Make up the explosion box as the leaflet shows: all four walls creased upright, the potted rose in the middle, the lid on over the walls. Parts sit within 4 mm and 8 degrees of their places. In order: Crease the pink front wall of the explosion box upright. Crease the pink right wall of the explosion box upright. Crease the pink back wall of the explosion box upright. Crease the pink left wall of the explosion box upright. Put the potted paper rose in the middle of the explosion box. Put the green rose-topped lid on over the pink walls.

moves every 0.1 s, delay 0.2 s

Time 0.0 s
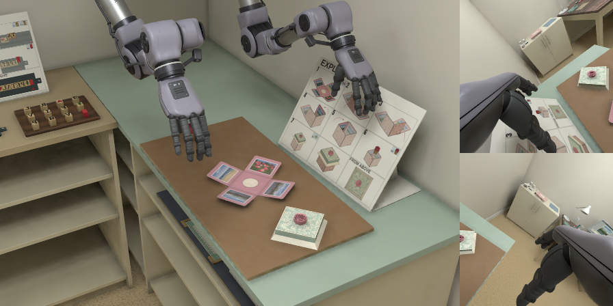C532 R481666524500600500548500412096t515488623i526605624m505606625r484606622l460602603e445655611 L578681597500600500452500588096t515512623i526395624m505394625r484394622l460398603e523668675

hold
Lt507496501i500497499m500499500
Lt537474501i501491496m500491499r500496499
Lt558443487i503475486m500478495r499486495l499495497
Lt551418467i504468477m500461483r497472485l498490493
Lt512411453i504470475m500464479r497469480l496483486
Lt486437463i502484485l496483484
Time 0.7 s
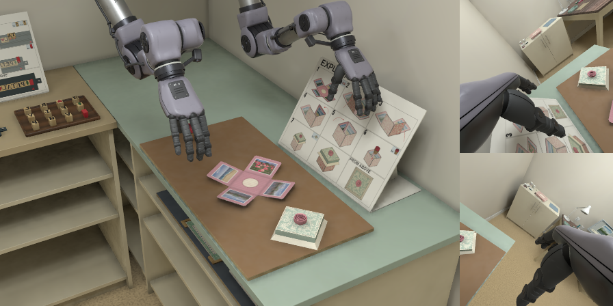C532 R481666524500600500548500412096t515488623i526605624m505606625r484606622l460602603e445655611 L578681597500600500452500588090t551490624i527386621m505384624r483389620l460397603e523668675

Lt480468481i501493492m500490491r499488489l498490489
Li500497496
Lt495496498i500497496m500501501r500501500l499497496
Lt501506503m500508508r501511511l501505505
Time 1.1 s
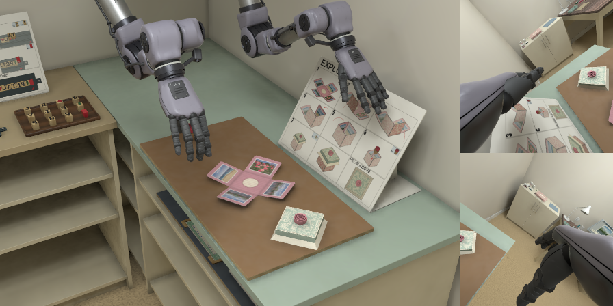C532 R481666524500600500548500412096t515488623i526605624m505606625r484606622l460602603e445655611 L578681597500600500452500588032t562400576i530360601m505347602r480357599l456379587e523668675

Lt502506503m500511511l502508508
Lt502506503m500512511r501512510l502507507
Lt500507503m500513510r501512509l502510508
Lt500508502m500513509r501513508l502510507
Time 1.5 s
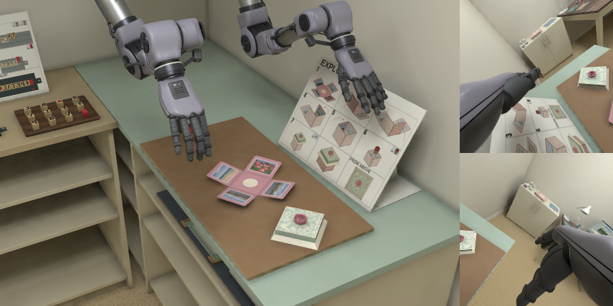C532 R481666524500600500548500412096t515488623i526605624m505606625r484606622l460602603e445655611 L578681597500600500452500588031t561404578i530359600m505355611r481366608l458387595e523668675

Lt499508502m500514508r501513507l502510507
Lt496507501m500514507r501514507l502511506
Lt491503498m500514507r501514506l502511505
Lt490501498m500515506r501514505l502511505
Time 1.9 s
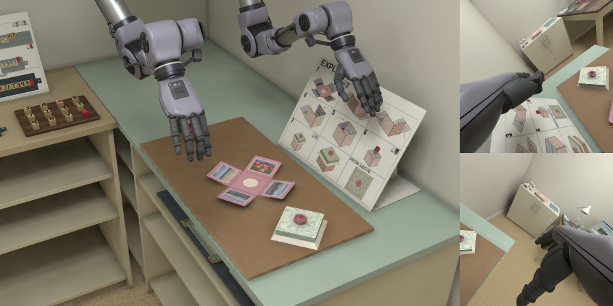C532 R481666524500600500548500412096t515488623i526605624m505606625r484606622l460602603e445655611 L578681597500600500452500588031t560412581i530359600m505372623r483382618l460398603e523668675

Lt492501499m500515505r501514504l503512504
Lt495501501m500515504r501515503l503512503
Lt497501502m500515503r501515502l503512503
Lt497501502m500515502r501515501l503512502
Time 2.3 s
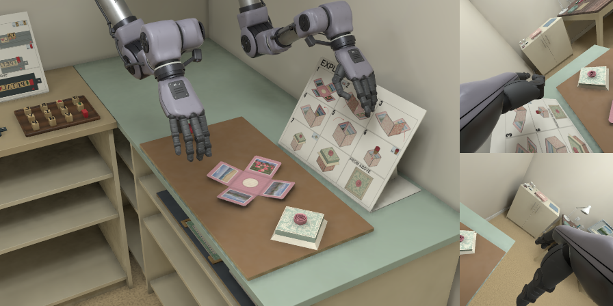C532 R481666524500600500548500412096t515488623i526605624m505606625r484606622l460602603e445655611 L578681597500600500452500588025t550414579i530359600m505388629r484397624l463412609e523668675

Rt507504501i500503499m500501500 Lt497501502m500516501r501515500l503512501
Rt537527501i501509496m500509499r500504499 Lt497501502m500515500r501515500l503512500
Rt558557487i503525486m500522495r499514495l499505497 Lt497501502m500515499r501514499l503512500
Rt551582467i504532477m500539482r497528485l498510493 Lt497501502m500515498r501514498l503512499
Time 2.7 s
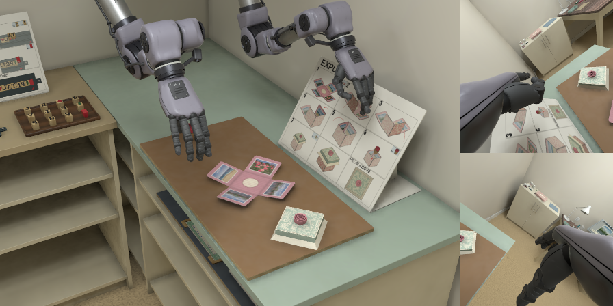C532 R481666524500600500548500412096t519490624i526607624m505607625r484606622l460602603e445655611 L578681597500600500452500588016t546416582i530359600m505410633r486419626l467430613e523668675

Rt512589453i504530475m500536479r497531480l496517486 Lt497501502m500515498r501514497l502512498
Rt486563463i502516485l496517484 Lt497500502m500515497r501514496l502512498
Ri501507492m500510491r499512489l498510489 Lt497500502m500514496r501513495l502512497
Rt489510495i500503496 Lt496500501m500514495r501513495l502512496
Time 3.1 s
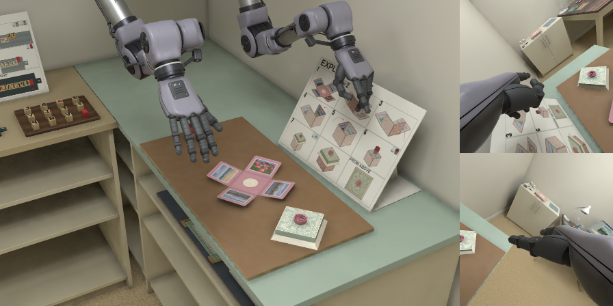C532 R481666524500600500548500412046t577582586i530638603m505648607r481637605l457615593e445655611 L578681597500600500452500588008t542417584i530359600m505429631r488436624l470445611e523668675

Rt495504498i500503496m500499501r500499500l499503496 Lt496500501m500514494r501512494l501507497
Rt502494503m500489511r501489510l501495505 Lt496500501m500513494r501512493l501505498
Rt502495504m500488511l502492508 Lt496500501m500513493r501512493l501504497
Rt505493504m500488511r501488510l502493507 Lt496500501m500512492r501511492l501504497
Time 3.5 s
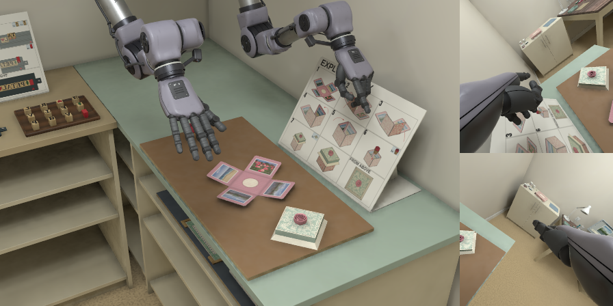C532 R481666524500600500548500412030t560602575i530640601m505652603r480642600l456621587e445655611 L578681597500600500452500588000t537417586i530359600m505447624r489453617l473458607e523668675

Rt500493503m500487509r501488509l502490508 Lt496500501m500511492r501510491
Rt500493503m500487509r501487508l502490507 Lt496500501m500511491r501510491l501504497
Rt499492503m500486508r501487507l502490507 Lt496500500m500510490r501509490l501504497
Rt499491502m500486507r501486506l502489506 Lt496500500m500510490r501508490l501504497
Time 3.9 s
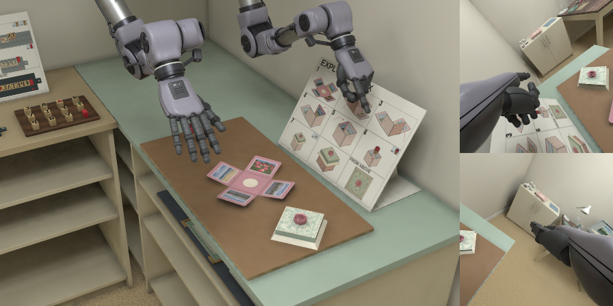C532 R481666524500600500548500412030t562594580i530641600m505635618r482627613l459608599e445655611 L578681597500600500452500588000t532416587i530359600m505462615r490467606l474462604e523668675

Rt495494501m500485506r501486505l502489505 Lt496500500m500507491r500506491l501503497
Rt492497499m500485505r501486505l502489505 Lm500504493r500504493
Rt489500497m500485504r501486504l503488504 Lm500502495r500502494l500502497
Rt491500498m500485503r501486503l503488503 Lm500501496r500501495l500502497
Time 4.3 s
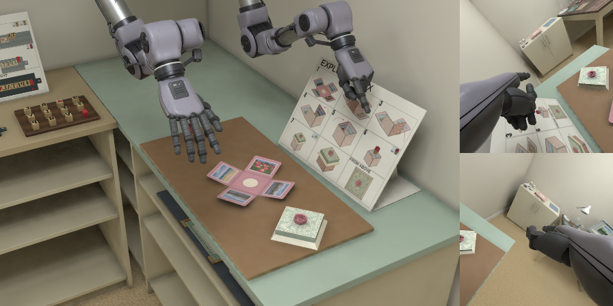C532 R481666524500600500548500412030t558585583i530641600m505617627r484609621l462592608e445655611 L578681597500600500452500588000t527417588i530359600m505473603r491476595l475467600e523668675

Rt493500499m500485503r501486502l503488503 Lm500500496r500500496l500502497
Rt496499501m500485502r501486501l503488502 Lm500500496r500500496l500502497
Rt497499502m500485501r501486500l503488501 Lm500500496r500500496l500502497 B500498502
Rt497499502m500485500r501486499l503488500 Lm500500496r500500496l500502497 B499493508
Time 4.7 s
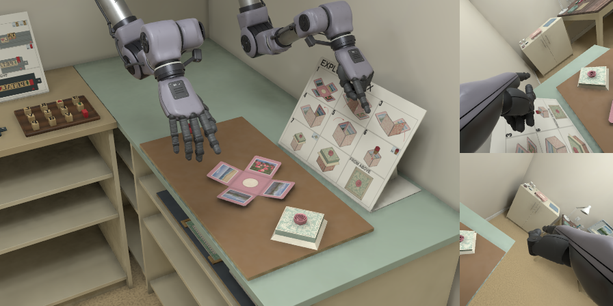C532 R481666524500600500548500412020t547585581i530641600m505599631r485592625l465578612e445655611 L578681597500600500452500588000t526417588i530359600m505474597r491478588l475470597e523668675

Rt497500502m500485499r501486499l503488500 Lm500500496r500500496l500502497 B498486516
Rt497500502m500485498r501486498l503488499 Lm500500496r500499496l500502497 B497478525
Rt497500502m500485497r501486497l502488498 Lm500500496r500499496l500501497 B497471534
Rt497499502m500486496r501487496l502488498 Lm500499496r500499496l500501497 B496464542
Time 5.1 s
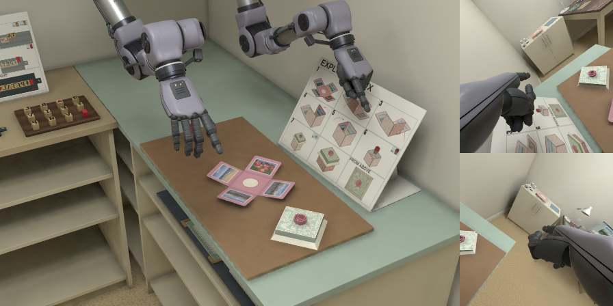C532 R482666524500600500551500414012t544584583i530641600m505579631r487574624l469563612e444655609 L577681599500600500449500586000t526417588i530359600m505474592r491477583l476472593e518668676

Rt497499502m500486496r501487495l502488497 Lm500499496r500499496l500501497 B495457550
Rt496500501m500486495r501487495l502488496 Lm500499496r500499496l500501497 B495450556
Rt496500501m500487494r501488494l501493497 Lm500499496r500499496l500501496 B495445563
Rt496500501m500487493r501488493l501495498 Lm500499496r500499496 B495441568
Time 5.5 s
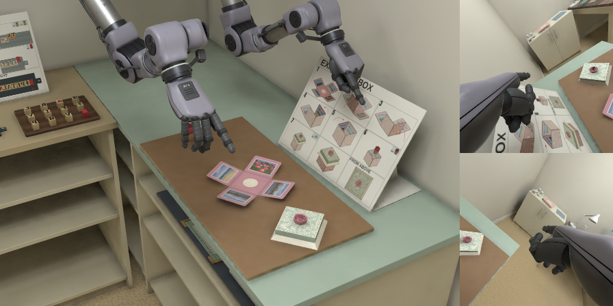C532 R487666523500600500561500421003t540583586i530641600m505561627r488557619l472547610e438655603 L572681610500600500439500579000t526417588i530359600m505473586r490476578l476473589e503668679

Rt496500501m500488493r501489493l501496497 Lm500499496r500498496l500501496 B495436573
Rt496500501m500488492r501489492l501496497 Lm500499496r500498497l500501496 B495432578
Rt496500501m500489491r501490492 Lm500499496r500498497 B495428583
Rt496500500m500490491r501491491l501496497 Lm500498496r500498497l500500497 B495427584
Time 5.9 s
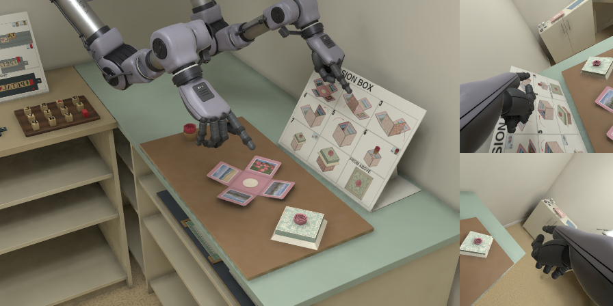C532 R494666523500600500573500432000t535583587i530641600m505547619r489543612l473540607e433655594 L564681623500600500427500568000t526417588i530359600m505472582r490475573l476474585e486668680

Rt496500500m500490490r501491491l501496497 Lm500498496r500498496l500500497 B495425586
Rt496500500m500491490r501492490l501496497 Lm500498496r500498497l500500497 B495423589
Rt496501500m500492490r500493490l501497497 Lm500498496r500498497l500500496 B495423588
Rm500496492r500494490l500498497 Lm500498496r500498497 B495424588
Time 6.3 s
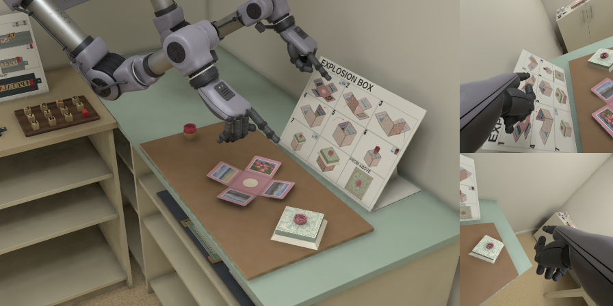C532 R506666525500600500589500454000t530583587i530641600m505532606r490530600l474535602e427655576 L545681640500600499411500546000t526416588i530359600m505470577r490472568l476475580e452668673

Rm500498494r500496492l500498497 Lm500498496r500498497l500500496 B495424588
Rm500499495r500498493l500498497 Lm500498496r500498497l500500497 B495427585
Rm500500495r500500495l500497497 Lm500498496r500497497l500500497 B495429581
Rm500500496r500500496l500497496 Lm500498496l500499497 B495432578
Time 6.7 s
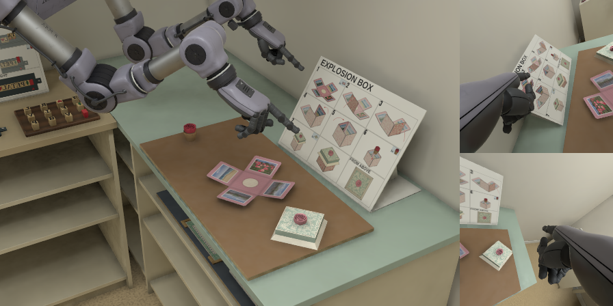C532 R515666530500600500598500478000t526584587i530641600m505526596r491523588l475532598e427655560 L525681651500600499402500522000t527416587i530359600m505468574r489469565l476475575e427668660

Rm500500496r500500496 Lm500498496r500497498l500499497 B495435575
Rm500500496r500501496l500499497 Lm500498496r500497498l500499497 B495440570
Rm500500496r500501496l500499497 Lm500498496r500497497l500499497 B495445563
Rm500501496r500501496l500499497 Lm500498496r500497498l500499497 B495452554
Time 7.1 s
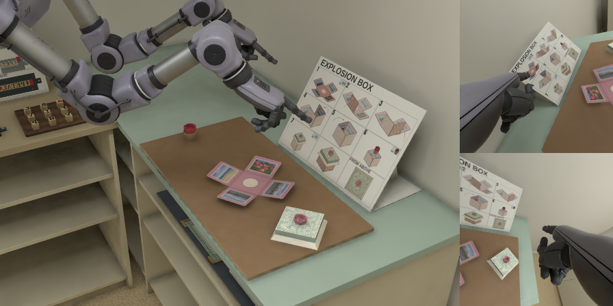C532 R522666535500600500600500497000t526584587i530641600m505526591r491523583l476529594e429655549 L508681656500600500400500503000t527416587i530359600m505467572r489466562l476474572e412668648

Rm500501496r500501496l500498496 Lm500498497l500499497 B496459547
Rm500501496r500501496l500498496 Lm500498497l500499497 B496465541
Rm500501496r500501496l500499496 Lm500497497l500499497 B497471534
Rm500501496r500502496l500499497 Ll500499497 B497479525
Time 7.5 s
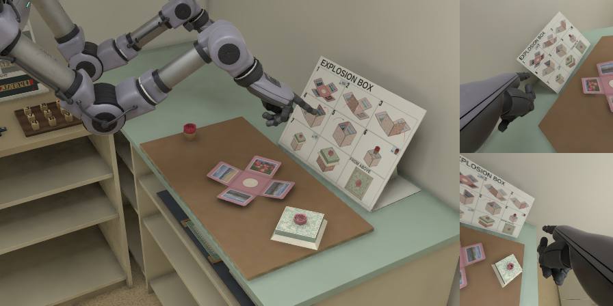C532 R527666541500600500599500515000t526584587i530641600m505527585r490524577l476527589e433655537 L492681657500600500401500485000t527416587i530359600m505465569r489462559l475473567e398668632

Rm500501496r500502497l500499497 Lm500497497l500499497 B498486516
Rm500502496r500502497l500499496 Lm500497497l500498497 B499494508
Rm500502496r500502497 Ll500498497
Rm500502496r500502496l500500497
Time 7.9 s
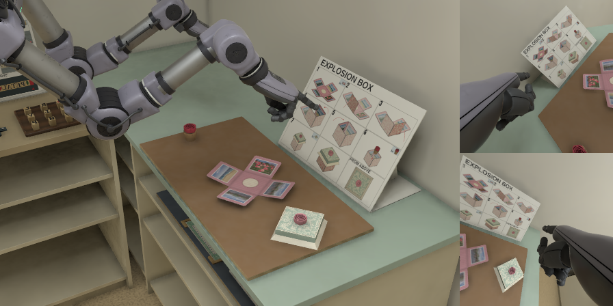C532 R528666543500600500598500521000t526584587i530641600m505528580r490526572l476525585e434655534 L485681657500600500402500479000t527416587i530359600m505462566r489462559l475472563e395668626

Rm500502496l500500497 Ll500498497
Rm500502496r500502497l500500497
Rm500502496r500502497l500500496 Ll500498498
Rt500499501m500502496r500502497l500500496 Ll499498498
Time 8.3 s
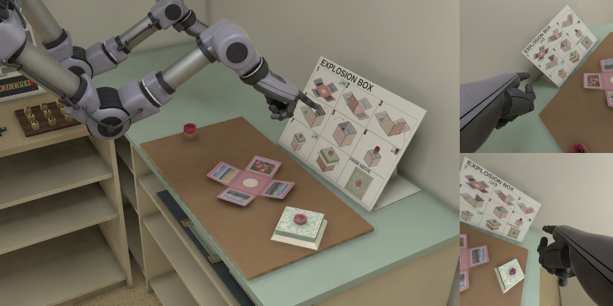C532 R528666544500600500598500521000t526584587i530641600m505530576r490529568l476525581e434655535 L485681658500600500402500478000t527416587i530359599m505460565r489462559l475470561e395668627

Rm500502496r500502497l500500496 Ll499498498
Rm500502496r500503497l500500496 Ll499498498
Rm500502496l500500496 Ll499498498
Rm500502496r500503498l500501497 Ll499498498
R501500498499498499500m500502496r500503498l500501497 L500500501500502500500
R503501494495492498500m500502496r500503497l500501497 L500500504501506501500l500499499
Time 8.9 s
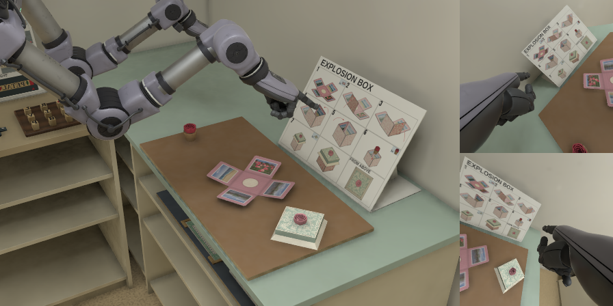C532 R528666544500600500598500521000t527585586i530641600m505533572r489534562l476525572e434655534 L485681658500600500402500478000t527416587i530358599m505460565r489462559l473465556e395668627

R505502491492486497500m500502497r500503497l500501497 L500501506501509501500
R506503490491484496500m500502497l500501497 L500501505501510501500
R507504490491484495500m500503497l500501497 L500503503501511501500
R507506492491484495500l500501497 L501504501502511501500
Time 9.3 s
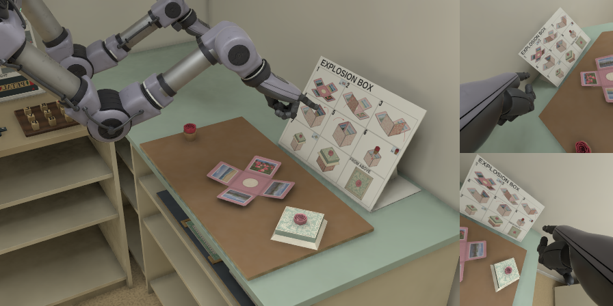C532 R530667540505600491593499537000t527585587i530641600m505535569r489538558l475527569e435656532 L485681659499600501401499489000t527416587i530358599m505460565r489462559l473464555e394668631

R507508494492484495500m500503497l500501497 L502505499502511501500
R508509495492484494500m500503497l500501497 L503506497501511501500
R508510496492484494500m500503497l500501497 L502508495501511501500
R509511498492484494500l500502497 L502509494501511501500
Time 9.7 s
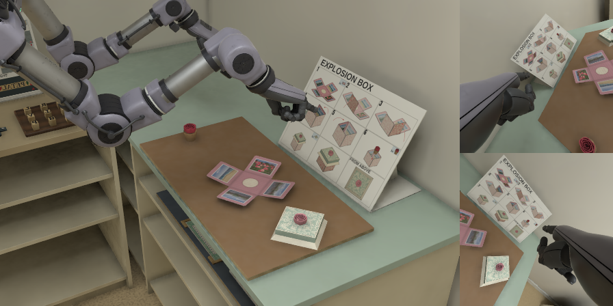C532 R533670537515597481582498557000t527584587i530641600m505539566r489538558l475528565e436657528 L486683659498600504400498505000t527416587i530358599m505460565r489462559l473464555e395667633

R509513499492484493500 L503510491501511501500
R509514501493484493500l500502498 L504511490502511501500
R509515503493484493500l500502497 L505511489502511500500
R510515503493484493500 L505511487501512500500
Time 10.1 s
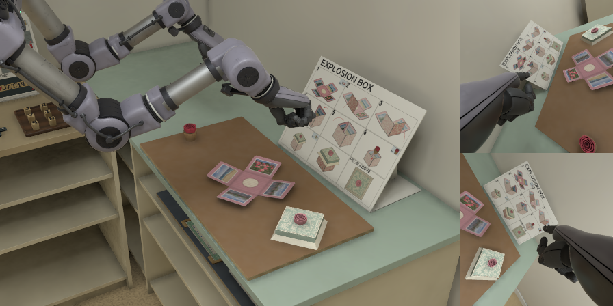C532 R538675537529593476567499574000t527584587i530641600m505540564r489538558l475530562e435658525 L487687656497600506402496520000t527416587i530358599m505460565r489462559l473464555e396667632

R509516504494484493500l500502497 L505512486501511501500
R509516506494484493500l500502498 L505513485502511501500
R510517507494484493500l499502498 L506514483502511501500
R511517509494484492500l499502498 L506514483502512500500
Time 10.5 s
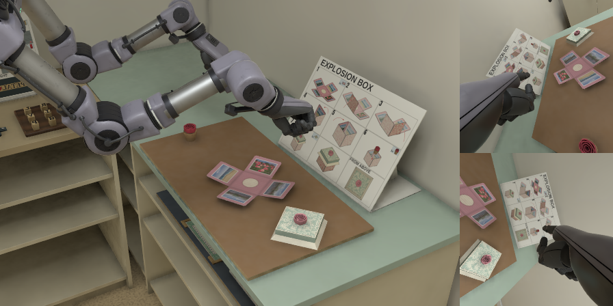C532 R542681538543587475548501587000t527584587i530641599m505540564r489538558l474532558e435659524 L489692651497600509407494535000t527416587i530358599m505460565r489462559l473464555e398667628

R510517509494484492500l499502498 L507514483501511500500
R509517510495484492500l499502498 L506515482501511501500
R510516511495484492500 L507514481502511501500
R511515511495484492500l500501499 L508514481502511500500
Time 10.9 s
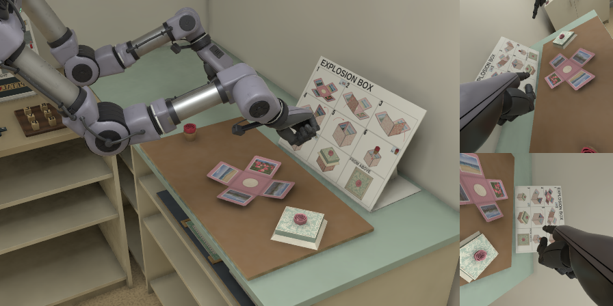C532 R547688542557579479527505596000t527584587i530642599m505540564r489538558l473535555e436658523 L492698644498599512414493550000t527416587i530358599m505460565r489462559l473464555e401666623

R510515512495484492500 L508513482502511500500
R510515513495483492500 L507513483501511501500
R509514513495483492500 L507512483501511501500
R509512513495483491500 L508512484502511500500
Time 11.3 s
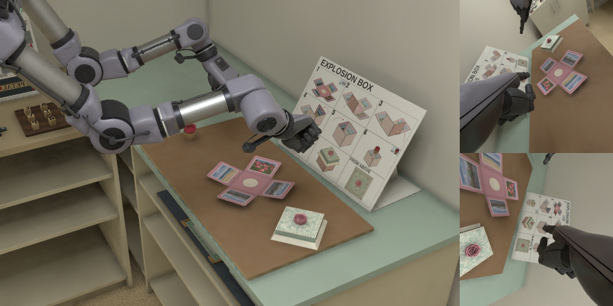C532 R551694548569571488506511599000t527584587i530642599m505540564r489538558l473536554e439656522 L495703636500599515423490563000t527416587i530358599m505460565r489462559l473464555e405665618

R509510513495484491500 L509511486502511500500
R509508513495484491500 L508510488502510500500
R509506513495484491500 L509507490502510500500
R508504512495484491500 L508506490501511500500
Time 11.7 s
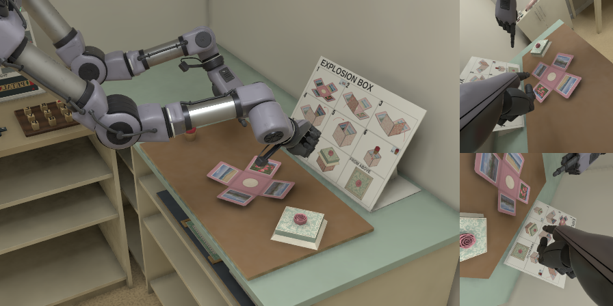C532 R556698553579561500485519597000t527584587i530642599m505540564r489538558l473536554e444652522 L498708631501599517433488574000t527416587i530358599m505460565r489462559l473464555e409663615

R508502511495484492500 L508505493501511501500
R508498510495484491500 L508503497502510501500
R507497508496486492500 L508501499502508500500
hold
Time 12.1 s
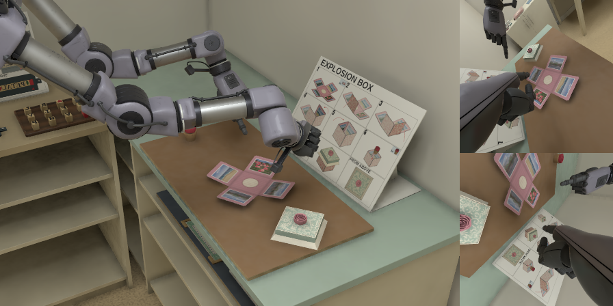C532 R559698559585551515466529590000t527584587i530642599m505540564r489538558l473536554e451646522 L502710628503598519445486583000t527416587i530358598m505460565r489462559l473464555e414659615

R500499502 L501500500500502500500
hold
hold
hold
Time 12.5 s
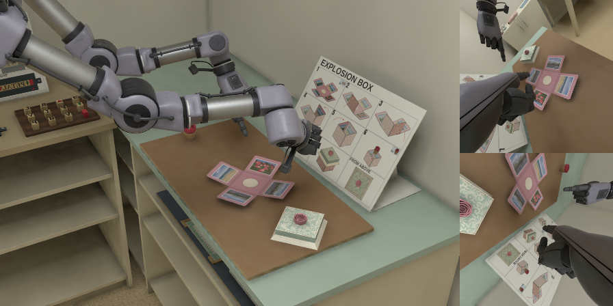C532 R560697560585549520462532587000t527584587i530642599m505540564r489538558l473536554e452644522 L503710628504598520449485585000t527416587i530357598m505460565r489462559l473464555e416658615

R500501500 L499501501
R500506500e501505500 L499506501e499506500
R500513500e501513500 L500513500e500514500
R500522499e501520500 L500521499e500521500
R500526500e502520500 L500526500e500523500
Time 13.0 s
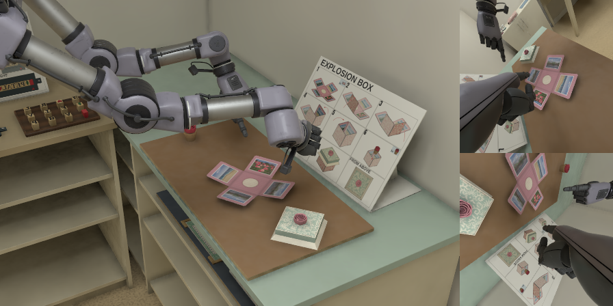C532 R560700560585549520462531587000t527584587i530642599m505540564r489538558l473536554e453646522 L503713628504598520449485585000t527416587i530357598m505460565r489462559l473464555e416660615

R500527500e502520500 L500527500e500523501
R500524500e501520500 L500525500e500522500
R500521500e501520500 L500521500e500521500
R501520500e500521500 L500520500e500521500
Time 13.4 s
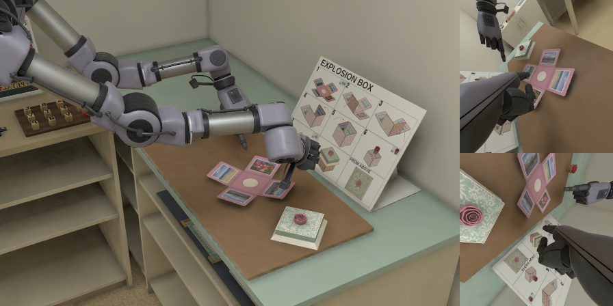C532 R560711560585549520462531587000t527584587i530642599m505540564r489538558l473536554e453654522 L503723628504598520449485585000t527416587i530357598m505460565r489462559l473464555e416669615

R500520500e500522500 L500520500e500522500
R500522500e500522500 L500522500e500523500
R500521500e500522500 L500522500e500522500
R500520500e499523500 L500520500e500523500
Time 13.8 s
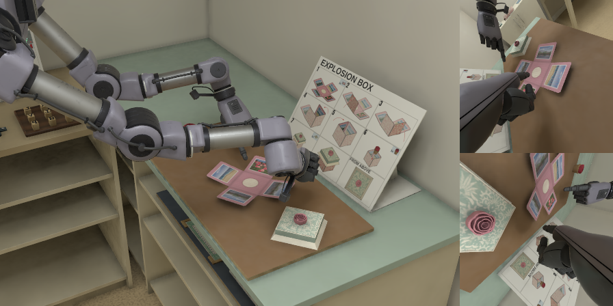C532 R560718560585549520462531587000t527584587i530642599m505540564r489538558l473536554e453661522 L503731628504598520449485585000t527416587i530357598m505460565r489462559l473464555e416676615

R500514500e498524500 L500514500e500521500
Re498514500
hold
hold
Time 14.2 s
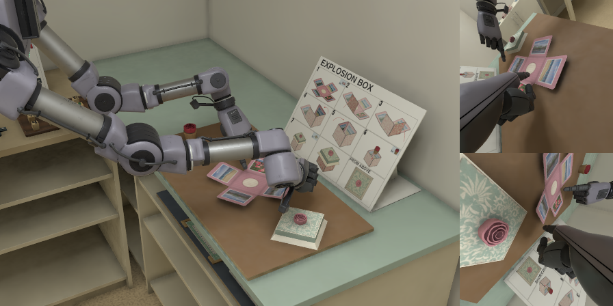C532 R560725560585549520462531587000t527584587i530642599m505540564r489538558l473536554e453672522 L503738628504598520449485585000t527416587i530357598m505460565r489462559l473464555e416686615

hold
hold
R499506500499499499500 L500504501
R499511500499499498500 L500508501501500499500
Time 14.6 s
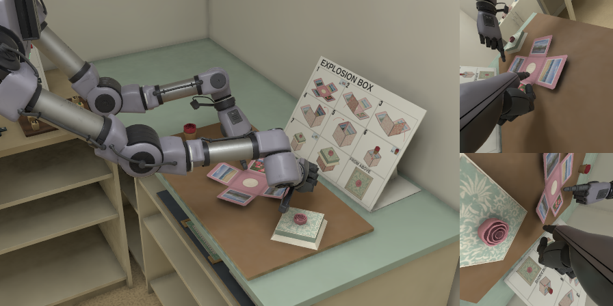C532 R560725560585549520462531587000t527584587i530642598m505540564r489538558l473536554e453671522 L503738628504598520449485585000t527416587i530357598m505460565r489462559l473464555e416686615

R498513501 L500510501
R497513501 L499510500
R498513501 L500511500
R498512502 L500511500
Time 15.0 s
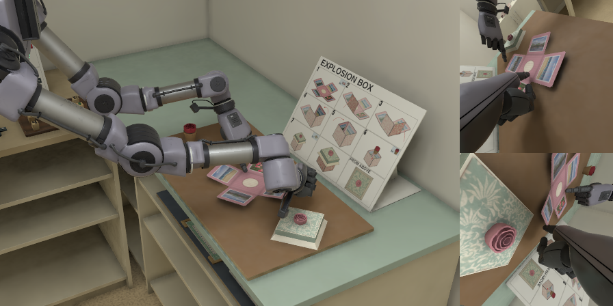C532 R559730560586547520462533586000t527584587i530643598m505540564r489538558l473536554e453671522 L503741628505598520449485585000t527416587i530357598m505460565r489462559l473464555e415686615

R498506501 L500508500
R498503500
hold
hold
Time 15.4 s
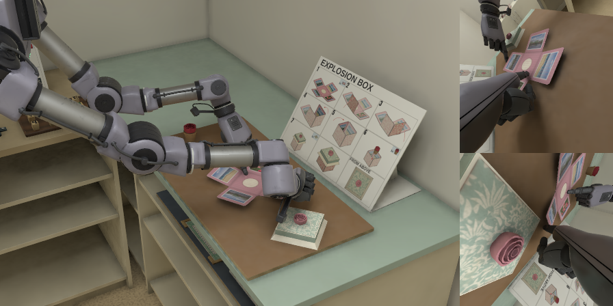C532 R559733561586547520462533586000t527584587i530643598m505540564r489538558l473536554e454670522 L503744628506598519449486585000t527416587i530355595m505460565r489462559l473464555e415686616

hold
hold
R498498501501500500500
R495495503 L499502499
R493490504
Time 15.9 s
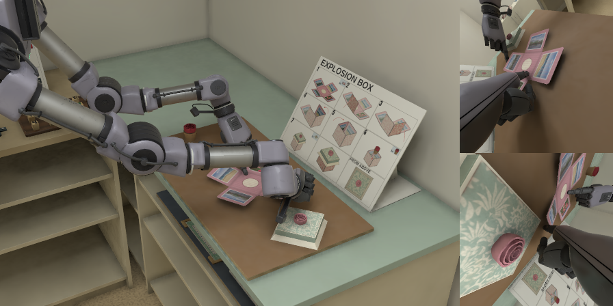C532 R559733561586547520462533586000t527584587i530643598m505540564r489538558l473536554e453670522 L503744628506598519449487585000t527416587i530355595m505460565r489462559l473464555e415686616

R492485503500500501500 L499502499
R491481504500501503500
R487481507500502506500
R482484510499503508500
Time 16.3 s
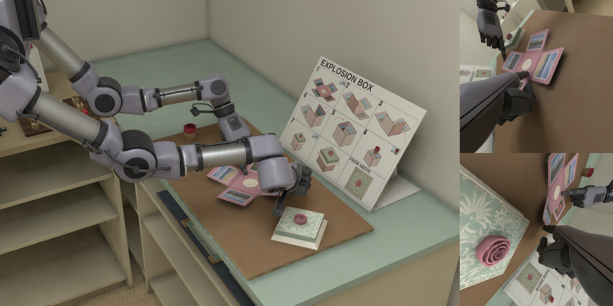C532 R556727562585549520462531587000t527584587i530641600m505540564r489538558l473536554e447677523 L503744628506598519449487585000t527416587i530355596m505460565r489462559l473464555e415686616

R478489513499503509500
R475493514499503510500
R474497514500503511500
R474504514500503511500
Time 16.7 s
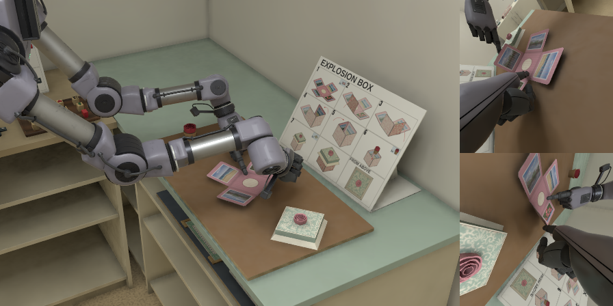C532 R547722567579559516461528588000t527584587i530642599m505540564r489538558l473536554e441681528 L503743628506598519449487585000t527416587i530355596m505460565r489462559l473464555e415686616

R475511514499502511500
R476519513499502512500
R479525510499503512500
R484527507499502510500
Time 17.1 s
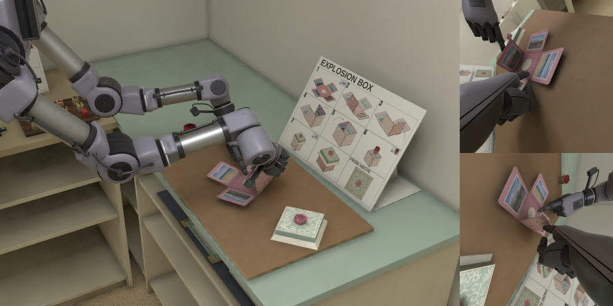C532 R537726573569571513461522589000t527584587i530642599m505540564r489538558l473536554e436682533 L503743628506598519449487585000t527416587i530355596m505460565r489462559l473464555e415686616

R488524506499501506500
R494514503
R497506501500500501500
hold
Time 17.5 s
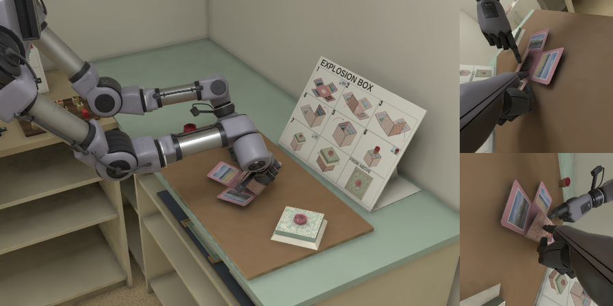C532 R531736575562577511461519590000t527584587i530643598m505540564r489538558l473536554e435682534 L503744628506598519449486585000t527416587i530355596m505460565r489462559l473464555e415686616

hold
hold
hold
hold
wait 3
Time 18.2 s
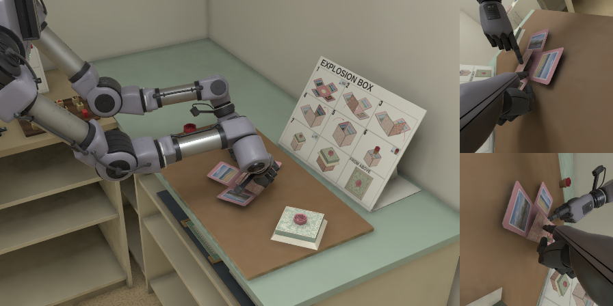C532 R531736575562578511461519590000t527584587i530643598m505540564r489538558l473536554e436682534 L503744628506598519449487585000t527416587i530355596m505460565r489462559l473464555e415686616

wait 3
R505488494500503502500 L500502499
R511476488500507505500 L500501499
R520473484500508505500 L500498498
R523481481500507505500 L500494499
R518490475500507505500 L502488502501499499500
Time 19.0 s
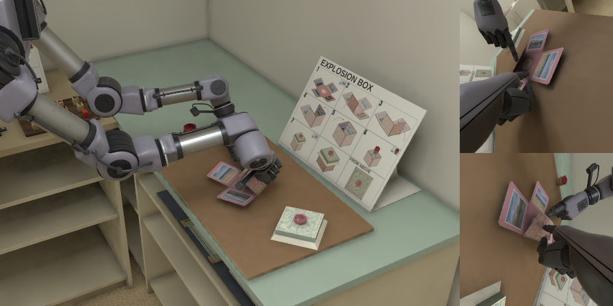C532 R534730572559580508465517592000t527584587i530643598m505540564r489538558l473536554e439680533 L503743628506598519449486585000t527416587i530356596m505460565r489462559l473464555e415686616

R509496470501508505500 L506484506500498498500
R491504466501508504500 L512484514500498497500
R476509465501507503500 L520486521500498496500
R469516473501507503500 L527490528499497496500
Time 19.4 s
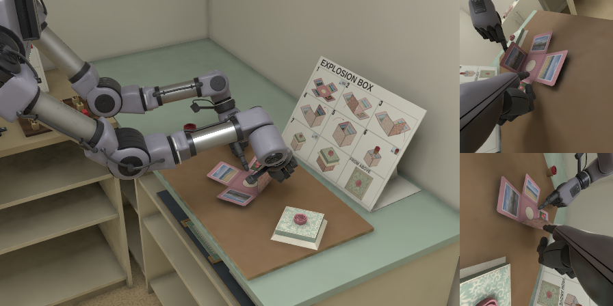C532 R540726561554584502474514596000t527584587i530643598m505540564r489538558l473536554e442680526 L505738629507598520447487584000t527416587i530357598m505460565r489462559l473464555e416685617

R471520485501507503500 L530494533499497495500
R480524505501509504500 L530502532499496494500
R488525520501509504500 L525510527500496494500
R494518519501506503500 L515510516500497496500
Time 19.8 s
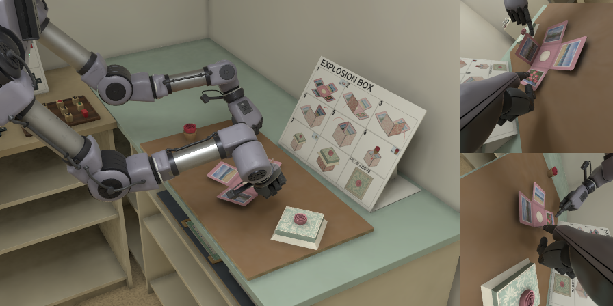C532 R528732552551586498483512598000t527584587i530643598m505540564r489538558l473536554e431689523 L516735641512597519444491582000t527416587i530357598m505460565r489462559l473464555e426676627

L506504505500499497500
hold
L499501499
hold
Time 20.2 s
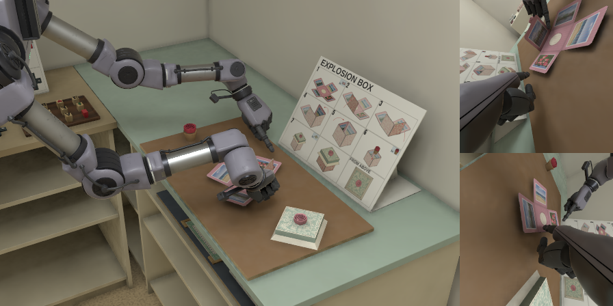C532 R526738558548588495490510599000t527584587i530643598m505540564r489538558l473536554e429689526 L522738646516597519440495580000t527416587i530357598m505460565r489462559l473464555e429671629

hold
R499505500 L500507498
R499509500500501500500 L499513497500501500500
R499513500 L498516496
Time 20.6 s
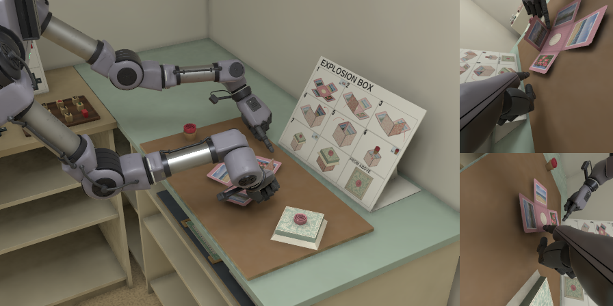C532 R526738557548588496490510599000t527584587i530643598m505540564r489538558l473536554e429689526 L521738646517597519440495580000t527416587i530357598m505460565r489462559l473464555e429671629

R500512501 L498513496
R499509500 L497507494
R499505500499500500500 L497499493
L495492493
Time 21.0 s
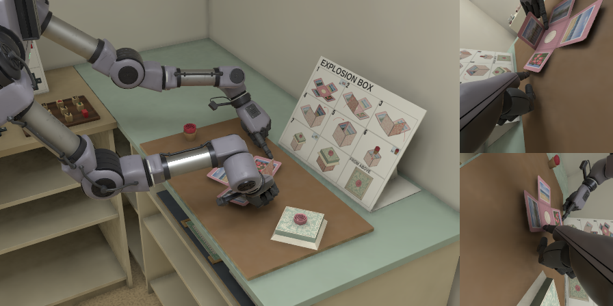C532 R526742558548588495491510599000t527584587i530644597m505540564r489538558l473536554e429689526 L521743645517597519441495581000t527416587i530357598m505460565r489462559l473464555e430671629

L496485493500500501500
L494481490500501502500
L493479486500502502500
L491480482499502502500
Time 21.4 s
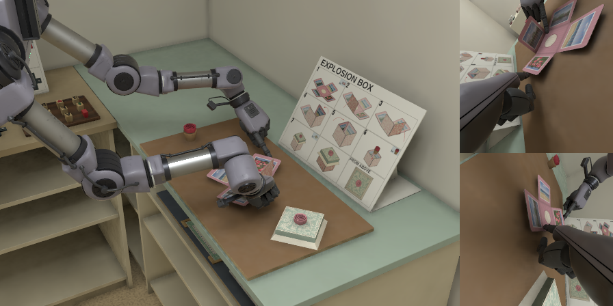C532 R526743558547588496491509599000t527584587i530644596m505540564r489538558l473536554e429689526 L519739642516597519441494580000t527416587i530358599m505460565r489462559l473464555e426676626

L489483478498502503500
L488488474498502504500
L487493474499502504500
L487500473499502504500
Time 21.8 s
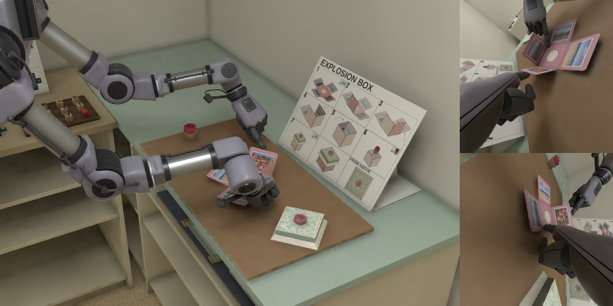C532 R526743558547588496491509599000t527584587i530644596m505540564r489538558l473536554e429689526 L516732634514598517443494582000t527416587i530358598m505460565r489462559l473464555e422681620

L487507474498502504500
L488515476498502504500
L489520479498502504500
L492522485499502503500
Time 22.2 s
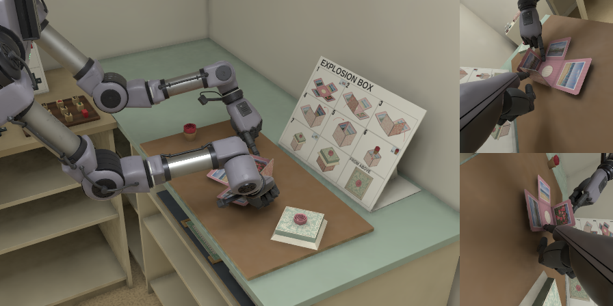C532 R526743558547588496491509599000t527584587i530644596m505540564r489538558l473536554e429689526 L510732623509598515446493584000t527416587i530357598m505460565r489462559l473464555e419683613

L494522488
L496514494
hold
L500500501500500500500
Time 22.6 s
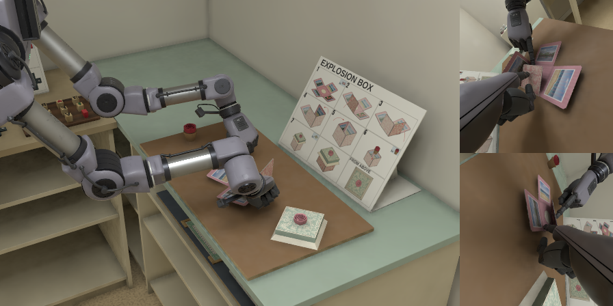C532 R526743558547588496491509599000t527584587i530644596m505540564r489538558l473536554e429689526 L507741617506599513448492585000t527416587i530357598m505460565r489462559l473464555e418684611

hold
hold
hold
hold
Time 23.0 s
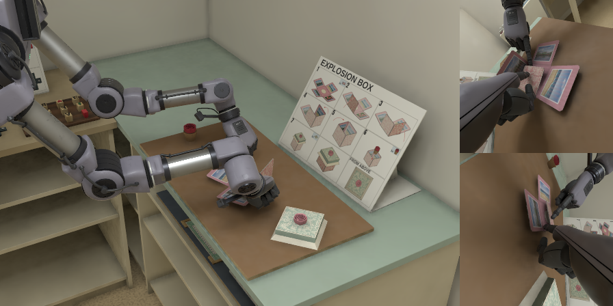C532 R526743558547588496491509599000t527584587i530644596m505540564r489538558l473536554e429689526 L507741617506599513448492585000t527416587i530357598m505460565r489462559l473464555e418684611

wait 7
L503487507499500501500
L507476515
L512472523499500501500
L513479527499501502500
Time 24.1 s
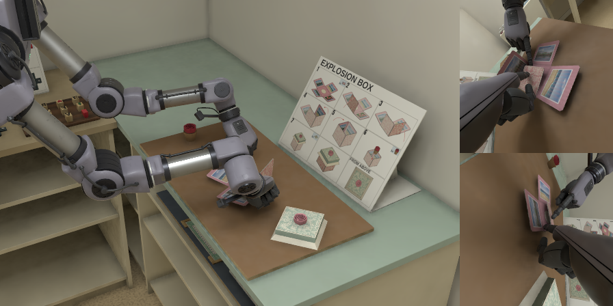C532 R526743557547588496491509599000t527584587i530644596m505540564r489538558l473536554e429689526 L507740617506599512448492585000t527416587i530357598m505460565r489462559l473464555e418684611

L509486531499500501500
L500493531499499500500
L480499525
L463502518499499499500
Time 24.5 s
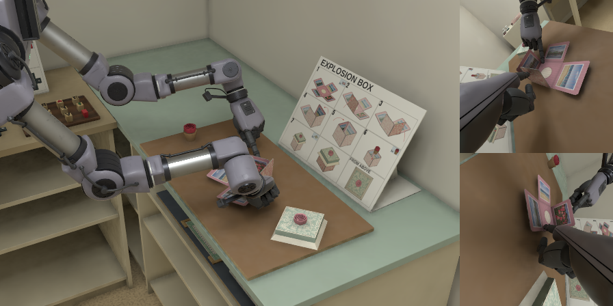C532 R526743558547588496491509599000t527584587i530644596m505540564r489538558l473536554e429689526 L512730629504599511448493585000t527416587i530357598m505460565r489462559l473464555e424678622

L452506510499498499500
R498503500 L450508505
L449509500500498500500
L451511496
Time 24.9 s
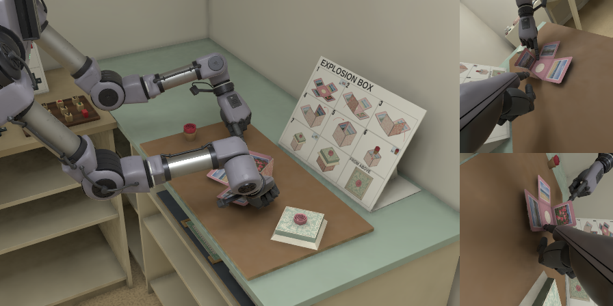C532 R526743558547588496491509599000t527584587i530644596m505540564r489538558l473536554e429689526 L498731636506599510446495584000t527416587i530357598m505460565r489462559l473464555e408690625

L453516490499498499500
L460519487499498499500
L475513491
L490505496
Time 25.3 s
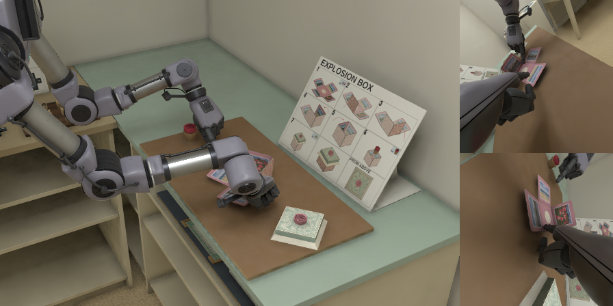C532 R526743558547588496491509599000t527584587i530644596m505540564r489538558l473536554e429689526 L479736633507599510444496583000t527416587i530357598m505460565r489462559l473464555e388699622

hold
hold
hold
L500500501
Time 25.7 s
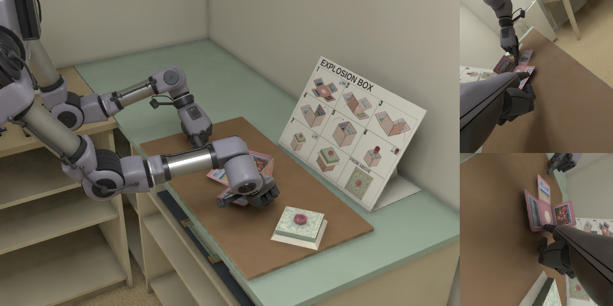C532 R526743558547588496491509599000t527584587i530644596m505540564r489538558l473536554e429689526 L475738632507599510443496582000t527416587i530357598m505460565r489462559l473464555e386700621

hold
hold
hold
L499501501
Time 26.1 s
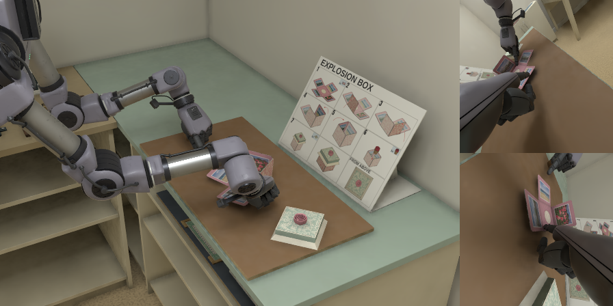C532 R526743558547588496491509599000t527584587i530644596m505540564r489538558l473536554e429689526 L475739632507599510443496582000t527416587i530357598m505460565r489462559l473464555e386700621

hold
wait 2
L500507500
L500513499
L502516498
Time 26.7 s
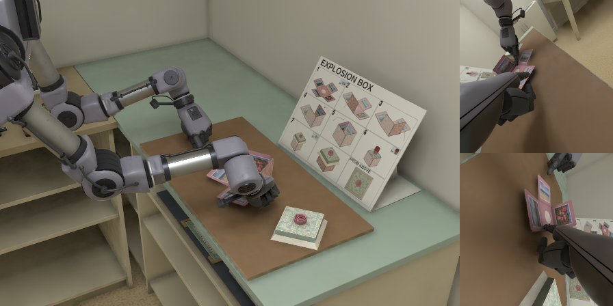C532 R526743558547588496491509599000t527584587i530644596m505540564r489538558l473536554e429689526 L475739632507599510443496582000t527416587i530357598m505460565r489462559l473464555e386700621

L503514498
L505507497
L506500496
L507491496
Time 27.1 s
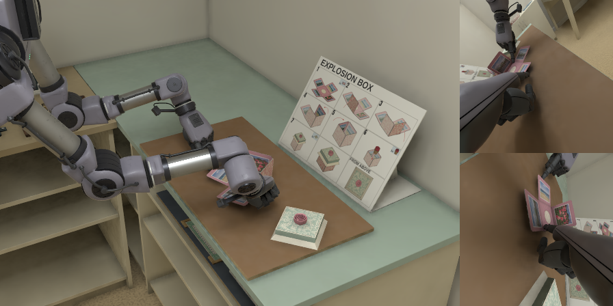C532 R526743558547588496491509599000t527584587i530644596m505540564r489538558l473536554e429689526 L476745631507599510443496582000t527416587i530357598m505460565r489462559l473464555e387699620

L506486497
L507481496499499499500
L511480493498498499500
L515482490498498498500
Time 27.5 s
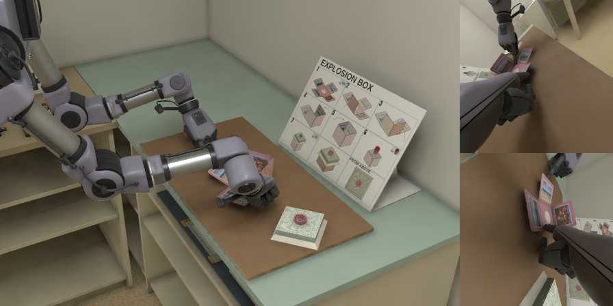C532 R526743558547588496491509599000t527584587i530644596m505540564r489538558l473536554e429689526 L479740629507599509443497582000t527416587i530358598m505460565r489462559l473464555e390699618

L520484487498497498500
L523490485497497498500
L525496485497497498500
L525503484497497498500
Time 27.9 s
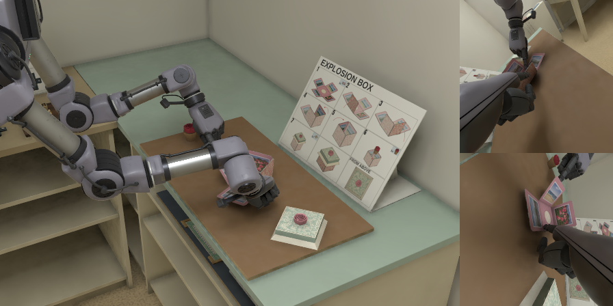C532 R526743558547588496491509599000t527584587i530644596m505540564r489538558l473536554e429689526 L487733624510599506440501580000t527416587i530358598m505460565r489462559l473464555e396697615

L524510484498497497500
L521518485497497497500
L517524488497497497500
L513526491498497497500
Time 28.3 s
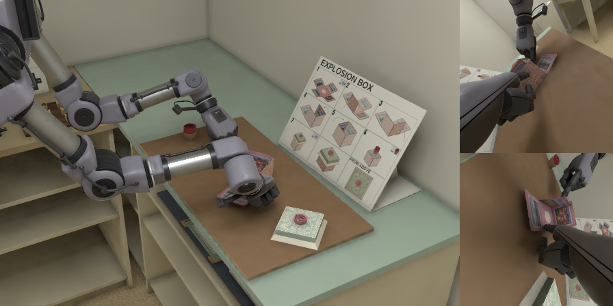C532 R526743558547588496491509599000t527584587i530644596m505540564r489538558l473536554e429689526 L497737618513599502437506577000t527416587i530357598m505460565r489462559l473464555e402694611

L509524493499498498500
L505515496
L501506499
hold
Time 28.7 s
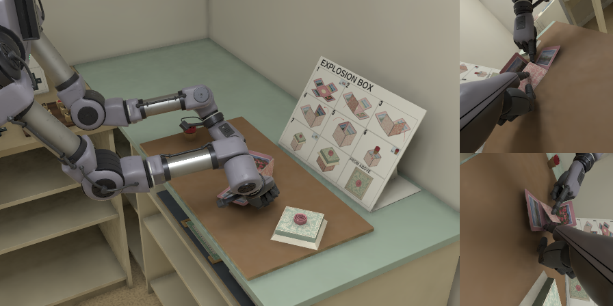C532 R526743558547588496491509599000t527584587i530644596m505540564r489538558l473536554e429689526 L501746614515599500435509575000t527416587i530357598m505460565r489462559l473464555e405693611

hold
hold
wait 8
L495491504497501497500
R499502500 L489483508493503495500
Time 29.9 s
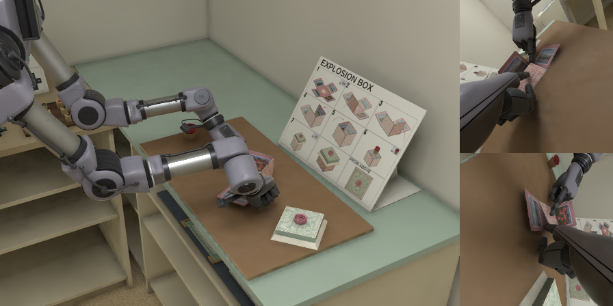C532 R526743558547588496491509599000t527584587i530644596m505540564r489538558l473536554e429689526 L501746614515599501435510575000t527416587i530357598m505460565r489462559l473464555e404693610

R498499500 L482482513492504495500
R498495500 L479486514492504495500
R497490499499500501500 L478491513491503495500
R494485496500501503500 L480495512491504495500
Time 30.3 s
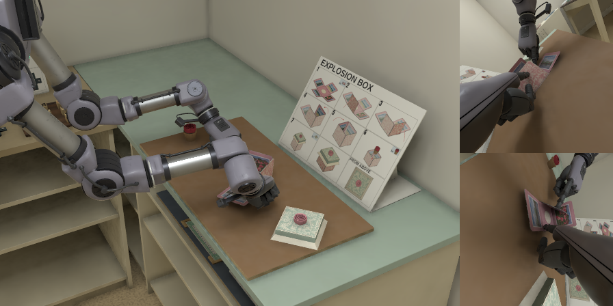C532 R526742558547588496491510599000t527584587i530644597m505540564r489538558l473536554e429689526 L497740618521597492439520577000t527416587i530357598m505460565r489462559l473464555e397696617

R484482487501502506500 L493495507490504494500
R474484477502503507500 L506493501490503493500
R466491470503503508500 L515493497490503494500
R464498469503503508500 L518496495490504494500
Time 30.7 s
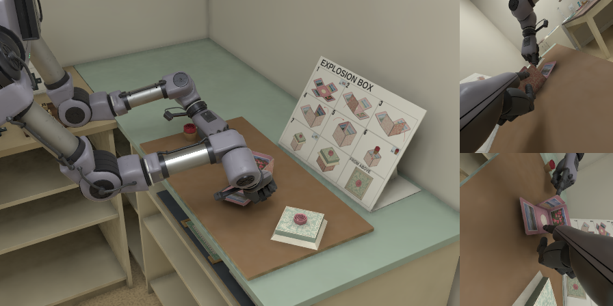C532 R521736555542590496492508599000t527584587i530643598m505540564r489538558l473536554e425692523 L492737621528594478445534576000t527416587i530357598m505460565r489462559l473464555e391697626

R468507474503502509500 L520501494489504494500
R473513479504502510500 L519506494489504493500
R484511488503502507500 L511506496492502495500
hold
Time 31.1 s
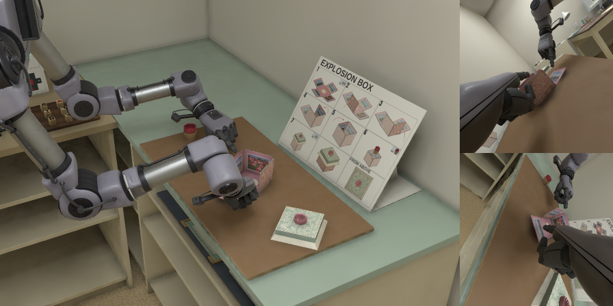C532 R507737543532595498495503600000t527584587i530643598m505540564r489538558l473536554e416698513 L499736618534586463452550573000t527416587i530357598m505460565r489462559l473464555e399693631

hold
L500500500
hold
hold
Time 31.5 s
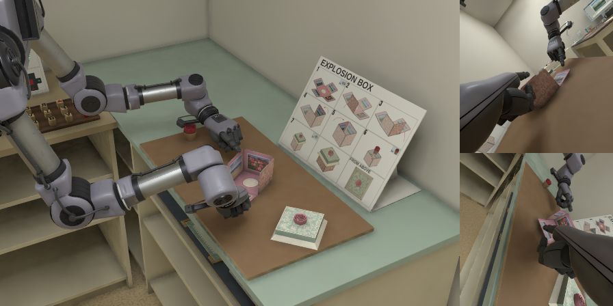C532 R504739541528596500497501600000t527584587i530643598m505540564r489538558l473536554e415698511 L501737617537583459455555571000t527416587i530357598m505460565r489462559l473464555e400693632

hold
hold
R500507501 L501503500
R501513501499499500500 L501507500
R501516502 L501510500
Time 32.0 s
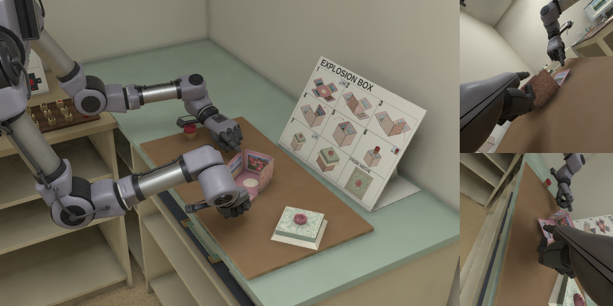C532 R504739541528596500497501600000t527584587i530643598m505540564r489538558l473536554e415698512 L501737617537583459455555571000t527416587i530357598m505460565r489462559l473464555e401693632

R502514503 L501511500
R502510505 L501509500
R503504507
R503495507 L499503501
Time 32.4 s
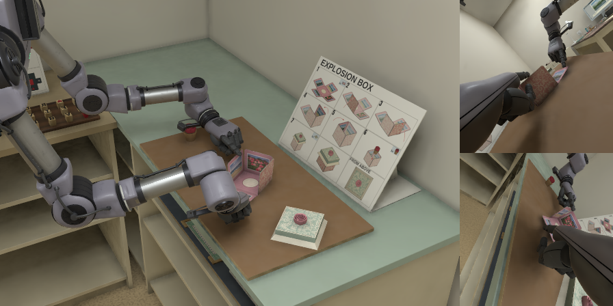C532 R504745542528596499496502600000t527584587i530643598m505540564r489538558l473536554e416698513 L502741617537583458455555570000t527416587i530356597m505460565r489462559l473464555e403692632

R502489505
R503484506501501500500 L499502500
R504482508501501501500
R505481512501502502500 L500502500501500501500
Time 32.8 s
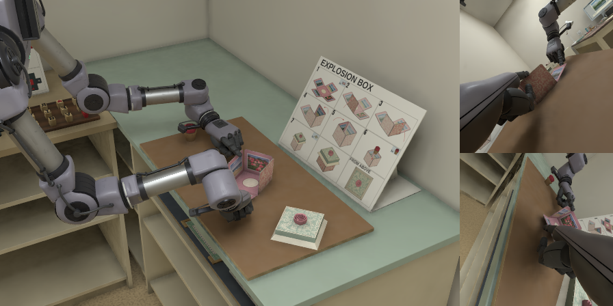C532 R505742545528596499496502600000t527584587i530643598m505540564r489538558l473536554e417697515 L502741617537583458455555570000t527416587i530355595m505460565r489462559l473464555e403692632

R507481516501503502500
R508484520502503503500
R510488523502503503500 L500502500
R511495525502503503500
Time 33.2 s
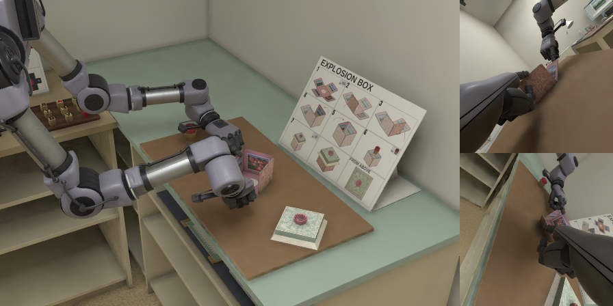C532 R507736549526597500499501600000t527584587i530643598m505540564r489538558l473536554e419696519 L502741617537583458455555570000t527416587i531355595m505460565r489462559l473464555e403691632

R511501526502504503500
R510508525502504503500
R509515523502504503500
R506521519503504503500
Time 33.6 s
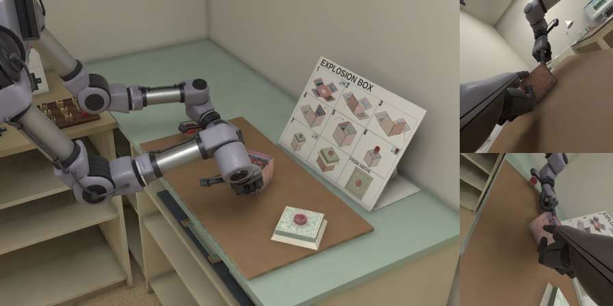C532 R512734560521598502504497600000t527584587i530643598m505540564r489538558l473536554e426691527 L502741617537583458455555570000t527416587i531355595m505460565r489462559l473464555e403691632

R504524515503504503500
R503524511502503502500
R503520509
R502512505
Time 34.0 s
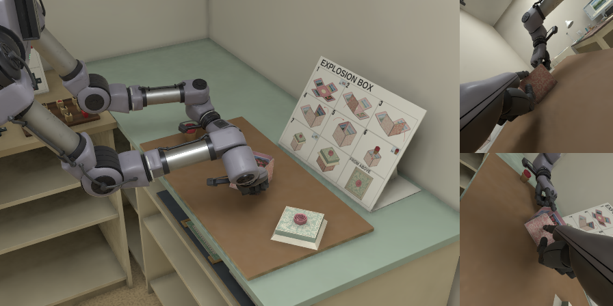C532 R515742568516599504510494599000t527584587i530643598m505540564r489538558l473536554e429688529 L502741617537583458455555570000t527416587i531355595m505460565r489462559l473464555e403691632

hold
hold
hold
hold
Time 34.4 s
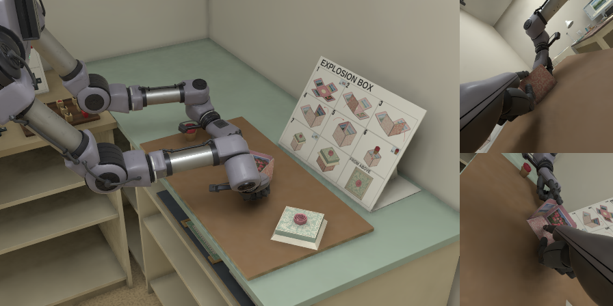C532 R515746570517599505510494599000t527584587i530643598m505540564r489538558l473536554e430688530 L502741617537583458455555570000t527416587i531355595m505460565r489462559l473464555e403691632

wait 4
R496485493 L499501499
R492471485 L499499499
R488469476500500501500 L499497499
R485477471 L499494500
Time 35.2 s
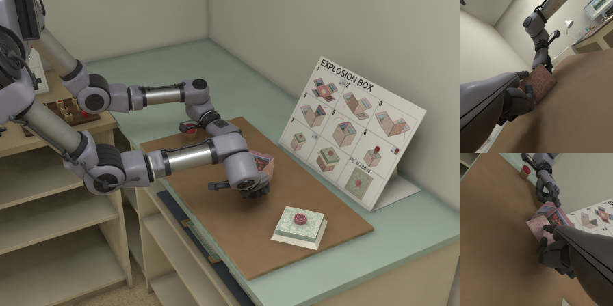C532 R515742568517598505510493599000t527584587i530643598m505540564r489538558l473536554e429688529 L502741617536583458455555570000t527416587i530355596m505460565r489462559l473464555e403691632

R485485473500504502500 L496488503503500502500
R488489478500509503500 L493483507505499504500
R497490483499514503500 L489480514507499505500
R508488486499517503500 L485479519508499507500
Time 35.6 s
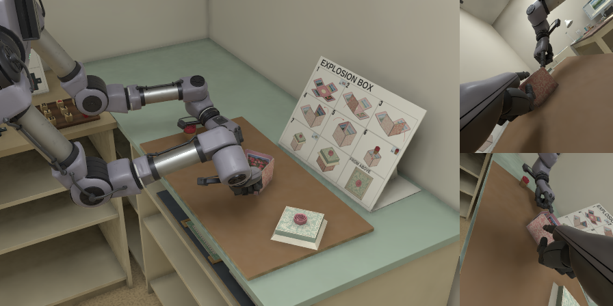C532 R508733557515599504516494598000t527584587i530643598m505540564r489538558l473536554e421694523 L501737618534586462453551572000t527416587i530357598m505460565r489462559l473464555e400693631

R520486486499519503500 L481478525509499507500
R528485485500518503500 L478480527508499507500
R533485485500517503500 L476481530507499507500
R536485485500517503500 L475483531507499507500
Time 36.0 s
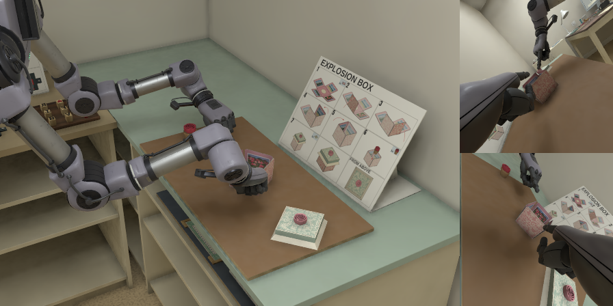C532 R514728550511599500540496591000t527584587i530643598m505540564r489538558l473536554e424693521 L493728628527592473448538577000t527416587i530357598m505460565r489462559l473464555e394695635

R538485487500517502500 L475484532507499507500
R538486487500517502500 L476486530507500507500
R537487489500517502500 L476487529507500508500
R536488491501517502500 L477488529507499508500
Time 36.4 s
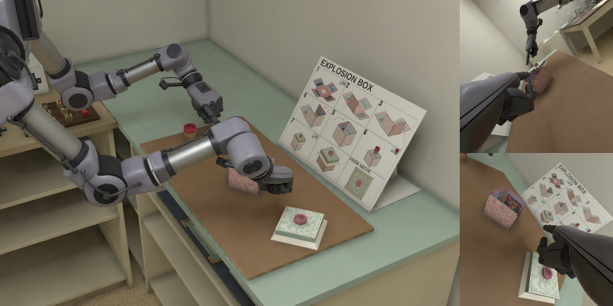C532 R529722545506600498561497579000t527584587i530643598m505540564r489538558l473536554e435687519 L482722641518597483444525579000t527416587i530357598m505460565r489462559l473464555e387693645

R532489494501517502500 L478489527508499508500
R526491497501518502500 L480490524508499508500
R516495502501518502500 L486492516508498508500
R508499505501517502500 L491494510507498507500
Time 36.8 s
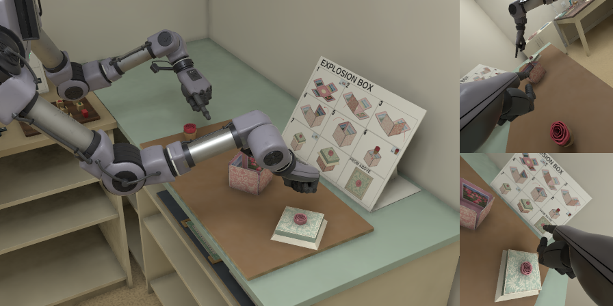C532 R543717542502600499579499562000t527584587i530643598m505540564r489538558l473536554e445680520 L473717652507600494441509580000t527416587i530357598m505460565r489462559l473464555e383690654

R502501504501511501500 L495496505505499505500
R501500502500505500500
hold
hold
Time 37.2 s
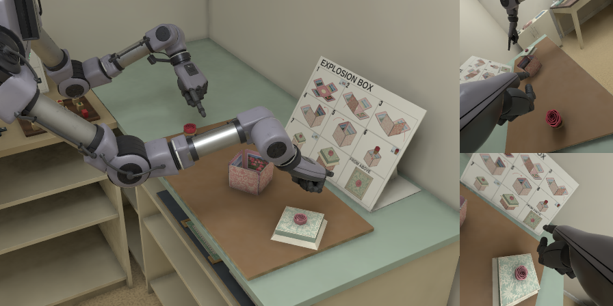C532 R545717543500600500588500548000t527584587i530643598m505540564r489538558l473536554e445679523 L470715656500600501439500579000t527416587i530357598m505460565r489462559l473464555e384690654

hold
hold
hold
L501500499
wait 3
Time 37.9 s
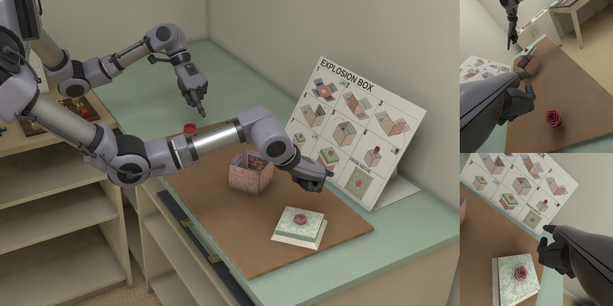C532 R545717543500600500588500548000t527584587i530643598m505540564r489538558l473536554e445679523 L470715655500600501439500579000t527416587i530357598m505460565r489462559l473464555e384690654

hold
Lt498506508i499504504
Lt494529529i498516515m500500502r500500501
Lt490559539i497524520m500499503r500499503l500499502
Lt489581529i497530519m500498507r500498506l500499503
Lt494571510i498522512r500498506l500499504
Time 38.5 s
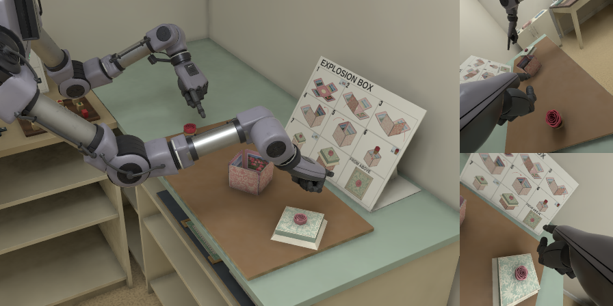C532 R545717543500600500588500548000t527584587i530643598m505540564r489538558l473536554e445679523 L470715655500600501439500579000t523429605i529368609m505460565r489462559l473464555e384690654

Lm500498505l500499503
Lt500520496m500498504l500499502
hold
hold
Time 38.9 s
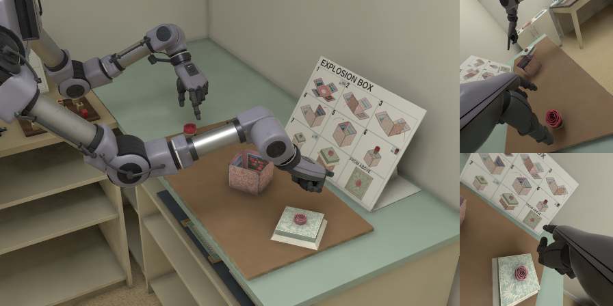C532 R545717543500600500588500548000t527584587i530643598m505540564r489538558l473536554e445679523 L470715655500600501439500579066t515508624i526395624m505458572r489460566l473463559e384690654

Rt499496506i500497503m500499502
Rt496481523i498487513m500499519r500500501
Rt491441539i497477519m500519548r500501504l500501501
Rt489415531i497471520m500549557r500501505l500501503
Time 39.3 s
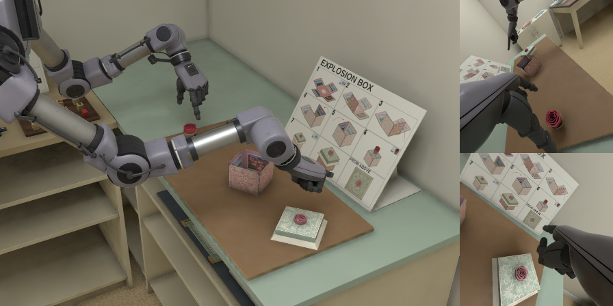C532 R545717543500600500588500548000t526580594i530637604m505538569r489538558l473536554e445679523 L470715655500600501439500579072t515513623i526395625m505456574r489460566l473462559e384690654

Rt493430515i498479512m500560541r500501505l500501504
Rt497454498i498485507m500545515r500501504l500501504
Rt499480496m500526501r500501503
Rm500512499r500501502
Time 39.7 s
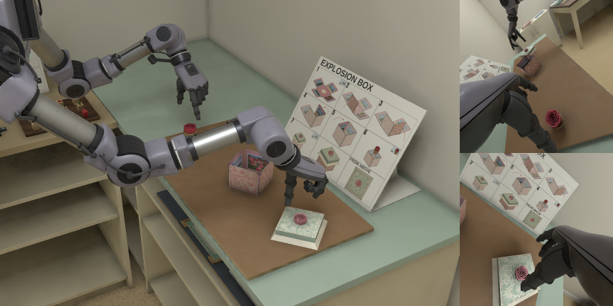C532 R545717543500600500588500548089t516498626i526609623m505594626r489539564l473537558e445679523 L470715655500600501439500579072t515513623i526395625m505456574r489460566l473462559e384690654

hold
hold
R500507499500501500500t500502501i499494501m500498500 L500508500t500495501i500505501
R500514499500502500500t500506501i499491501m500495500 L500516501499500500500t500492502i499508501
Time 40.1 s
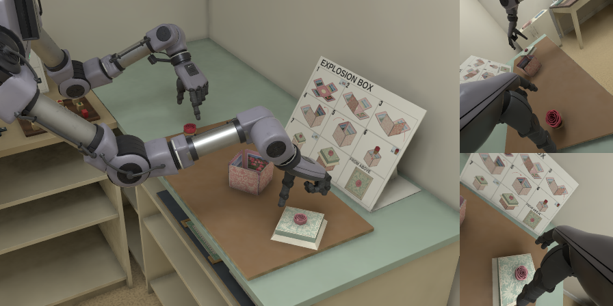C532 R545717543500600500588500548096t515488623i526605624m505606625r489540566l473538559e445679523 L470715655500600501439500579072t515513623i526395625m505456574r489460566l473462559e384690654

R499519499t500509501i499489501m500491500 L499521500t500489502i499510501
R499520500t500511501i499490500m500490500 L499520500t500488501i499510500
R500518500t500511500i499490500m500489500 L500518500t500491500i499510500
R500516500i499489500m500489500 L500515500i499511500
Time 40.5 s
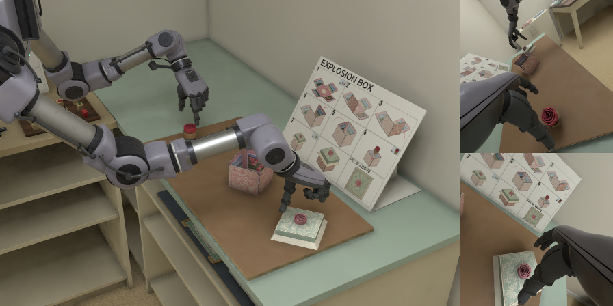C532 R544724543500600500589500546085t515496624i525593625m505597625r489540566l473538559e444680523 L470723655500600500439500579055t515502626i525406626m505456574r489460566l473462559e383692652

R500514500i499489500m500489500 L500513500t500497498i499511500
R500512500t500501498i499489500m500489500 L500512500t500495500i499511500
R500510500t500504500i499494500m500489500 L500511500t500492500i500504500
R501508500t500508500i500495500m500490500 L500509499t500490500i500503500
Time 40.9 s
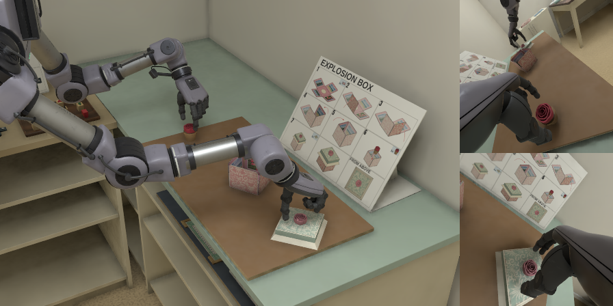C532 R544730543500600500589500546063t515504624i523580625m505584625r489540566l473538559e444680523 L470728656500600500439500579041t515494624i523420626m505456574r489460566l473462559e383692650

R500506500t500511500i500496500m500495500 L500505500t500497500i500504499
Rt500512500m500497500 L500502500t501488499i499516497m500500497r500500498l500500498
Rt500503500i500497500m500497500 Lt500501500i500501500m500500499r500500501l500500501
Rt500512499i499493499m500492498r500500498l500500498 Lt499499500i500496501m500500501r500500501l500500501
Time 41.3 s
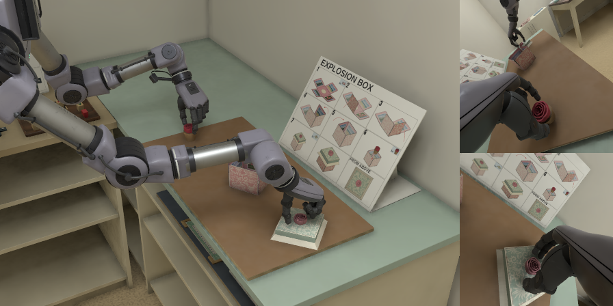C532 R545732543500600500589500546045t515515624i523574625m505575625r489540566l473538559e444680523 L470731655500600500439500579029t515486625i523427625m505456574r489460566l473462559e383693649

Rt500501500i500501500m500499500r500501500l500500501 Lt499501500m500500502r500500501l500500501
Ri500501500r500500501l500500501
Rt500499500i500500501m500500501r500500501l500500501 Lt500498500i500502500
Rt500504500i500496500m500496500 Lt500496500i499505500
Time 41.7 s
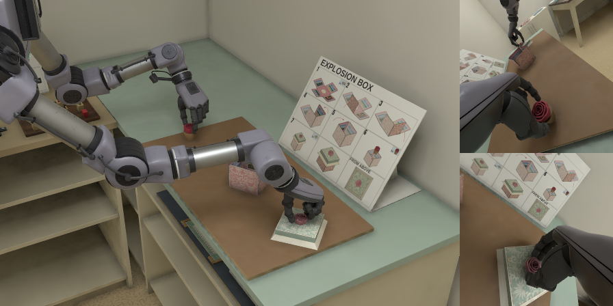C532 R545732543500600500589500546035t515521624i523571625m505570625r489540565l473538559e444680523 L470731655500600500439500579029t515485624i523424626m505456574r489460566l473462560e383693649

Ri500495500m500495500 Lt500494500
Rt500505500i499494500m500495500 Li499505500
Rt500504500i500495500m500495500 Lt500496500i499506500
Rt500499500i499494500m500498500 Lt500501500i500503500
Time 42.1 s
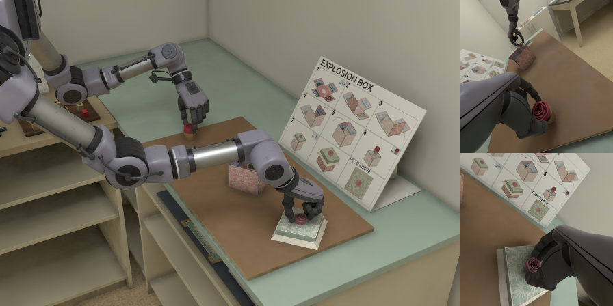C532 R545732543500600500589500546029t515523624i522567625m505567625r489540566l473538560e444680523 L470731655500600500439500579022t515479624i523429626m505456574r489460566l473462560e383693649

Rt500503499i500498499 Lt501496499i500504499m500500499r500500499
R500500500t500508499i500497499m500498499r500500497l500500498 Lt501492499i500506498m500500497r500500497l500500497
Rt501510498i500499499
Ri500497499m500497499r500500497l500500497 Lt500491499i499507499m500500497r500500497
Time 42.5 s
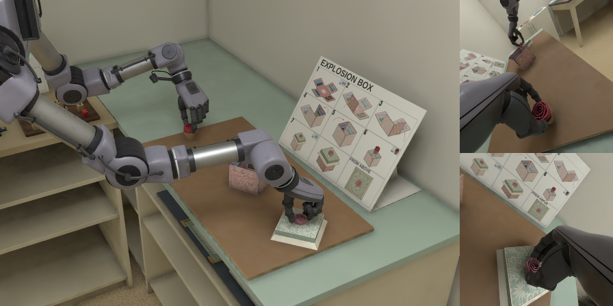C532 R545732543500600500589500546028t515523624i522565625m505566625r489540566l473538559e444680523 L470731655500600500439500579021t515479624i522431626m505456573r489460565l473462559e383693649

Ri500496499m500496499r500500497 Lm500500497r500500497l500500498
Rt500507499i500495499r500500497l500500498 Lt501493499m500500497l500500498
Rr500500497l500500498 Li499508498m500500497r500500497l500500498
R500498500500499500500 L501497499
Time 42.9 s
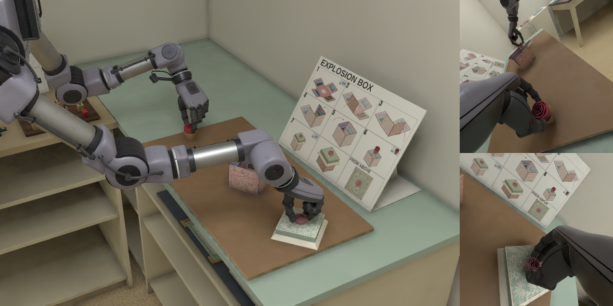C532 R545732543500600500589500546027t515525624i522566625m505566626r489540562l473538556e444680523 L470731655500600500439500579019t514478624i522430626m505456570r489460562l473462556e383693649

R499487501500494500500r500501498l500500498 L504483496500501499500m500500497r500499498l500499498
R499475502501488500500 L509467491501503499500
R499471503501485500500 L516462484501504500500
R499474504500485500500r500501499l500501499 L522467477500504500500m500499498r500499498l500499499
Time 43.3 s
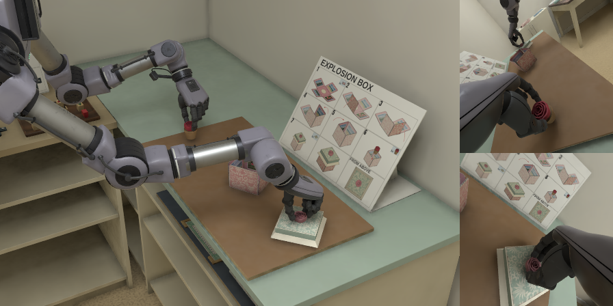C532 R544727543500600500585500553027t515524624i522565625m505566626r488541559l473538554e445679522 L471724654501600501440500580020t514478624i522431626m505456566r488459559l473462553e385692649

R497478504500485500500 L526473470499504500500
R497481505500486500500 L527479468500504500500
R497485505500487500500 L528484466500503500500
R497487506500488500500t501508498l500501499 L529487464500503500500
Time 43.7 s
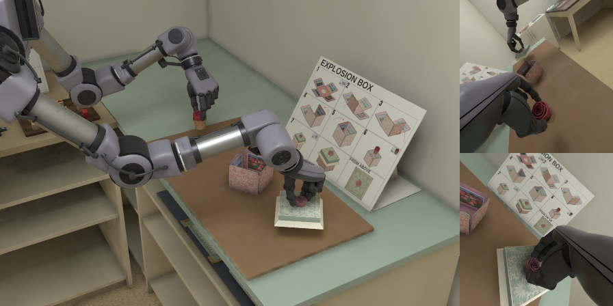C532 R543719545501600500574500568027t515524624i522565625m505566626r488542558l473538553e447678521 L480714645502600500444501583020t514478624i522431626m505455564r488458557l472461553e395692643

R496489506501488501500 L528490464500503500500
R496491506501488501500 L528492463500503500500
R497492506500488500500 L527494462500503500500
R497493506500489500500 L528496462500503500500
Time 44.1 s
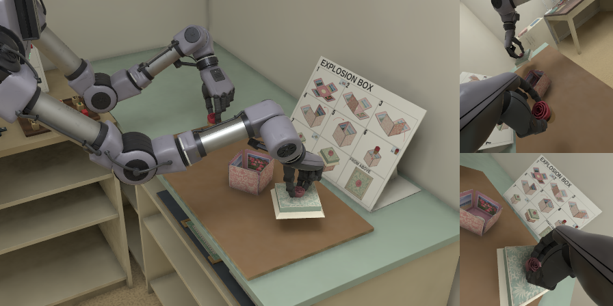C532 R542713547500600500559500581027t515524624i522565625m505566626r488542558l472539552e450675520 L493709628501600500449501586020t514478624i522431626m505455564r488458557l472461552e412688624

R497494506500489500500 L528497461501503500500
R497496504500489501500 L527498462501503500500
R497496504500488500500 L526500461500503500500
R498496503500487500500 L527501461500503499500
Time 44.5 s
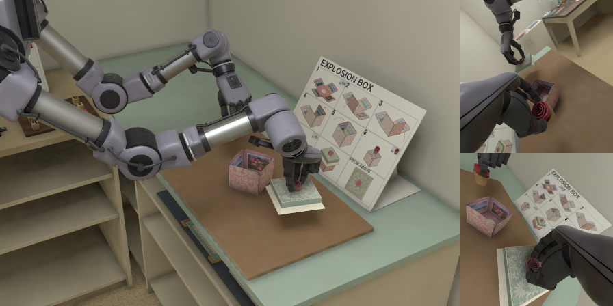C532 R540711550500600500545500589027t515524624i522565625m505566626r488542558l472539552e453672521 L504707613501600501452500588020t514478624i522431626m505455564r488458557l472461552e422681611

R498498503500486500500 L527503461500503499500
R499498502500487500500 L525503464500503499500
R500499501500491500500 L516502477500502499500
hold
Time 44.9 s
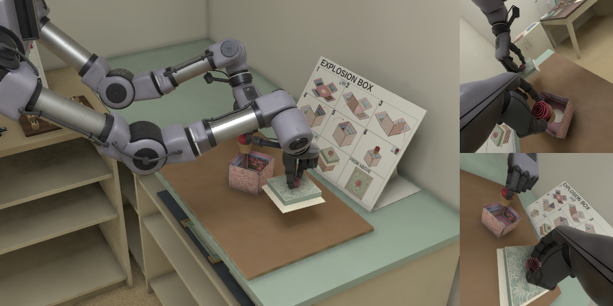C532 R540710551501600500528500596027t515524624i522565625m505566626r488542558l472539552e456667520 L515708597501600500456500590020t514478624i522431626m505455564r488458557l472461552e430672603

L501501500
hold
hold
hold
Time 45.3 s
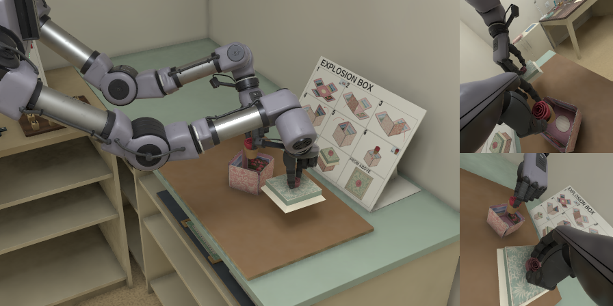C532 R540710551501600500524500597027t515524624i522565625m505566626r488542558l472539552e457666520 L516709595501600500457500590020t514478624i522431626m505455564r488458557l472461552e431670602

L499512501
L498524501
L498533500
L500533500
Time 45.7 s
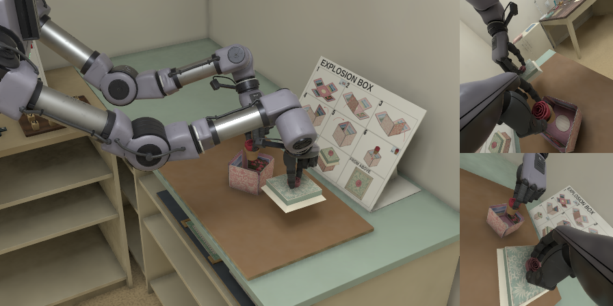C532 R540710551501600500525500597027t515524624i522565625m505566626r488542558l472539552e457666520 L516713595501600500457500590020t514478624i522431626m505455564r488458557l472461552e430671602

L500530500
L500525500
L500520499
L500515500
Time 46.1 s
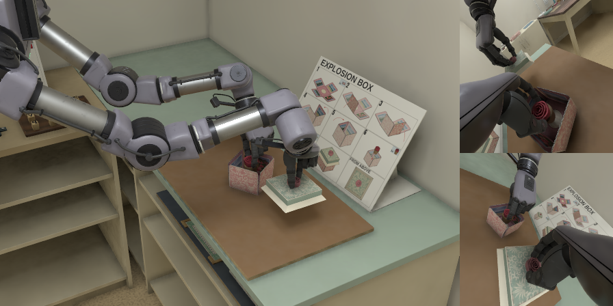C532 R540710551501600500525500597027t515524624i522565625m505566626r488542558l472539552e457666520 L516726595501600500457500590020t514478624i522431626m505455564r488458557l472461552e429672604

L500509500
L500506500
L500503500
hold
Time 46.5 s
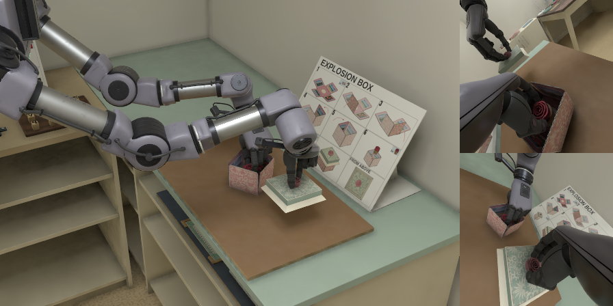C532 R540710551501600500525500597027t515524624i522565625m505566626r488542558l472539552e457666520 L516730595501600500457500590020t514478624i522431626m505455564r488458557l472461552e430672604

hold
Lt502494499i500505499
Lt501498500i500502500
Lt500501500i500499500
hold
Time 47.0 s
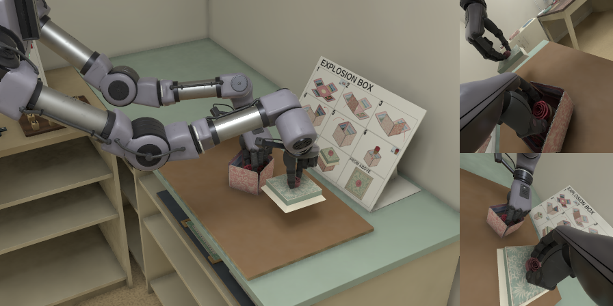C532 R540710551501600500525500597027t515524624i522565625m505566626r488542558l472539552e457666520 L516731595502600500457500590022t515479625i523429626m505455564r488458557l472461552e430672605

Rt501507499m500495498 Lt500501500i500499500
Lt500501500
Lt500503500i500497500
Lt500505500i501494500m500501503r500501503l500501502
Lt500504500i500495500m500501506r500501505l500501504
Lt500502500m500500506r500502506l500501505
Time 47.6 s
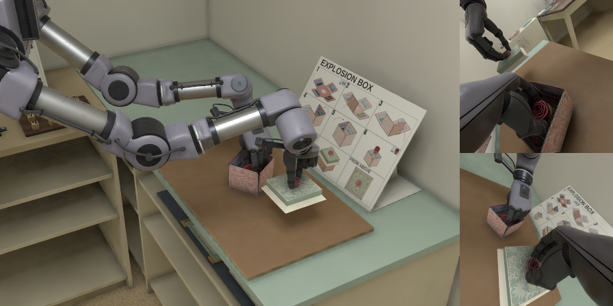C532 R540710551501600500525500597027t516524624i522565625m505565625r488542558l472539552e457666520 L516731595502600500457500590025t515481625i523427626m505455564r488458557l472461553e430672605

Lm500500506r500501505l500501504
Lm500500504r500500504l500501503
L500498500r500500503
L500489500m500500502
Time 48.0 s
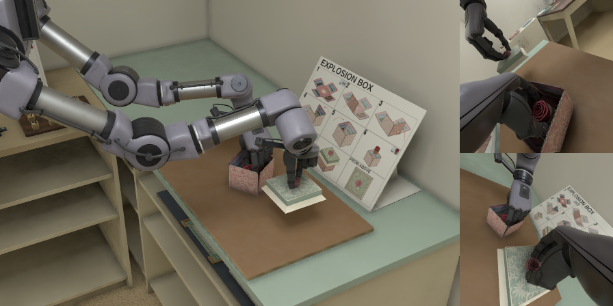C532 R540710551501600500525500597027t516524624i522565625m505565625r488542558l472539552e457666520 L516731595502600500457500590029t515484625i523423626m505456571r489460563l473462557e430672605

L500478500
L500472500
L500473500
L500483499
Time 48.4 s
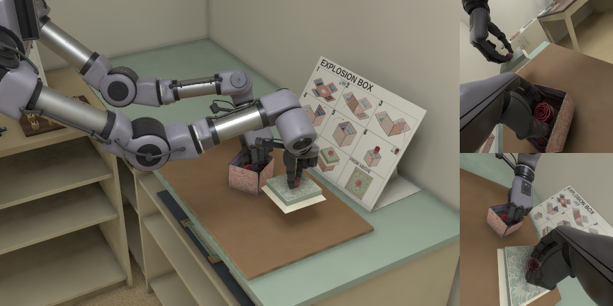C532 R540710551501600500525500597027t516524624i522565625m505565625r488542558l472539552e457666520 L516726595502600500457500590029t515484625i523423626m505456574r489460566l473463559e429673604

hold
hold
hold
R494500509500494501500 L494491511500499501500
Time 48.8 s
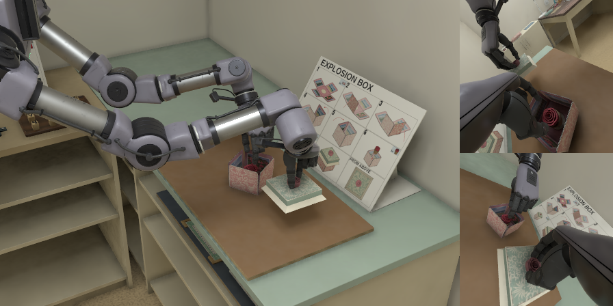C532 R540710551501600500525500597027t516524624i522565625m505565625r488542558l472539552e457666520 L516719595502600500457500590029t515484625i523423626m505456574r489460566l473463559e429672603

R489499518500488501500 L487483522500498502500
R483499529500485501500 L479483534500497501500
R480499534500487500500 L473489539500497501500
R477499538500488500500 L470494541499497501500
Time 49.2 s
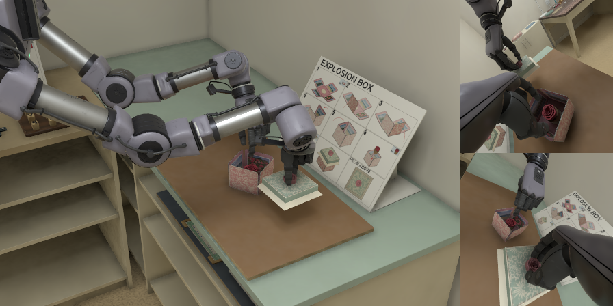C532 R536709557500600500512500599027t516524624i522565625m505565625r488542558l472539552e457665524 L512714602501600500455500589029t515484625i523423626m505456574r489460566l473463559e426676606

R476499541500489500500 L470496542499497501500
R477499542500489500500 L472497540500497501500
R476499543500489501500 L474498537500498501500
R475500544500488501500 L478500532500498501500
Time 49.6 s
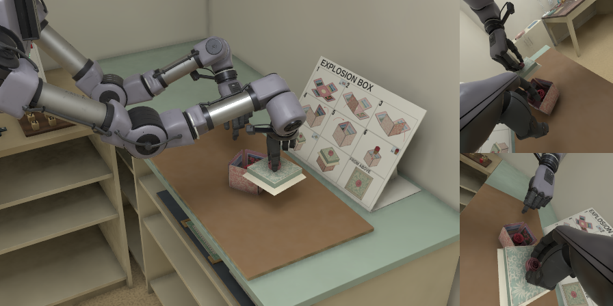C532 R527709573500600500496500600027t516524624i522565625m505565625r488542558l472539552e453665534 L500712619500600500451500587029t515484625i523423626m505456574r489460566l473463559e418684616

R476500543500487500500 L484500525500497501500
R479500537501485500500 L490500514
R484502527500485500500 L496500505
R492501514500490500500
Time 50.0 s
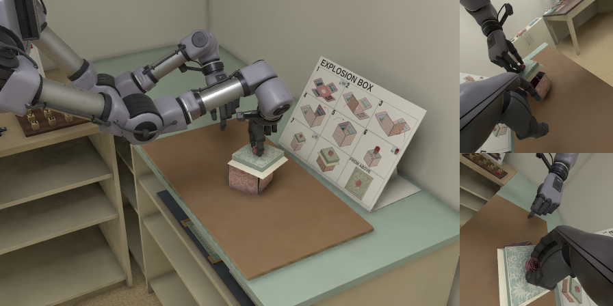C532 R517709591500600500477500597027t516524624i522565625m505565625r488542558l472539552e450662544 L492711629499600500448499585029t515484625i523423626m505456574r489460566l473463559e412688625

R497500505
hold
hold
hold
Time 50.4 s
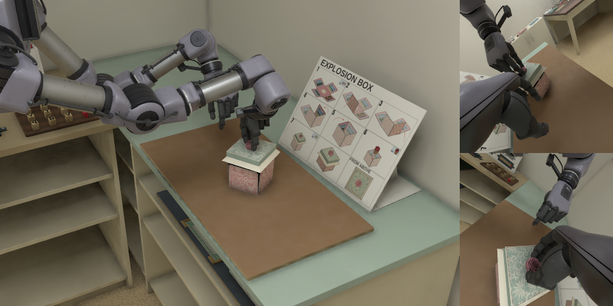C532 R515710594500600500469500595027t516524624i522565625m505565625r488542558l472539552e451659547 L492712629499600500448500585029t515484625i523423626m505456574r489460566l473463559e412688625

R501505501499498500500
R501511501499497499500
R501513501499498499500
R499514500
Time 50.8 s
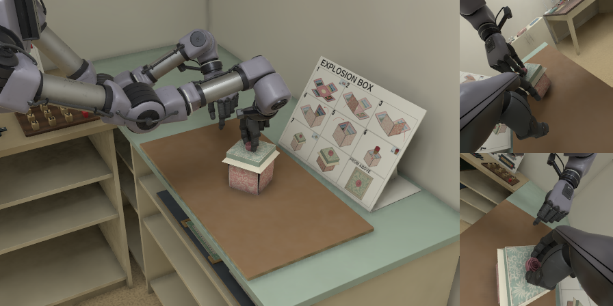C532 R515712595500600499467501594027t516524624i522565625m505565625r488542558l472539552e452657547 L492712629499600500448500585029t515484625i523423626m505456574r489460566l473463559e412688625

R500513500
R500512500
R500510500
R500508500t499508499m500497499
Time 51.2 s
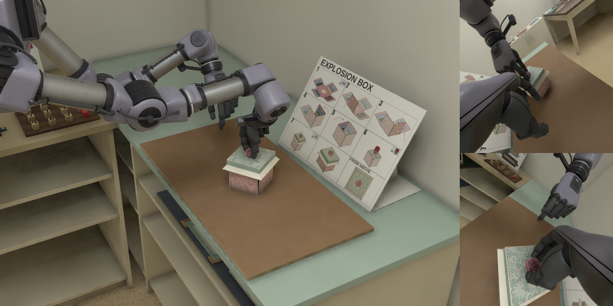C532 R515717594500600499466501594027t516524624i522565625m505565625r488542558l472539552e452656546 L492712629499600500448500585029t515484625i523423626m505456574r489460566l473463559e412688625

R500506500
R500504500
hold
hold
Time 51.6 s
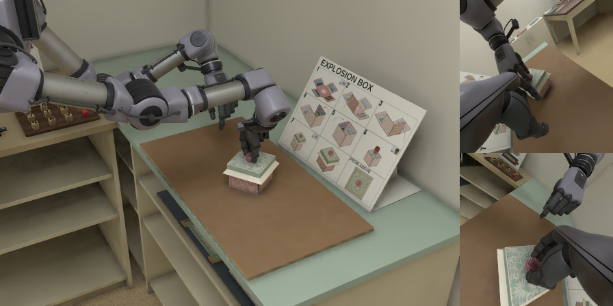C532 R515720594500600499466501594027t515524625i522565625m505565625r488542558l472539552e453656546 L492712629499600500448500585029t515484625i523423626m505456574r489460566l473463559e412688625

Rt501506499i500498500m500497499
Rt500502500i500499500m500499500
Rt500499500i500501500m500501500
hold
Rt500499500i500501500m500501500
R500501500t500499500i500501500m500501500
Rt500497500i500503500m500503500
Rt500494500i501508500m500508500r500499502l500499502
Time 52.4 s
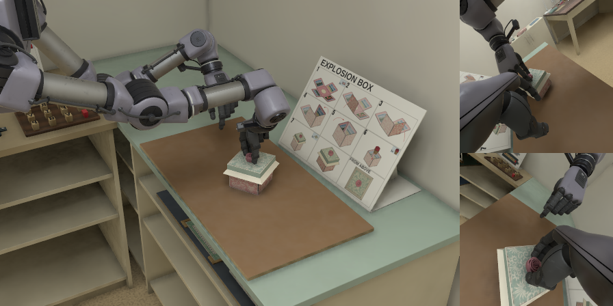C532 R515720594500600499466501594030t515522625i522566626m505567625r488542558l472539552e453656546 L492712629499600500448500585029t515484625i523423626m505456574r489460566l473463559e412688625

Rt500492500i501511500m500510500r500499505l500499504
Rt500491500i501512500m500512500r500499506l500498505
Rt500490500i501511500m500511500r500499505l500499505
Rt500489500i501511500m500511500r500499503
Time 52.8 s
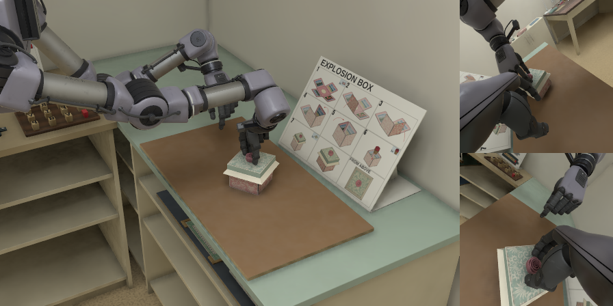C532 R515720594500600499466501594045t515516625i523576626m505576625r489541561l473538555e453656546 L492712629499600500448500585029t515484625i523423626m505456574r489460566l473463559e412688625

Rt501493500r500500502l500500502
Rt501497500
R501497499r500500501
R505484493500505500500
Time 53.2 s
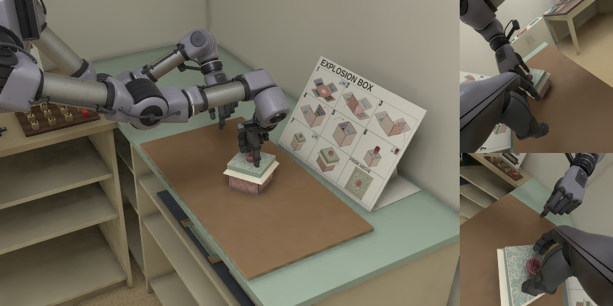C532 R515720594500600499466501594068t515505625i524588626m505588626r489540565l473538559e453656546 L492712629499600500448500585029t515484625i523423626m505456574r489460566l473463559e412688625

R509471485500510500500
R514468475500512500500
R517474469500512500500
R521479464500512501500
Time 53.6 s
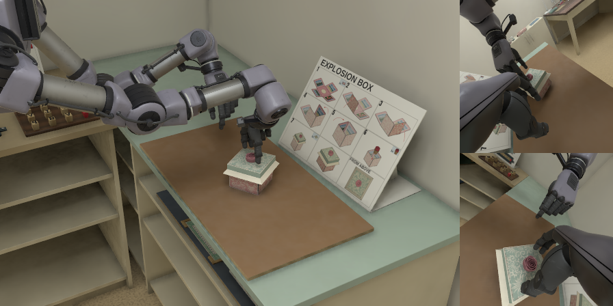C532 R517712591501600499474501597069t515505625i524588626m505588625r489540566l473538559e451661544 L492712629499600500448500585029t515484625i523423626m505456574r489460566l473463559e412688625

R520483464501512501500
R519487467501513500500
R516492472500514500500
R509496484500510500500
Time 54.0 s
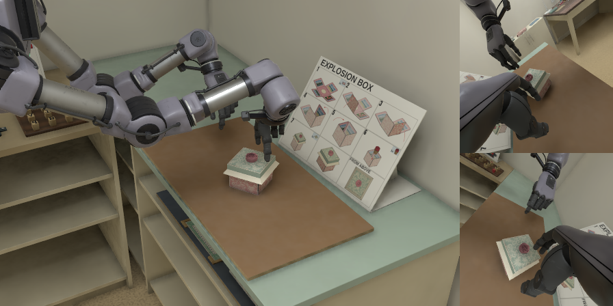C532 R524705578500600499489501599069t515505625i524588626m505588625r489540566l473538559e453663538 L492712629499600500448500585029t515484625i523423626m505456574r489460566l473463559e412688625

hold
hold
hold
hold
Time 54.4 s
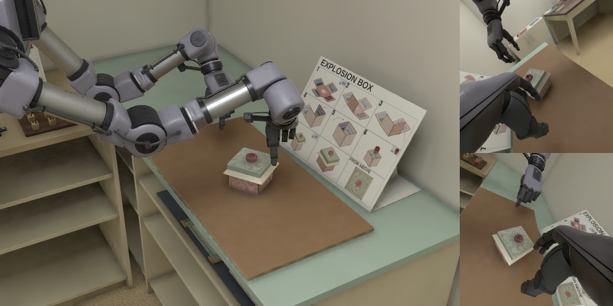C532 R528702571500600500503500600069t515505625i524588626m505588625r489540566l473538559e453666533 L492712629499600500448500585029t515484625i523423626m505456574r489460566l473463559e412688625

hold
hold
hold
hold
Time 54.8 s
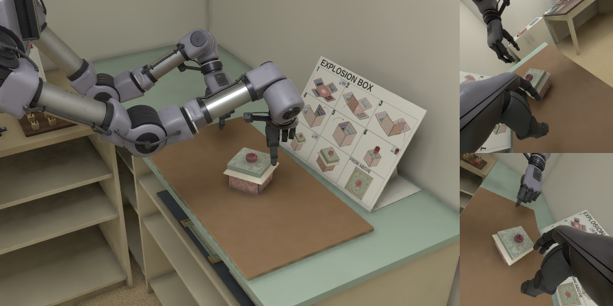C532 R528702571500600500503500600069t515505625i524588626m505588625r489540566l473538559e453666533 L492712629499600500448500585029t515484625i523423626m505456574r489460566l473463559e412688625

hold
hold
hold
hold
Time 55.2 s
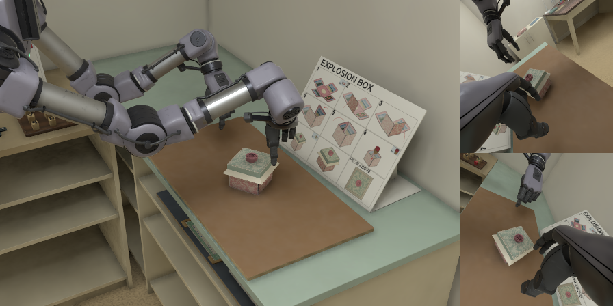C532 R528702571500600500503500600069t515505625i524588626m505588625r489540566l473538559e453666533 L492712629499600500448500585029t515484625i523423626m505456574r489460566l473463559e412688625

done
